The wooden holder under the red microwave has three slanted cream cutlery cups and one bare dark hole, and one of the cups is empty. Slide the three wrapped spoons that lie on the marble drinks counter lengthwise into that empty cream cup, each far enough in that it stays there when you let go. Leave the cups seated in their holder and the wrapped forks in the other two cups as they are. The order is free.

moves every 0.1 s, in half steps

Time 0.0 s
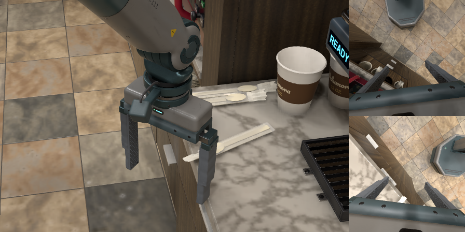C539 R500670419500600500416500555128e458540379 L430635587500600500416500555128e347578604

R498498500 L496498499
R498494500 L498494500
R498484500e504490501 L498484500e504488499
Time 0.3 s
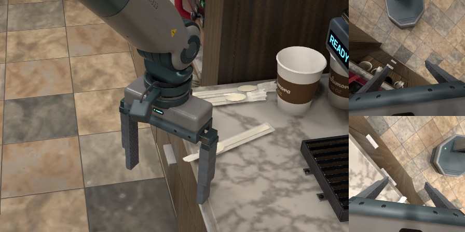C539 R500670419500600500416500555128e458540379 L430635587500600500416500555128e347578604

R496470499e504474501 L498470498e504472499
R496454499e504458501 L496454498e504456499
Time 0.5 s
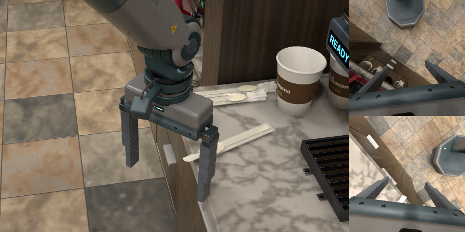C539 R500668419500600500416500555128e457538379 L430633587500600500416500555128e347576604

R496440499e502448500 L496442498e504446499
R498428498e496440499 L496430499e504438497
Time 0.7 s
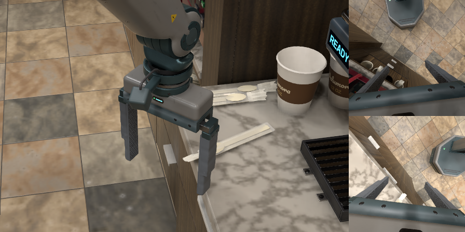C539 R500664419500600500416500555128e457534379 L430628587500600500416500555128e347572604

R498432500e498442500 L496432499e504440497
R498438500e500448500 L496438499e504444497
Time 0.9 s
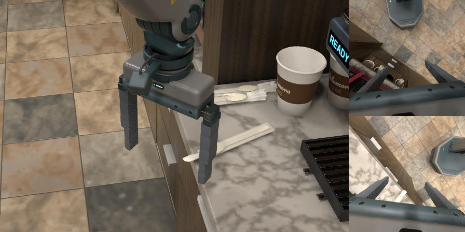C539 R500658419500600500416500555128e457528379 L430622587500600500416500555128e347566604

R496448499e504454501 L496446499e504450499
R498448500e504454501 L498448500e504452499
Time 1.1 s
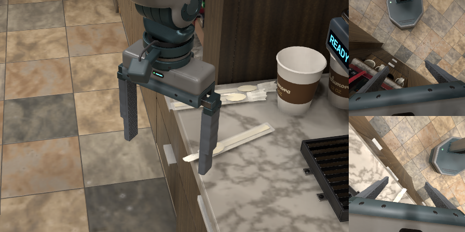C539 R500653419500600500416500555128e457524379 L430618587500600500416500555128e347562604

R498448500e504452501 L498448500e504450499
R498446500e504452501 L496446498e504450499
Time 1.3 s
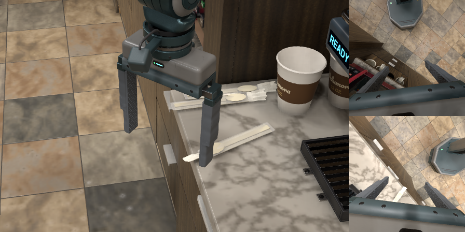C539 R500650419500600500416500555128e457519379 L430614587500600500416500555128e347558604

R496446499e504452501 L496448498e504450499
R496446499e504452501 L496446499e504450499
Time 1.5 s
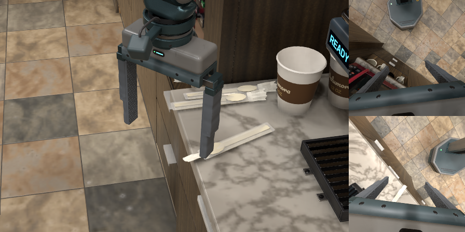C539 R500645419500600500416500555128e457515379 L430609587500600500416500555128e347553604

R496446499e504452501 L496446499e504450499
R496444499e504450502 L496444499e504448499
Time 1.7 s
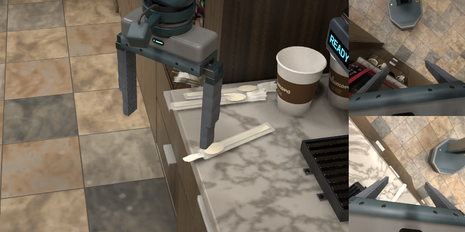C539 R500640419500600500416500555128e457511379 L430605587500600500416500555128e347549604

R498448500e506452503 L496450499e504450499
R498458500e512458504 L496460499e504456499
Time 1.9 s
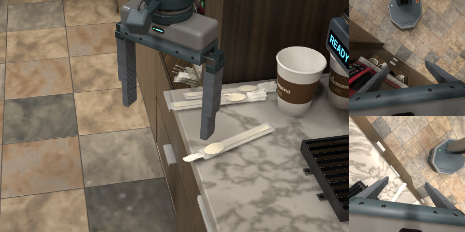C539 R500636419500600500416500555128e457506379 L430600587500600500416500555128e347544604

R498474500 L498474500
hold
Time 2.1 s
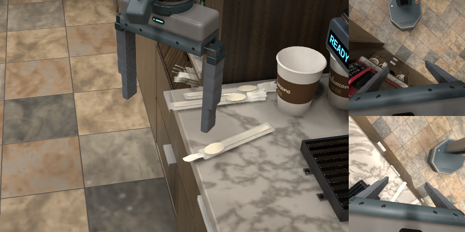C539 R500633419500600500416500555128e457503379 L430598587500600500416500555128e347541604

hold
hold
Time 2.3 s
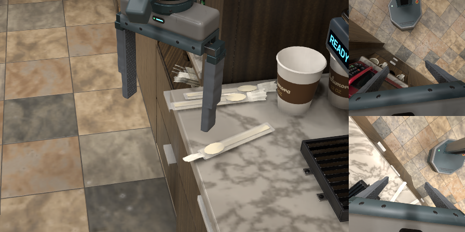C539 R500633419499600500416500555128e458503379 L430598587500600500416500555128e347541604

hold
hold
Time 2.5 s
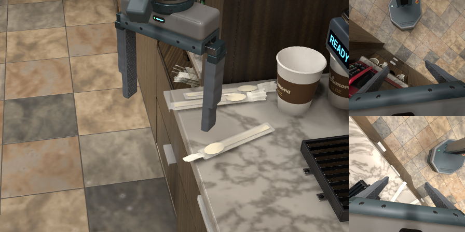C539 R500633419500600500416500555128e458503379 L430597587500600500416500555128e347541604

hold
R498504512505506495460
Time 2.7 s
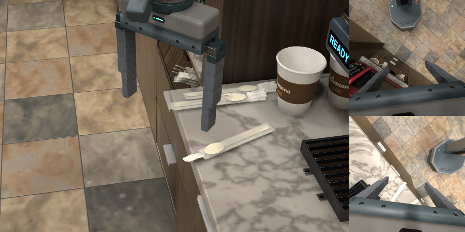C539 R500633419500600500416500555128e457503379 L430597587500600500416500555128e347541604

R500514528508510487460
R504526547512518481460
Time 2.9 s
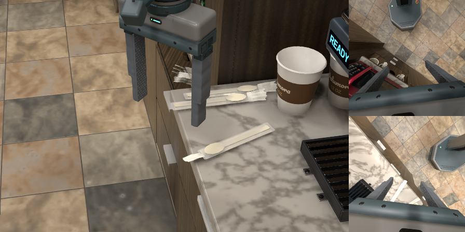C539 R500635422504600502418502558087e458503380 L430597587500600500416500555128e347541604

R506532561515522476460
R507536571520526472460e526538501 L496498499
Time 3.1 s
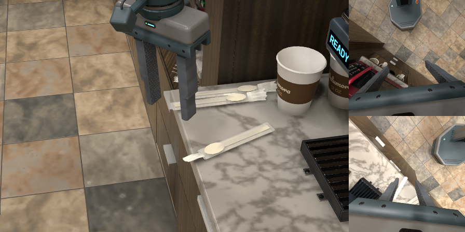C539 R502638427511599506423505563046e460504381 L430597587500600500416500555128e347541604

R506538575522528471487e523566481
R506538577522528471500
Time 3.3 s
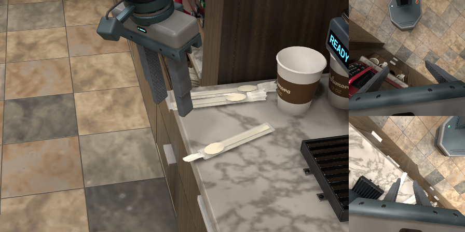C539 R502641433520597510429508570044e461508380 L430597587500600500416500555128e347541604

R508536578522528471500
R508534576522528469500
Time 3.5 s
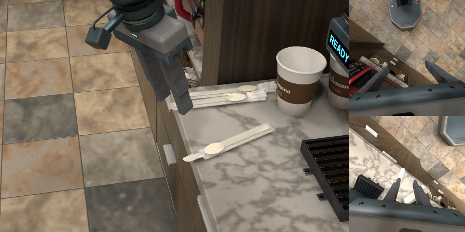C539 R503645440529595514435509576044e463516376 L430597587500600500416500555128e347541604

R506532575522528469500
R504530575522528467500
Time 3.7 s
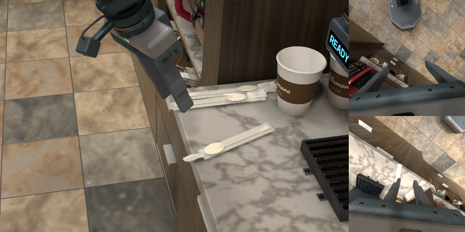C539 R504648446539591516442510581044e465525374 L430597587500600500416500555128e347541604

R503528573522528467500 L496498499
R499524570522528467500
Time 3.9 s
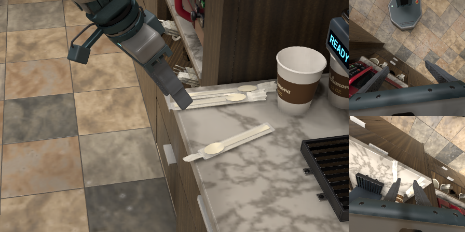C539 R504650450546587517448510585044e468534376 L430597587500600500416500555128e347541604

R493520566524528469500
R488514565524528469500
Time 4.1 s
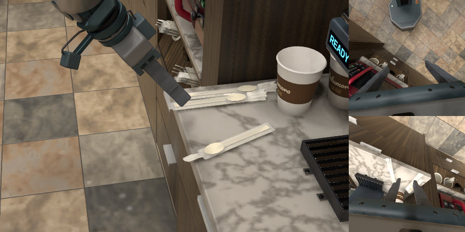C539 R504652456555581519456509589044e473542379 L430597587500600500416500555128e347541604

R482510562524528469500
R478506560522526469500
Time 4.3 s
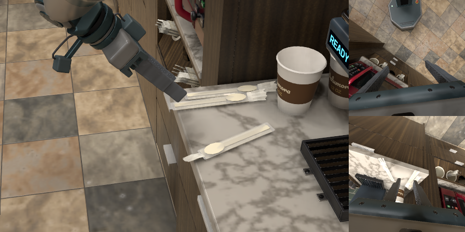C539 R503654463566573519467506594044e478549385 L430597587500600500416500555128e347541604

R477504553520524470500
R476500545517522474500
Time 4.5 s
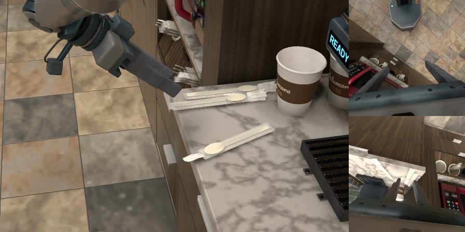C539 R502654467573566518474503596044e483557393 L430597587500600500416500555128e347541604

R477500535515518478500
R483498522510512485500
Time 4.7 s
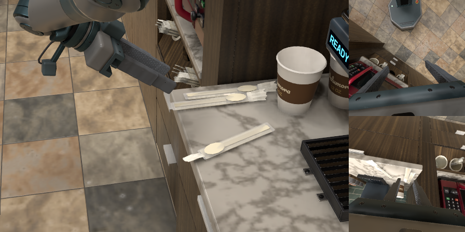C539 R500654470578561517479501598044e486564400 L430597587500600500416500555128e347541604

hold
hold
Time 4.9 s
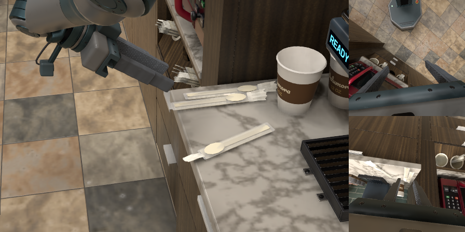C539 R499654471579559516480500598044e487567403 L430597587500600500416500555128e347541604

hold
hold
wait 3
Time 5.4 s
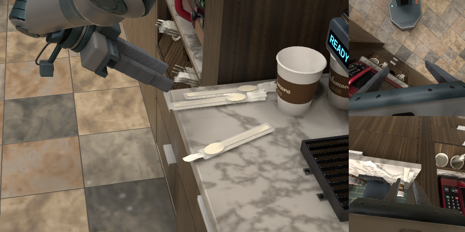C539 R499654471579559516480500598044e487568403 L430597587500600500416500555128e347541604

R496496499
hold
hold
R498496500
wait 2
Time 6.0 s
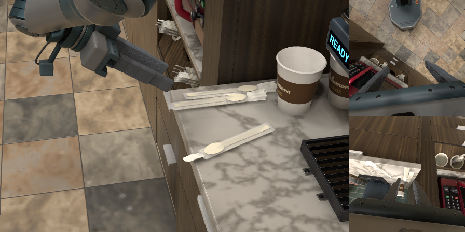C539 R499654471579559516480500598044e487568403 L430597587500600500416500555128e347541604

R514518500
R528538500
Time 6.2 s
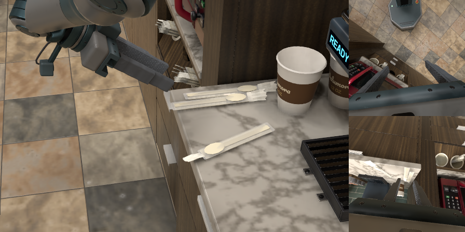C539 R500655471579559516480500598044e487568403 L430597587500600500416500555128e347541604

R532550500500498500500
R526550499
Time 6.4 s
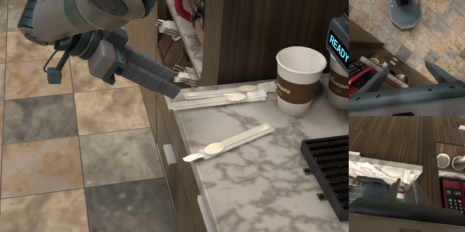C539 R503659471579559516480500598044e487569404 L430597587500600500416500555128e347541604

R516544500
R508538499
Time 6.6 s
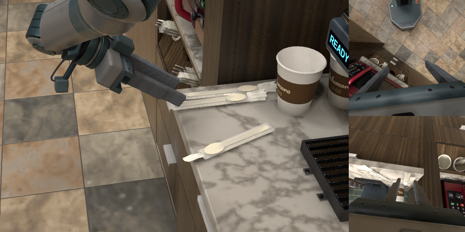C539 R505662471579559516480500598044e487570404 L430597587500600500416500555128e347541604

R502530498
R500522498 L496498499
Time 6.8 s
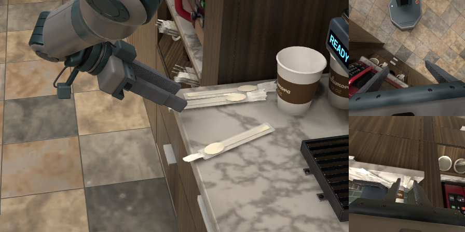C539 R506666471579559517480500598044e487572405 L430597587500600500416500555128e347541604

hold
R498506500
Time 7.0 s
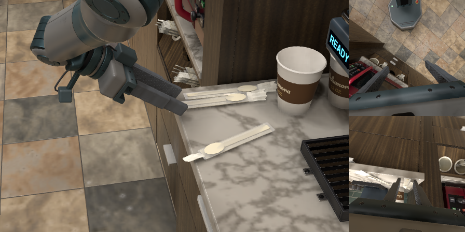C539 R506668471579559517480500598044e487573406 L430597587500600500416500555128e347541604

hold
hold
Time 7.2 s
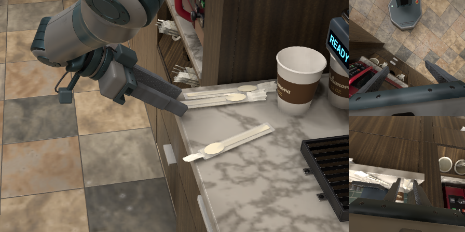C539 R506668471579559517479500598044e487573406 L430597587500600500416500555128e347541604

hold
R496498499500500500460
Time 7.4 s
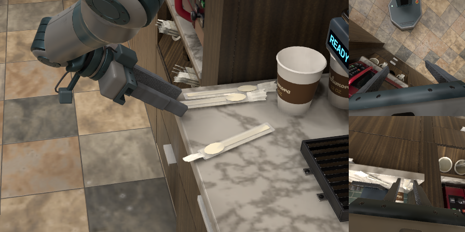C539 R506668471579559517479500598044e487573406 L430597587500600500416500555128e347541604

R498496500500500500460
R498496500500500500461
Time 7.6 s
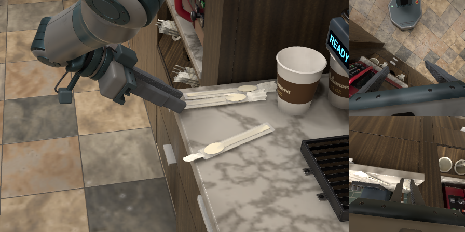C539 R506668471579559517479500598023e487573406 L430597587500600500416500555128e347541604

hold
R496490499
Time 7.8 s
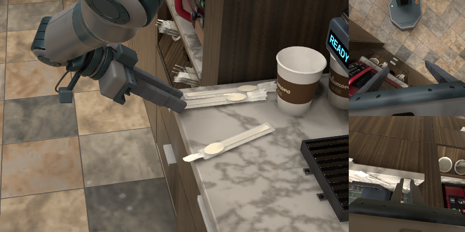C539 R506668471579559517479500598023e487573406 L430597587500600500416500555128e347541604

R496478499
R490460497
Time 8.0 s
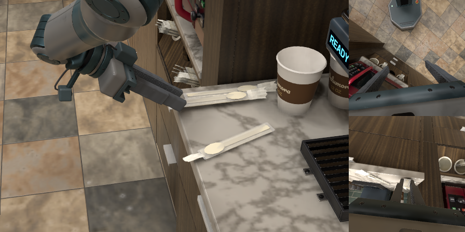C539 R506667471579559517479500598022e487572406 L430597587500600500416500555128e347541604

R480440495
R476442495
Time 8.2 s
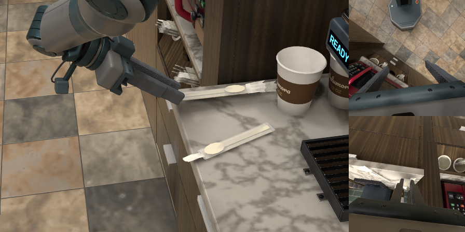C539 R504662471579559517479500598023e487570404 L430597587500600500416500555128e347541604

R482460496
hold
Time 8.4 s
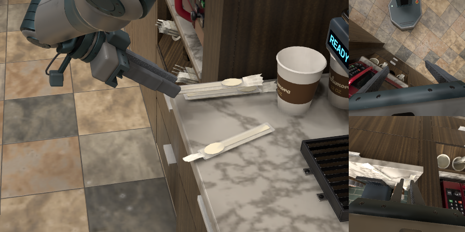C539 R503659470579559517479500598023e486568402 L430597587500600500416500555128e347541604

hold
hold
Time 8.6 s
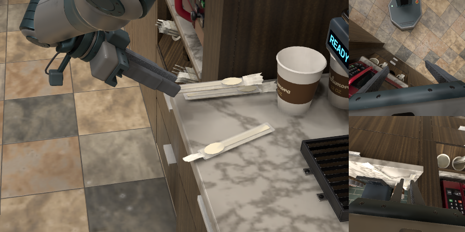C539 R503659471579559517479500598023e486568402 L430597587500600500416500555128e347541604

hold
R473498503502500498500
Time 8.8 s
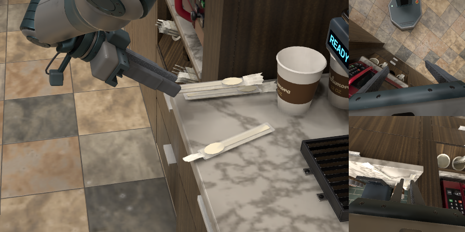C539 R503659471579559517479500598022e486568402 L430597587500600500416500555128e347541604

R447502505504498497500e507530527
R418508514509498495500e508556545
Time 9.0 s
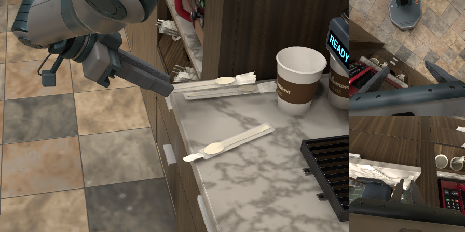C539 R498659471579558518479499598023e487570403 L430597587500600500416500555128e347541604

R398512521511496493500e506580563
R386520536511494495500e500600579
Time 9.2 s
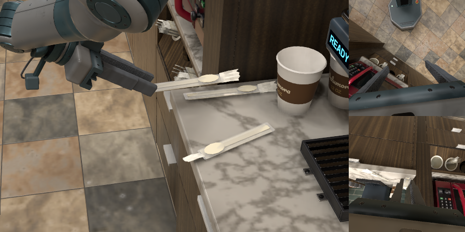C539 R490660474580556521478496597023e487575408 L430597587500600500416500555128e347541604

R383526547510494497500e493612588
R396536567508494501500e488610595
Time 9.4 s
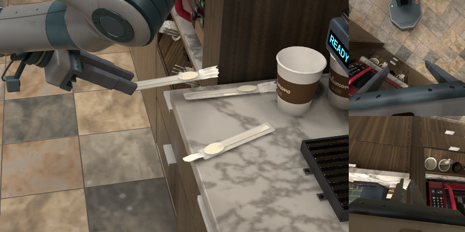C539 R480663478580555524476493597023e487585415 L430597587500600500416500555128e347541604

R413544583505494507500e483598599
R437554601501494510500e488576595
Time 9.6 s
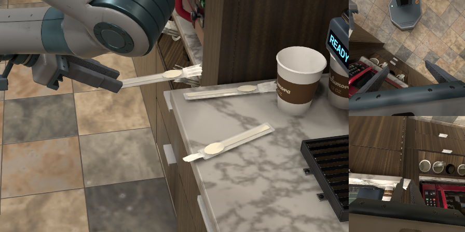C539 R474667486579556526474491596023e486594424 L430597587500600500416500555128e347541604

R458560609498494516500e490552590
R478566610493496519500e493534584
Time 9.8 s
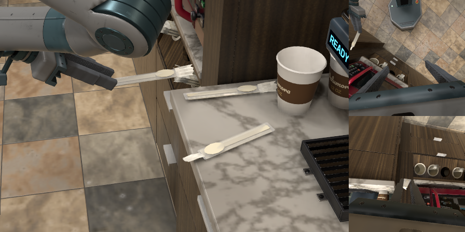C539 R471672495576559527473491596022e485600432 L430597587500600500416500555128e347541604

R488572609491498521500e496524580
R496578606489500523500e496518578
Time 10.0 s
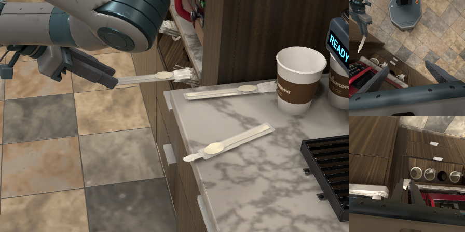C539 R471679504572564525473492596022e485602439 L430597587500600500416500555128e347541604

R503582603489502523500e492518576
R509582600487504523500e492514574
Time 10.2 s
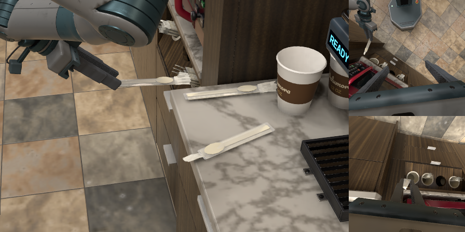C539 R471686513568570522475494597022e484604445 L430597587500600500416500555128e347541604

R514584597487504523500e488514573
R520584591487504523500e487512573
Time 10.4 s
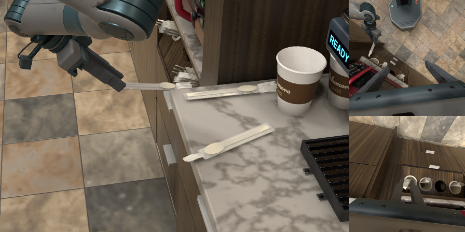C539 R473693521564575518476496597022e483606452 L430597587500600500416500555128e347541604

R527586586487506523500e483514570
R542586578489506519500e482514562
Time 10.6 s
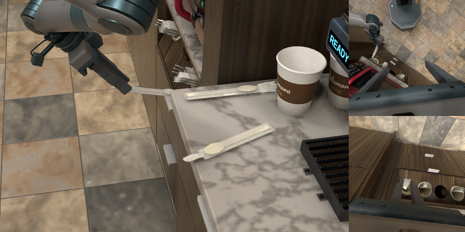C539 R476701528559579514478498598022e482607458 L430597587500600500416500555128e347541604

R556584568492504515500e483514554
R578576552495502509500e487510537
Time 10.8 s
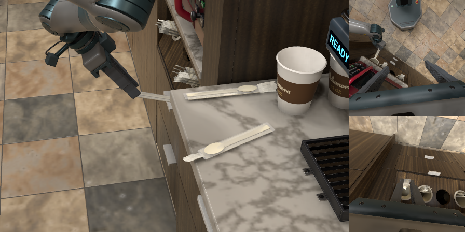C539 R481709534556582511480500598022e480608463 L430597587500600500416500555128e347541604

R596564539e493504525
R603552528e494502517
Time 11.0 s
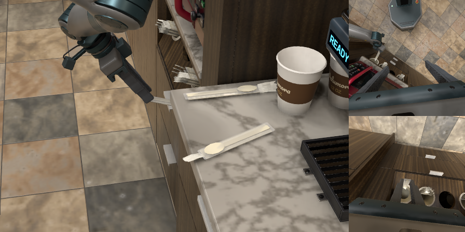C539 R490714537555583510480501598022e479609465 L430597587500600500416500555128e347541604

R600544523e492504517
R586536519e491506519
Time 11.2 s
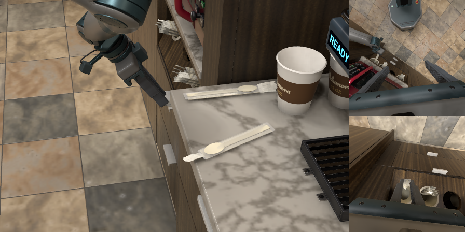C539 R496717538555583510480501598022e479609467 L430597587500600500416500555128e347541604

R573530515e489508519
R559524512e489508519
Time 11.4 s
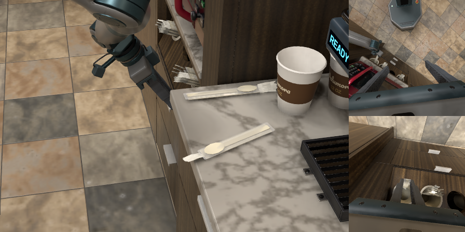C539 R503720540555583511480500598022e478610468 L430597587500600500416500555128e347541604

R547520510e489506519
R537514507
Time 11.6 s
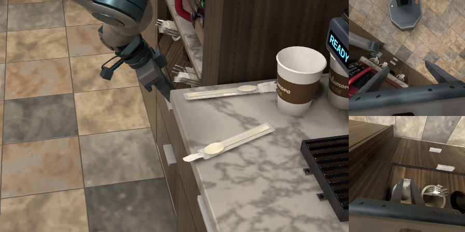C539 R508723541555583511480500598022e478610470 L430597587500600500416500555128e347541604

R529510506
R518506502
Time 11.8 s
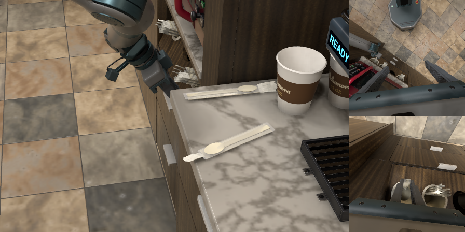C539 R511724541555583511480500598022e477610471 L430597587500600500416500555128e347541604

R508502501
hold
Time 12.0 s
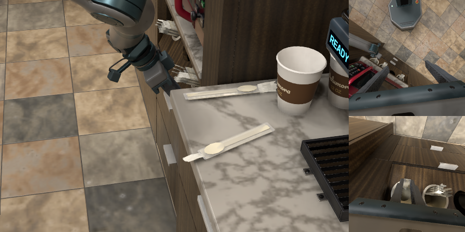C539 R512725542555583511480500598022e477611471 L430597587500600500416500555128e347541604

hold
hold
R498496500500500500521
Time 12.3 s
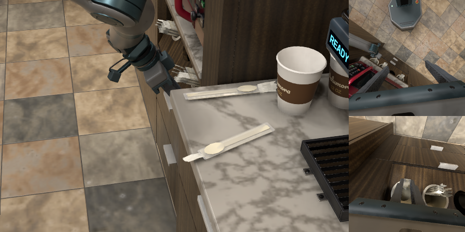C539 R512725542555583511480500598022e477611471 L430597587500600500416500555128e347541604

hold
hold
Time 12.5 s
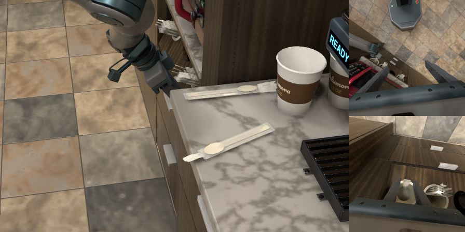C539 R512724542555583511480500598043e477611471 L430597587500600500416500555128e347541604

hold
R488488496
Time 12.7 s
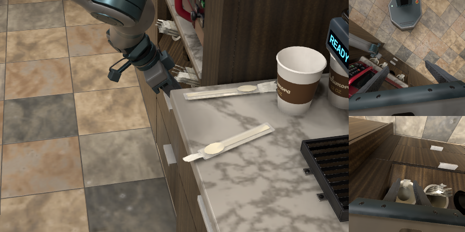C539 R512724542555583511480500598043e477611471 L430597587500600500416500555128e347541604

R475474491
R460452479500500498500
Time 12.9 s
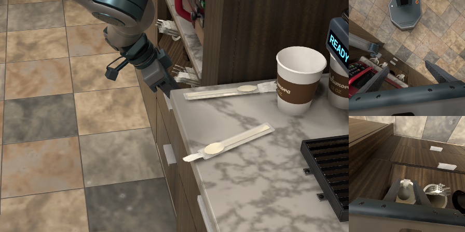C539 R510722541555583511480500598043e478610470 L430597587500600500416500555128e347541604

R454428466501500494500
R456410454503500492500e537460448
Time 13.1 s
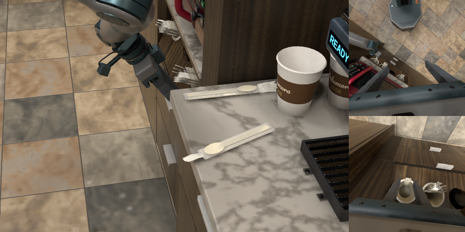C539 R506716538556582511480500598043e480608466 L430597587500600500416500555128e347541604

R467396441503500490500e540452439
R482390435504500488500e539446432
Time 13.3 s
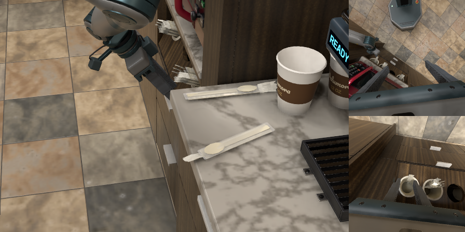C539 R504710535558581512480500598043e483604461 L430597587500600500416500555128e347541604

R493388429502500486500e536446428
R498388425502500484500e532446427
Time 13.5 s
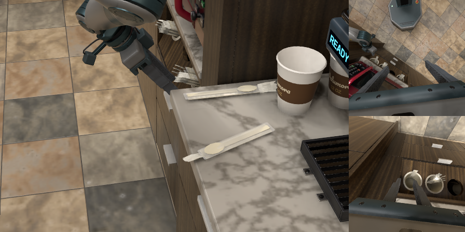C539 R503698527561578513479500598043e486599454 L430597587500600500416500555128e347541604

R502388422502500484500e528446425
R504390420502500484500e524446422
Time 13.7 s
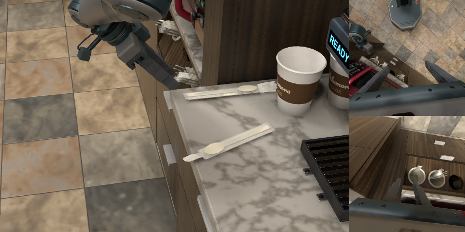C539 R503689521565575514479500598043e489595448 L430597587500600500416500555128e347541604

R507392418502500484500e520446422
R507396414502500484500e517446419
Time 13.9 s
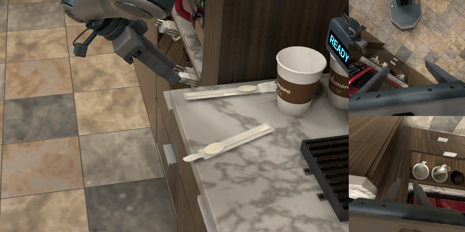C539 R503683516567573514479500598043e490590441 L430597587500600500416500555128e347541604

R508400408504502484500e511446415
R511408401504502484500e506444410
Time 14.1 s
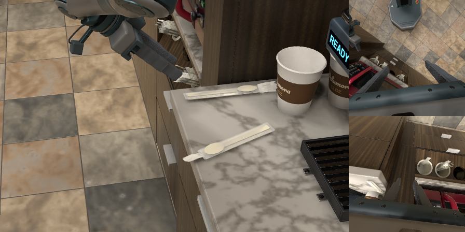C539 R504674508570570515479500598043e491585433 L430597587500600500416500555128e347541604

R511414397504502484500
R512422393502502484500
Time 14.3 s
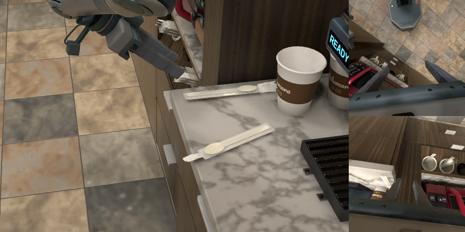C539 R505665498574566516479500598043e491580425 L430597587500600500416500555128e347541604

R512432395502502484500
R511442403502502486500
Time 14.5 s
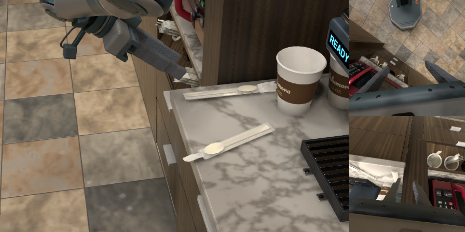C539 R506660489576563516480500598043e490575417 L430597587500600500416500555128e347541604

R509452414504500488500
R506466436503500490500
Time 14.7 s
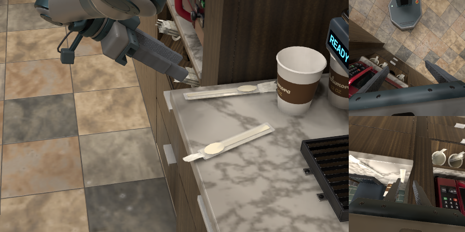C539 R506656482578560516480500598043e489571410 L430597587500600500416500555128e347541604

R503480462
R500490484
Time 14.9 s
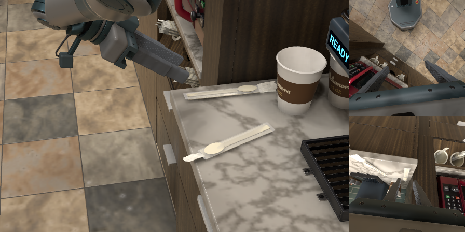C539 R507655479579559517480500598043e488569406 L430597587500600500416500555128e347541604

hold
hold
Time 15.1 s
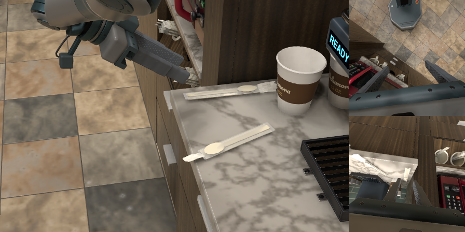C539 R507655479579559516480500598043e488569405 L430597587500600500416500555128e347541604

hold
hold
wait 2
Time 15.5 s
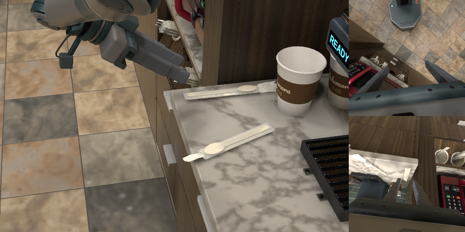C539 R507655478579558516480500598043e488569405 L430597587500600500416500555128e347541604

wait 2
R512516500
R524536501
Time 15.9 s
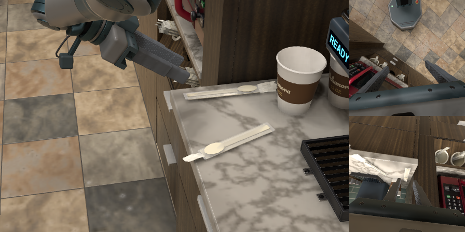C539 R507655479579559516480500598043e488569406 L430597587500600500416500555128e347541604

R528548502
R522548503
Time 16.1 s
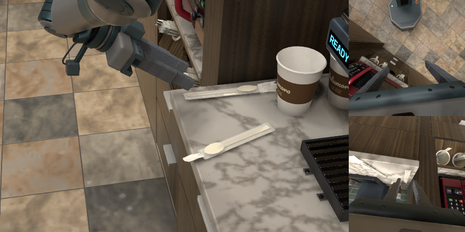C539 R509658479579558516480500598043e488570407 L430597587500600500416500555128e347541604

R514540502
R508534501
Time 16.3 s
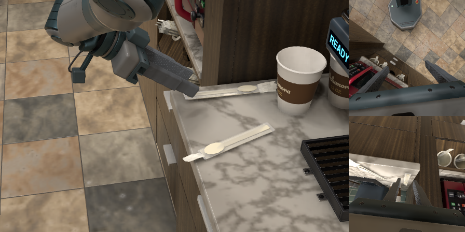C539 R511663479580558516480500598043e488572408 L430597587500600500416500555128e347541604

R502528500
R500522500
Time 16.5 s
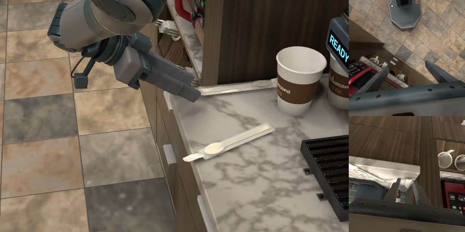C539 R512666479580558516480500598043e488573409 L430597587500600500416500555128e347541604

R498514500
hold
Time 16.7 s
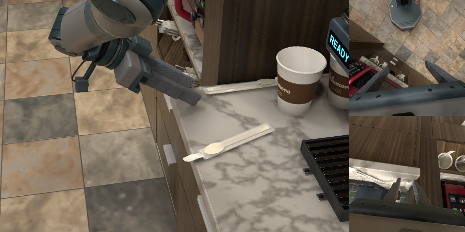C539 R512668479580558516480500598043e488574409 L430597587500600500416500555128e347541604

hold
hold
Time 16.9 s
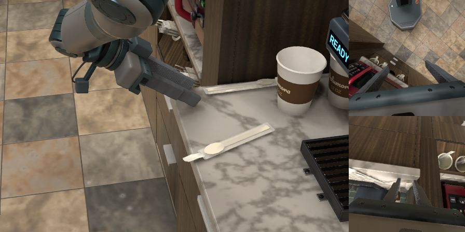C539 R512668479579558516480500598043e488575410 L430597587500600500416500555128e347541604

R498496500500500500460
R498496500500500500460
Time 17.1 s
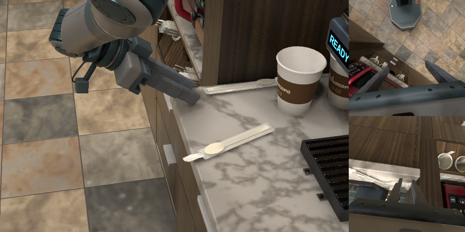C539 R512668479579559516480500598017e488575410 L430597587500600500416500555128e347541604

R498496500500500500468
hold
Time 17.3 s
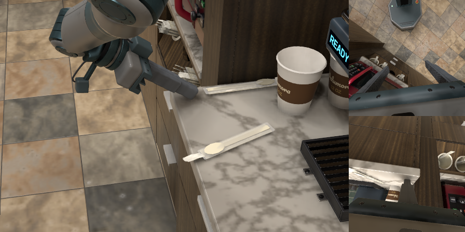C539 R513668479579559516480500598000e488575409 L430597587500600500416500555128e347541604

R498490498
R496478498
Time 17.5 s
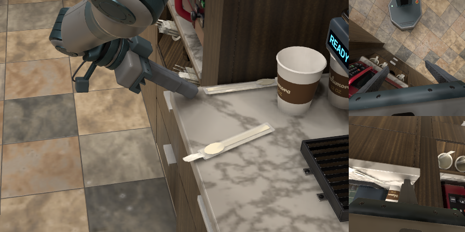C539 R513668479579559516480500598000e488574409 L430597587500600500416500555128e347541604

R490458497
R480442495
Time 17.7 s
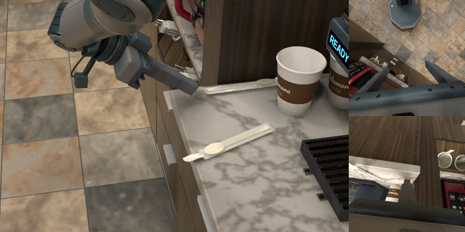C539 R512664479579559516480500598000e488573408 L430597587500600500416500555128e347541604

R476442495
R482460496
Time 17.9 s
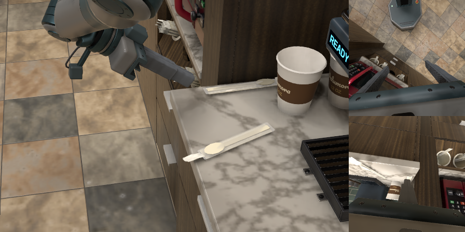C539 R510660478579559516480500598000e488571406 L430597587500600500416500555128e347541604

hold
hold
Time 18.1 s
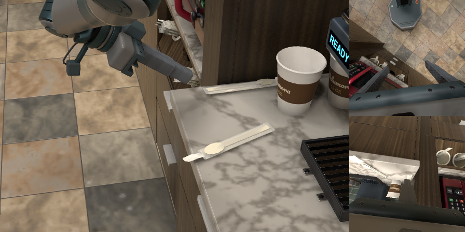C539 R510658478579559516480500598000e487570405 L430597587500600500416500555128e347541604

hold
R519504511500496500539
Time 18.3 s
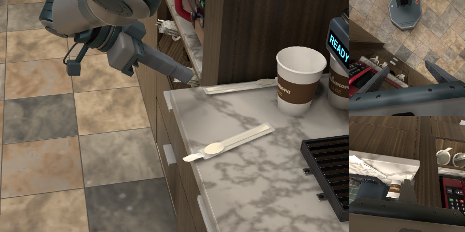C539 R510658478579559516480500598000e487570405 L430597587500600500416500555128e347541604

R540510521500494500500e505494511
R551516525500492500500
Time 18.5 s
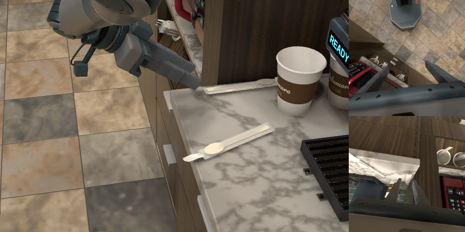C539 R514660480579559518478500598039e488569406 L430597587500600500416500555128e347541604

R549520525500492500500
R540524519500492500500
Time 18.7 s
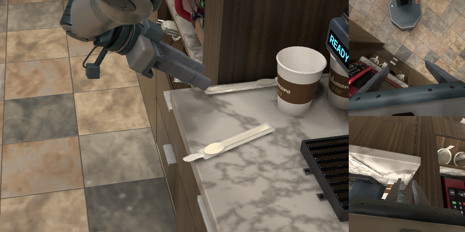C539 R518662482579559520476500597039e488569406 L430597587500600500416500555128e347541604

R528526514
R519524509
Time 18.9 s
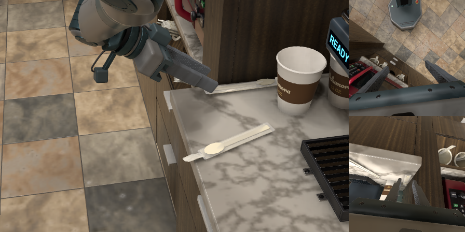C539 R521664483578559521474500597039e488569407 L430597587500600500416500555128e347541604

R511522506
R506520503
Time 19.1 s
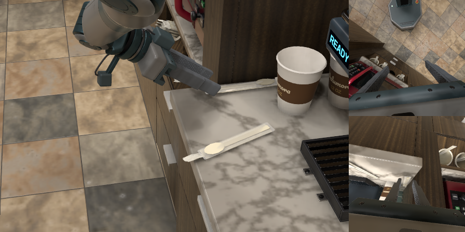C539 R522666484578559521474500597039e488570408 L430597587500600500416500555128e347541604

R502518502
hold
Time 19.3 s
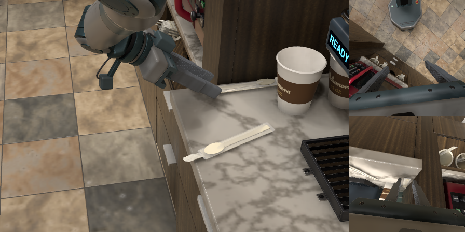C539 R522668484578559521474500597039e489571409 L430597587500600500416500555128e347541604

hold
hold
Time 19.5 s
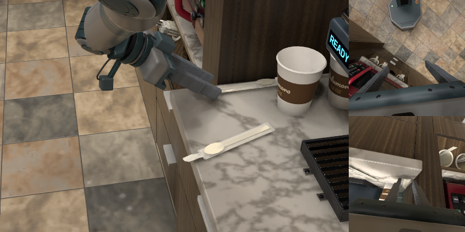C539 R522668484578559521474500597039e489572409 L430597587500600500416500555128e347541604

R496498498500500500461
hold
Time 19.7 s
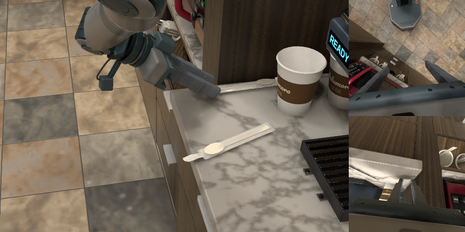C539 R522668484578559521474500597023e489572409 L430597587500600500416500555128e347541604

hold
hold
R498494500
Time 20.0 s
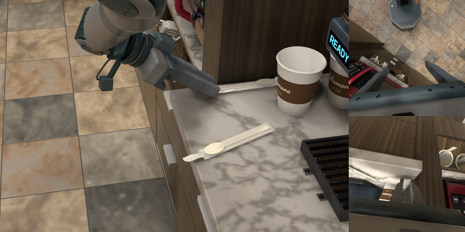C539 R522668484578559521474500597023e489572409 L430597587500600500416500555128e347541604

R498484500
R496468499
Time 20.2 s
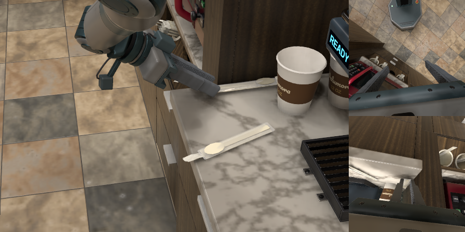C539 R522667484578559521474500597023e489571409 L430597587500600500416500555128e347541604

R486448496
R476438495
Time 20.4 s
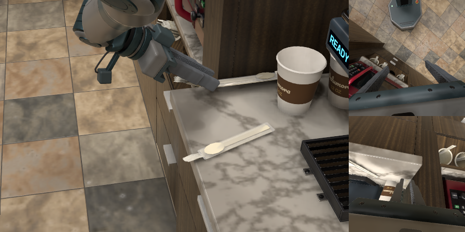C539 R521663484578559521474500597023e488570407 L430597587500600500416500555128e347541604

R479450493
hold
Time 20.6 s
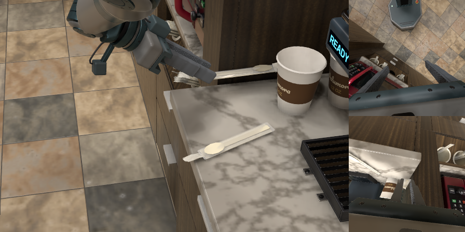C539 R520659483578559521474500597023e488567405 L430597587500600500416500555128e347541604

R494488497
hold
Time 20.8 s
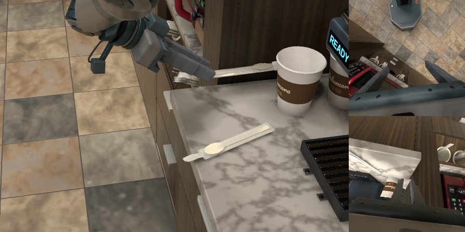C539 R519658483578559521474500597023e488567405 L430597587500600500416500555128e347541604

hold
hold
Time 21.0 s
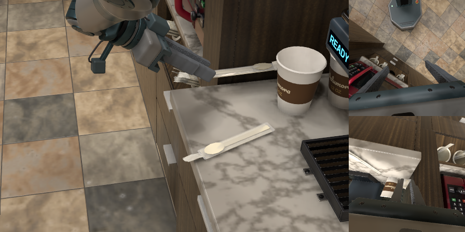C539 R520658483578559521474500597023e488567405 L430597587500600500416500555128e347541604

R475498489502498496500
R450498477505498495500
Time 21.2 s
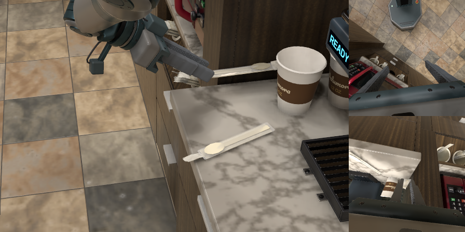C539 R519658483578559521474500597023e488567405 L430597587500600500416500555128e347541604

R420500465507498491500
R399500457509500491500
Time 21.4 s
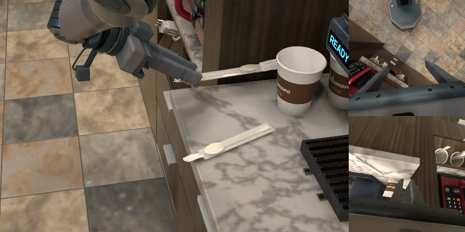C539 R511659480580556523473498596023e487568404 L430597587500600500416500555128e347541604

R383502457511500489500
R374504459513500490500e498560528
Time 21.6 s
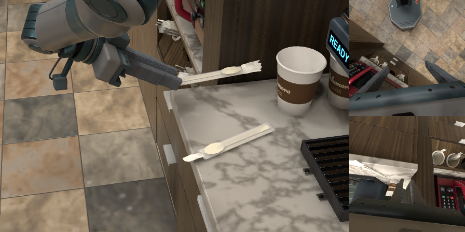C539 R501659476581553525473496596023e487571404 L430597587500600500416500555128e347541604

R370510475513500492500
R370516493513500496500
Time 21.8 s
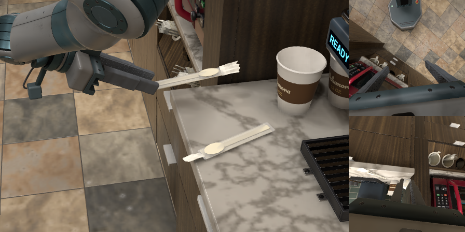C539 R490660474582550528472492596023e487577407 L430597587500600500416500555128e347541604

R382528527508502503500
R398542559503502508500
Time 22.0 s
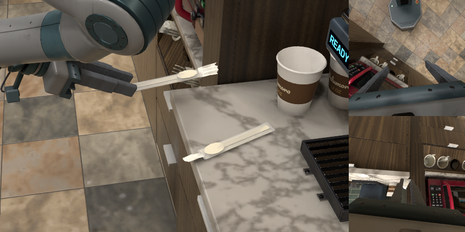C539 R480662477582550529473490596023e486586412 L430597587500600500416500555128e347541604

R420554588498502516500e489594601
R440564605493500519500e491574604
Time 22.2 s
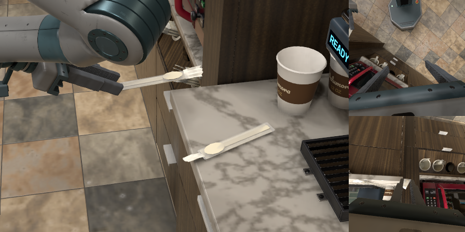C539 R474667485580554528474489596023e485595420 L430597587500600500416500555128e347541604

R461568612491500521500e493552600
R473572613489500523500e496538594
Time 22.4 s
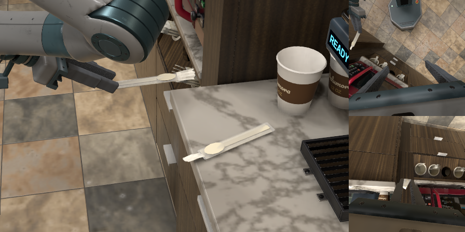C539 R472674494576559526475490596023e484601429 L430597587500600500416500555128e347541604

R488574611487500524500e495526588
R496578612486500526500e495520584
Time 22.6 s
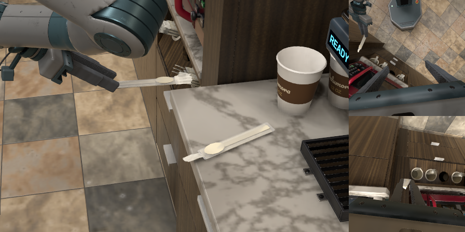C539 R471680504572565523475492597023e484604437 L430597587500600500416500555128e347541604

R504578609486502526500e494514580
R510580608487502524500e492514580
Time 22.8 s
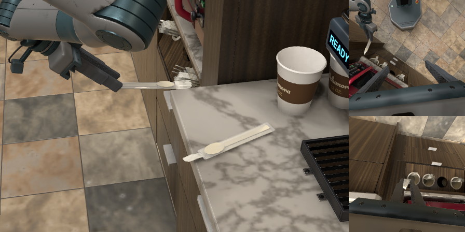C539 R472687513567571520477495597023e483605444 L430597587500600500416500555128e347541604

R519580603487502523500e490512577
R527582600487502523500e488512575
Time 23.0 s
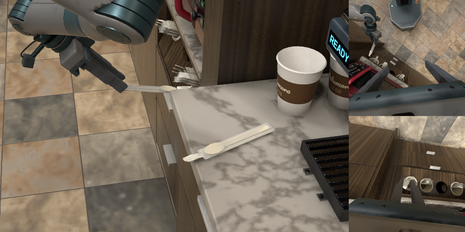C539 R474695522563576517478497597023e482607451 L430597587500600500416500555128e347541604

R539582592489504521500e487510571
R552582581490504517500
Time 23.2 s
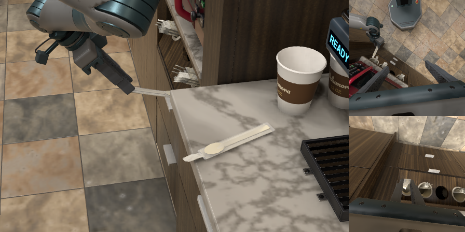C539 R477700528559579514479499598023e481608457 L430597587500600500416500555128e347541604

R574574564494502511500
R593566548497500508500
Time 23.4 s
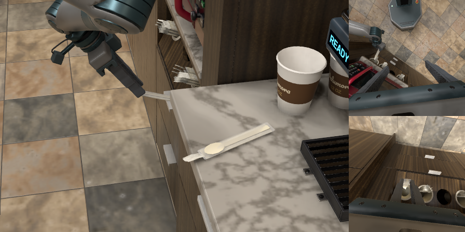C539 R485709535556582511480501598023e480609462 L430597587500600500416500555128e347541604

R603558533
R604550526e495502522
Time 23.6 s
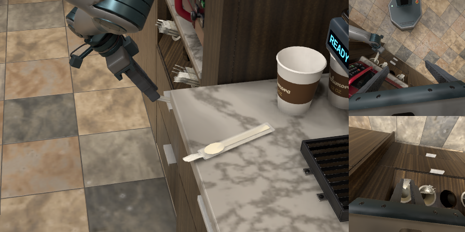C539 R494714538555583511480501598023e479609464 L430597587500600500416500555128e347541604

R592540520e493502523
R579532516e493504523
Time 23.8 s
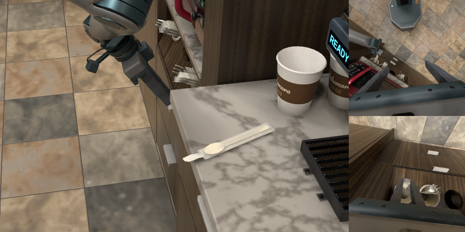C539 R502718539554583511480501598023e479609465 L430597587500600500416500555128e347541604

R563524514e491506521
R551520511e489508519
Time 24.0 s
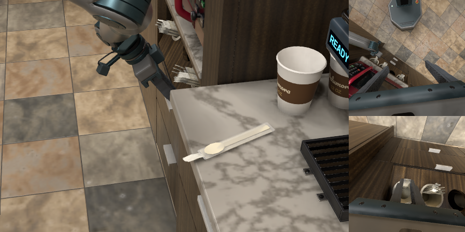C539 R507720541554583511480500598023e479610467 L430597587500600500416500555128e347541604

R541516507e489506519
R531512506
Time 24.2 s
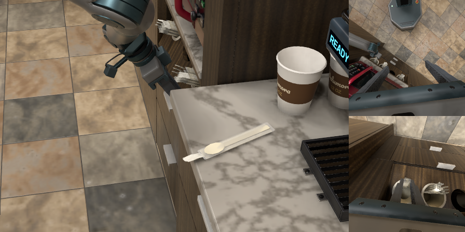C539 R511722541555583511480500598023e478610468 L430597587500600500416500555128e347541604

R520506505
hold
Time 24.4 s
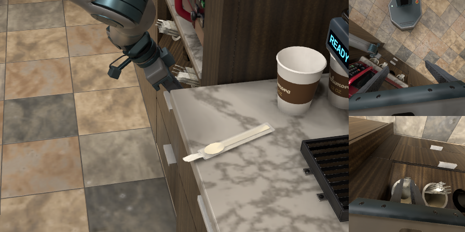C539 R513722542555583511480500598023e478610469 L430597587500600500416500555128e347541604

hold
hold
hold
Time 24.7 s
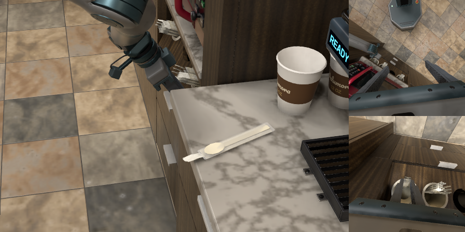C539 R513722542555583511479500598023e477610469 L430597587500600500416500555128e347541604

R498496498500500500521
hold
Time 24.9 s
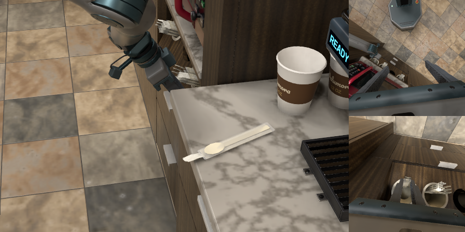C539 R513722542555583511479500598025e478610469 L430597587500600500416500555128e347541604

hold
hold
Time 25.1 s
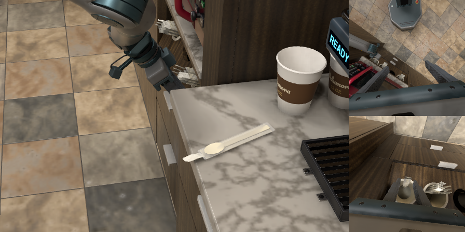C539 R513722542555583511479500598044e478610469 L430597587500600500416500555128e347541604

R489490494
R471476488500500498500
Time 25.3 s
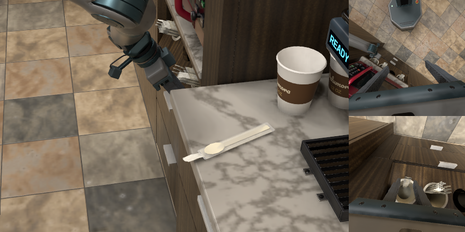C539 R513722541555583511479500598044e478610469 L430597587500600500416500555128e347541604

R453458472502498498500
R440440450502496496500
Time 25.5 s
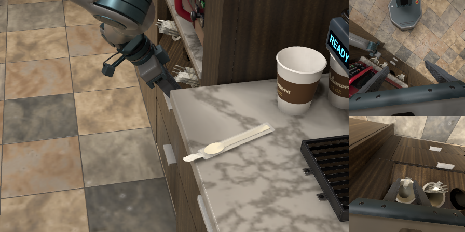C539 R508718539555583512479500598044e479609466 L430597587500600500416500555128e347541604

R439430426503496494500e534468426
R443428410503494494500e535462416
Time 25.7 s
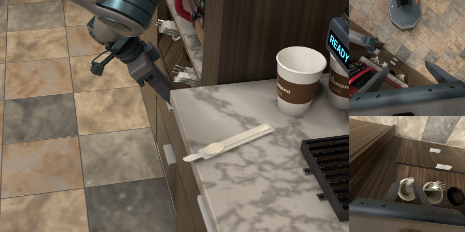C539 R503712533556582514477499597044e482607460 L430597587500600500416500555128e347541604

R451428397503492492500e532460407
R458430390503492492500e527458401
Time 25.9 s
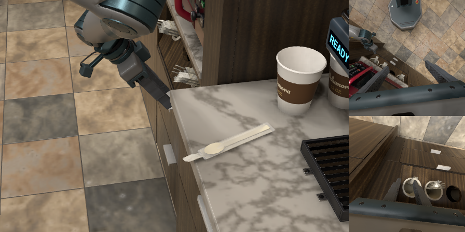C539 R499706524557580516475499597044e485603452 L430597587500600500416500555128e347541604

R464432386505492491500e521458398
R471430385505490491500e518452395
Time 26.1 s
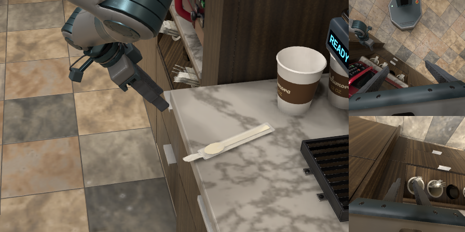C539 R495701515559579518473498596044e486599443 L430597587500600500416500555128e347541604

R475430384505490491500e514448395
R481430383503490490500e510444392
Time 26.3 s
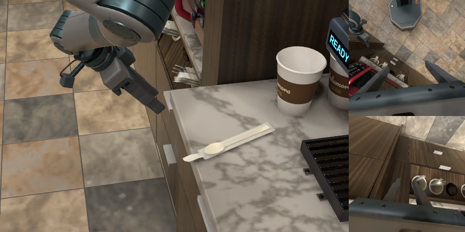C539 R493695506560577521469497595044e487595433 L430597587500600500416500555128e347541604

R487432381503490490500e507436396
R495430380503490490500
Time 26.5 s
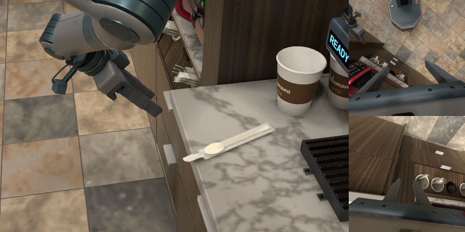C539 R492689496562575524467497594044e488590424 L430597587500600500416500555128e347541604

R503430381506490489500
R509430382506490489500
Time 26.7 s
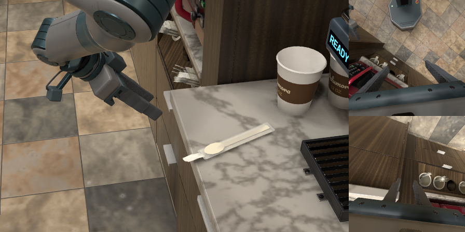C539 R492684486563573527464497593044e488583415 L430597587500600500416500555128e347541604

R517430383506488489500
R523430384504488488500
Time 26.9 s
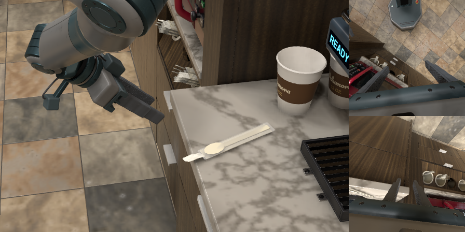C539 R494678476564570530461497592044e486576406 L430597587500600500416500555128e347541604

R531432385504488488500
R537434388504488488500
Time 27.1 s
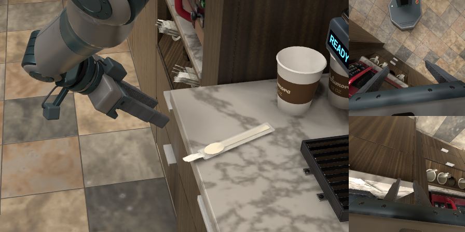C539 R496672466566568533457497590044e484567397 L430597587500600500416500555128e347541604

R545434389504488488500
R551436390504488488500
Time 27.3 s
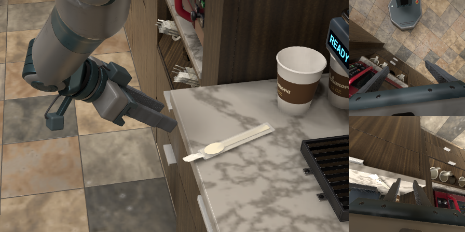C539 R500667457567565536454498589044e481557390 L430597587500600500416500555128e347541604

R554438392504488488500
R556442398504488488500
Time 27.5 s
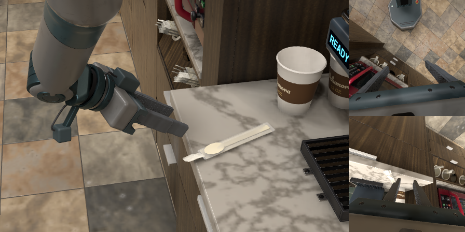C539 R505662448567563539451498587044e478547385 L430597587500600500416500555128e347541604

R552446408503490490500e461422459
R545454421503492492500e464438465
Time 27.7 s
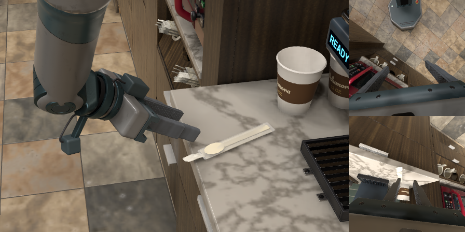C539 R509658440568560542448499586044e474540382 L430597587500600500416500555128e347541604

R534464442501494494500
R519478466
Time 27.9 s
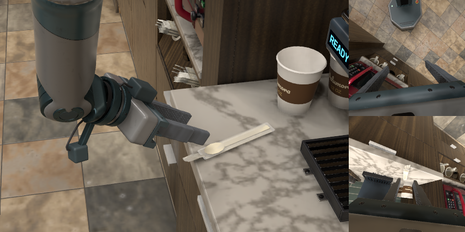C539 R512655435568559543447500585044e472535379 L430597587500600500416500555128e347541604

R506490485
R501496496500500498500
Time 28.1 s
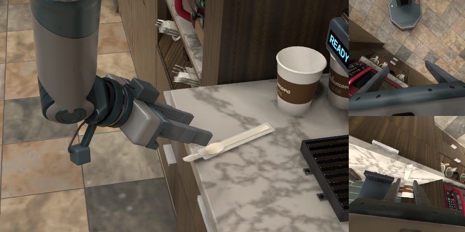C539 R513655434568559543446500584044e471534379 L430597587500600500416500555128e347541604

hold
hold
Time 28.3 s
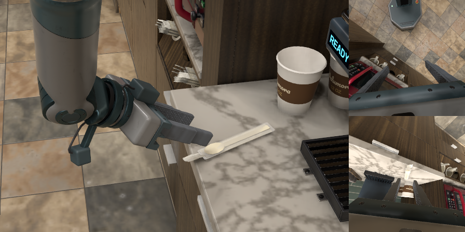C539 R513655434568559543446500584044e471534379 L430597587500600500416500555128e347541604

R509518507
R518536514
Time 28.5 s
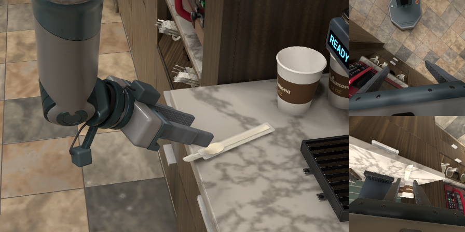C539 R514656435568559543446500584044e471535379 L430597587500600500416500555128e347541604

R522548519
R518548514
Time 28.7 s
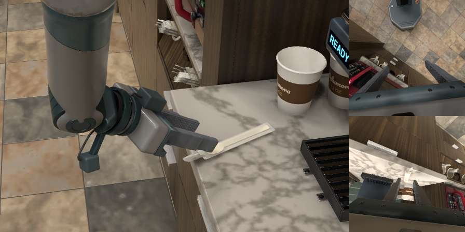C539 R516661436568559543446500584044e473539381 L430597587500600500416500555128e347541604

R511542509
R503534504
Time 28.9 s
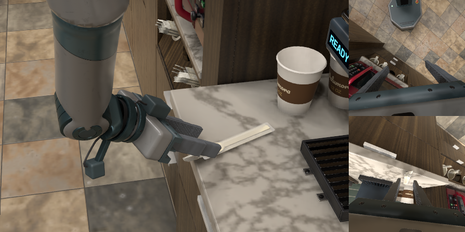C539 R517664437568559543446500584044e475543382 L430597587500600500416500555128e347541604

R500528502
R498522500
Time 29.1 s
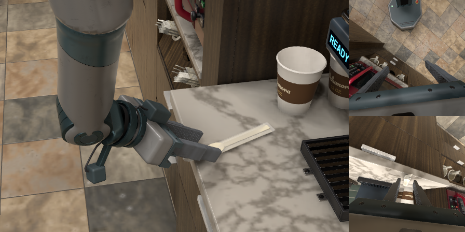C539 R517667437569559543446500584044e476545383 L430597587500600500416500555128e347541604

R498514500
hold
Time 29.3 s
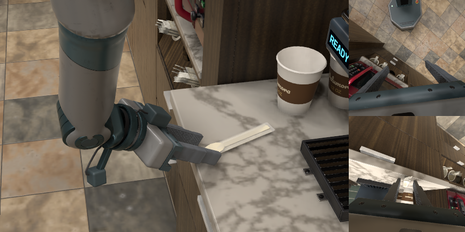C539 R517668437568559543446500584044e477547384 L430597587500600500416500555128e347541604

hold
hold
R496498499500500500460
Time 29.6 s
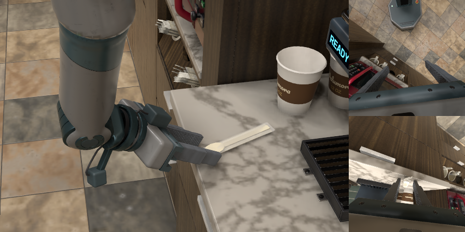C539 R517668437569559543446500584044e477547384 L430597587500600500416500555128e347541604

R496498499500500500460
R498498500500500500460
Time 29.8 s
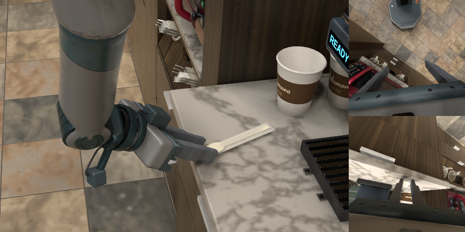C539 R517668437568559543446500584026e477547384 L430597587500600500416500555128e347541604

R498498500500500500490
R498490500500500500490
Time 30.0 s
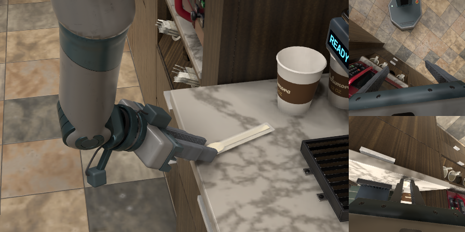C539 R517668437568559543446500584023e477547384 L430597587500600500416500555128e347541604

R498476500500500500490
R493458495
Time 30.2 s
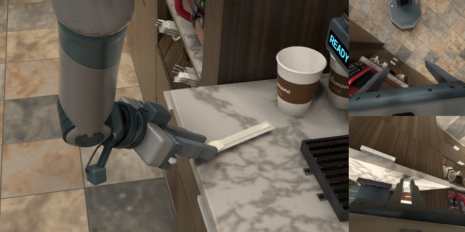C539 R517667437568559543447500584023e477546384 L430597587500600500416500555128e347541604

R483440490
R479442487
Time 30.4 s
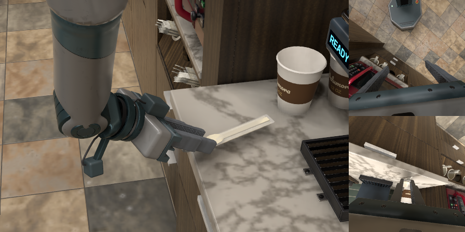C539 R516662437568559543447500585023e475542382 L430597587500600500416500555128e347541604

R483460490
R491480495
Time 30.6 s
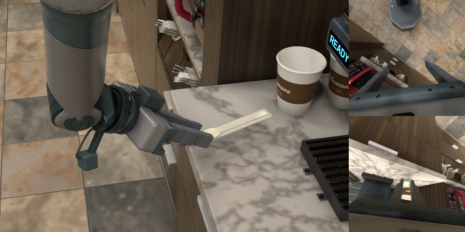C539 R515659436568559543447500585023e473538380 L430597587500600500416500555128e347541604

hold
hold
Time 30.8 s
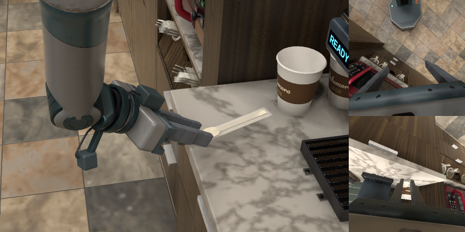C539 R515658436568559543447500584023e473538380 L430597587500600500416500555128e347541604

hold
R482496518502500500500
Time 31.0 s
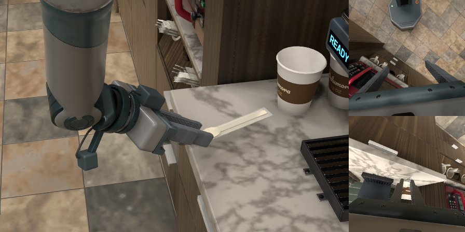C539 R515658436568559543446500584023e473538380 L430597587500600500416500555128e347541604

R463494538
R441492563504500501500
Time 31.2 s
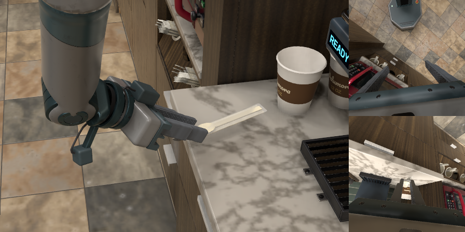C539 R512658439568559544447499585023e473538381 L430597587500600500416500555128e347541604

R427494581506500501500
R417496594506500501500
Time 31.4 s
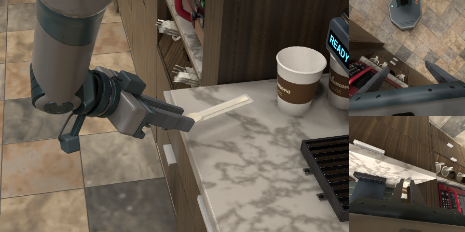C539 R507658445568558544447498585023e475541382 L430597587500600500416500555128e347541604

R414498602506500503500
R416504604503502504500
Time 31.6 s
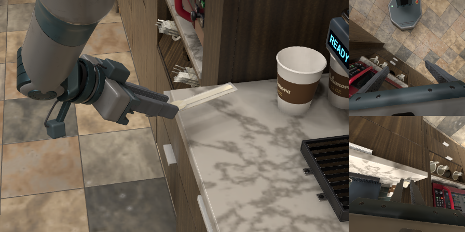C539 R499658456568558545447496585023e477546384 L430597587500600500416500555128e347541604

R418508606503502504500
R421516609503504506500
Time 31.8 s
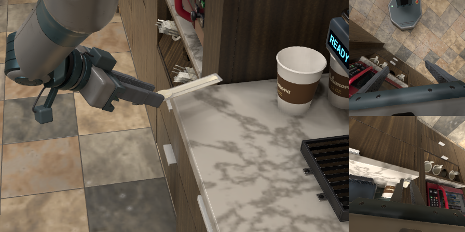C539 R493659465567559545448495585023e480553388 L430597587500600500416500555128e347541604

R427524610501506508500
R433534610499508510500
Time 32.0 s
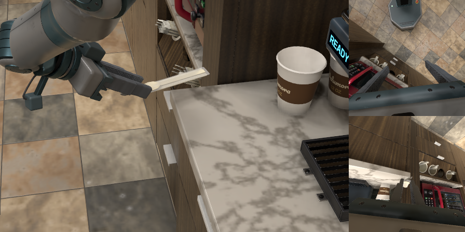C539 R487661474567560544450493586023e483563394 L430597587500600500416500555128e347541604

R441544611497508510500e527618606
R447552610494510511500e523612620
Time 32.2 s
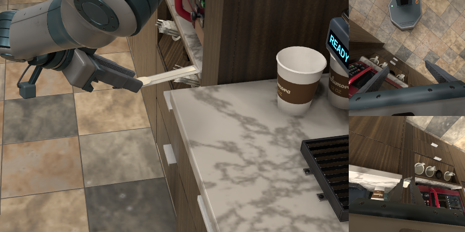C539 R483665484566563542452492587023e485573402 L430597587500600500416500555128e347541604

R456560609492512513500
R464566608492514515500
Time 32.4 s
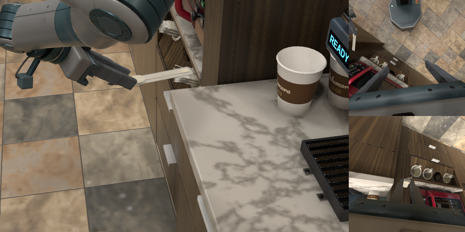C539 R480671493565566538456492589023e487582412 L430597587500600500416500555128e347541604

R472572607490514515500
R483576603490516515500
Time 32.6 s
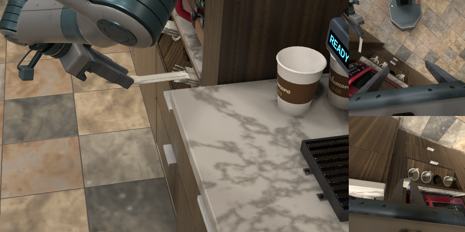C539 R478677502563570533460493591023e487590422 L430597587500600500416500555128e347541604

R491578602490516515500
R499580601488516517500e485556615
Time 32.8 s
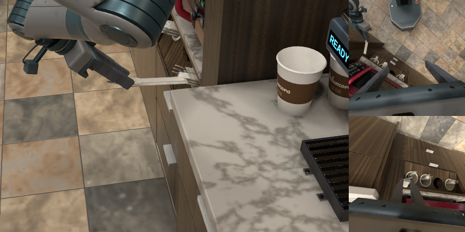C539 R478682509562572529464494593023e487596432 L430597587500600500416500555128e347541604

R505580601488516517500e483548613
R515578599488518515500e480542610
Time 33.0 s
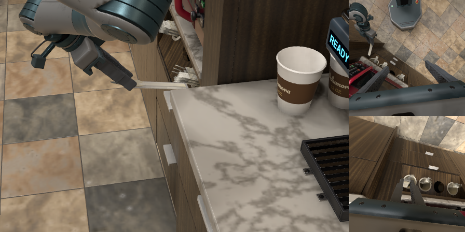C539 R479691519560577522469496595023e486601442 L430597587500600500416500555128e347541604

R524578596490518515500e476538604
R537580589490516513500e474532593
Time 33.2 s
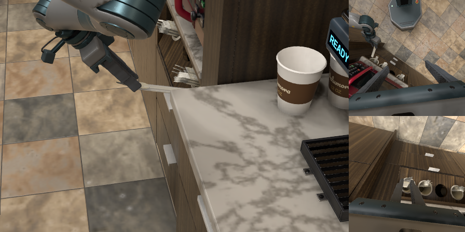C539 R481696526558579518474498596023e484604451 L430597587500600500416500555128e347541604

R552580579493512511500e473528581
R573574562e478520560
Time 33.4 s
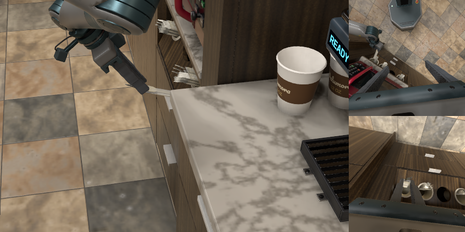C539 R486705534556582512479500598023e482607458 L430597587500600500416500555128e347541604

R591566544498504504500
R601556531
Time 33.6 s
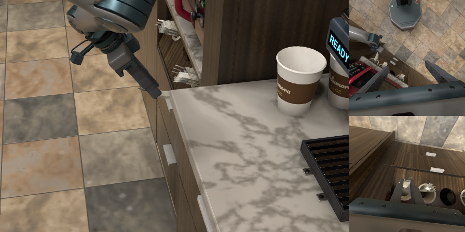C539 R495711538555583511480501598023e480608462 L430597587500600500416500555128e347541604

R600548525
R588538520
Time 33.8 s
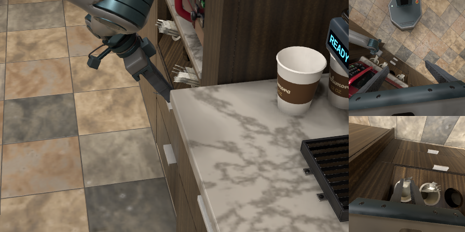C539 R503716540554583510480501598023e479609464 L430597587500600500416500555128e347541604

R577532516502498498500
R561524512
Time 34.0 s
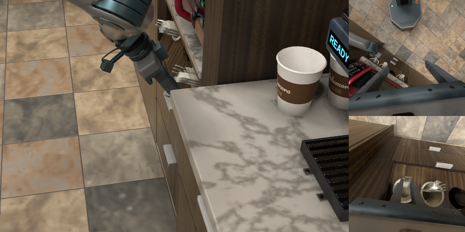C539 R509718541555583511480500598023e479610466 L430597587500600500416500555128e347541604

R549520508
R539514507
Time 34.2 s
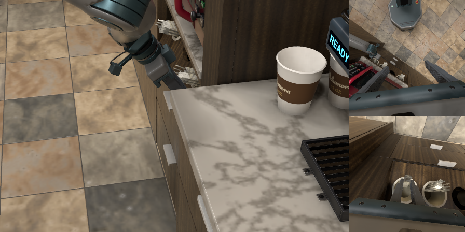C539 R514720542555583511480500598023e478610467 L430597587500600500416500555128e347541604

R529510506e493502523
R518506504
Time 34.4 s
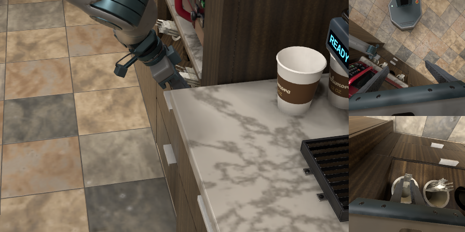C539 R516721542555583512479500598023e477611468 L430597587500600500416500555128e347541604

hold
hold
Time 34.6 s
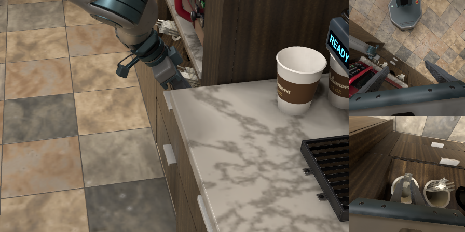C539 R517722543555583512479500598023e477611469 L430597587500600500416500555128e347541604

hold
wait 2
R498498498500500500521
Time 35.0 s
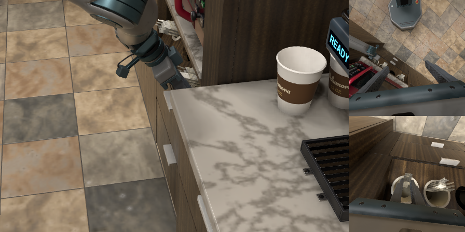C539 R517722543555583512479500598023e477611469 L430597587500600500416500555128e347541604

hold
hold
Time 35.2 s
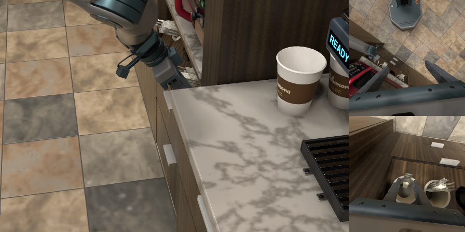C539 R517722543555583512479500598044e477611469 L430597587500600500416500555128e347541604

hold
R488488496
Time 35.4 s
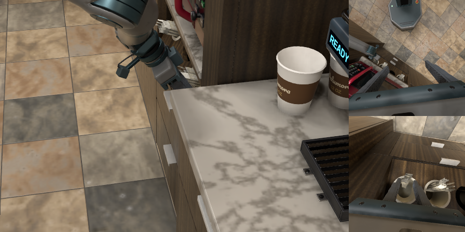C539 R517722542555583512479500598044e477611469 L430597587500600500416500555128e347541604

R471476494
R447462489
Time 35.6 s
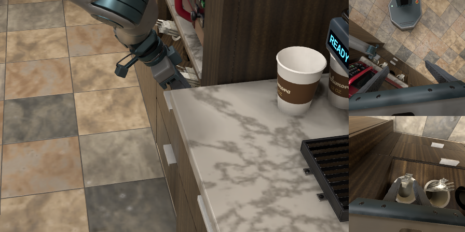C539 R516721542555583512479500598044e478610468 L430597587500600500416500555128e347541604

R424448482
R410438478
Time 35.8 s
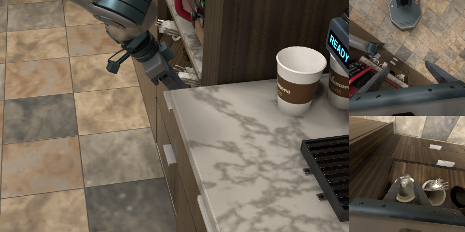C539 R510717541555583512479500598044e479609466 L430597587500600500416500555128e347541604

R406434476
R410438478e512486485
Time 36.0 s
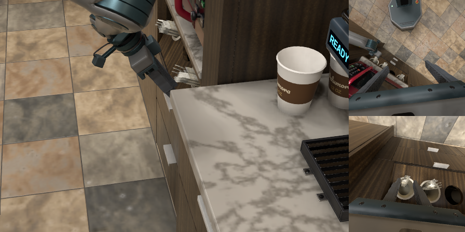C539 R502712539555583512479500598044e481607462 L430597587500600500416500555128e347541604

R420446482e509488495
R441460486
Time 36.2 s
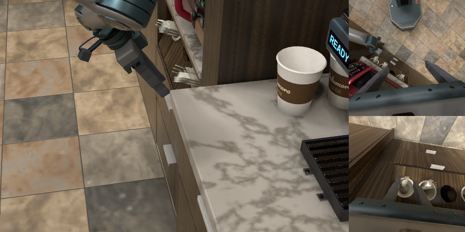C539 R497708538555583512479500598044e482606461 L430597587500600500416500555128e347541604

R465476491
hold
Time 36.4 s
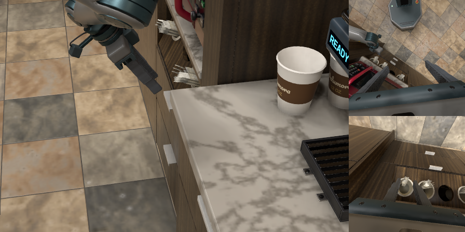C539 R491704537555583512479500598044e482606461 L430597587500600500416500555128e347541604

hold
hold
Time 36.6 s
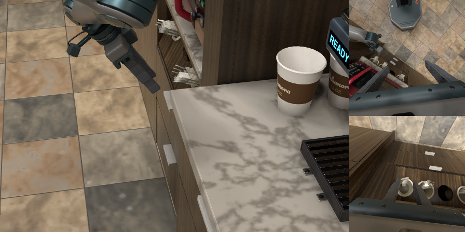C539 R491704537555583512479500598044e482606461 L430597587500600500416500555128e347541604

hold
hold
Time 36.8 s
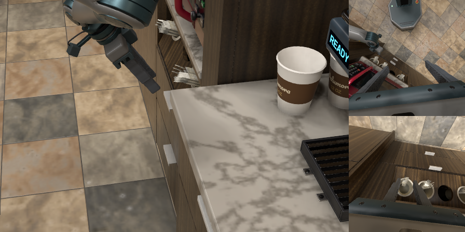C539 R491704537555583512479500598044e482606461 L430597587500600500416500555128e347541604

hold
hold
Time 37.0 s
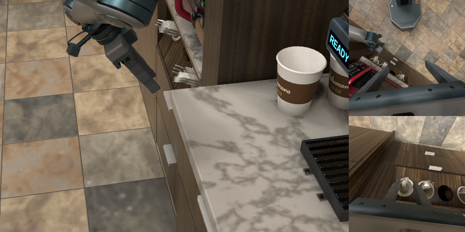C539 R491704537555583512479500598044e482606461 L430597587500600500416500555128e347541604

hold
hold
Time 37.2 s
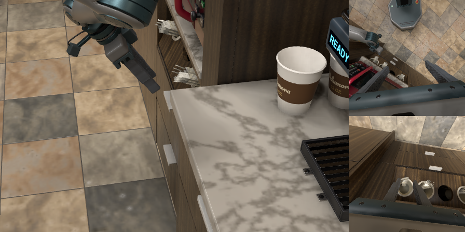C539 R491704537555583512479500598044e482606461 L430597587500600500416500555128e347541604

done
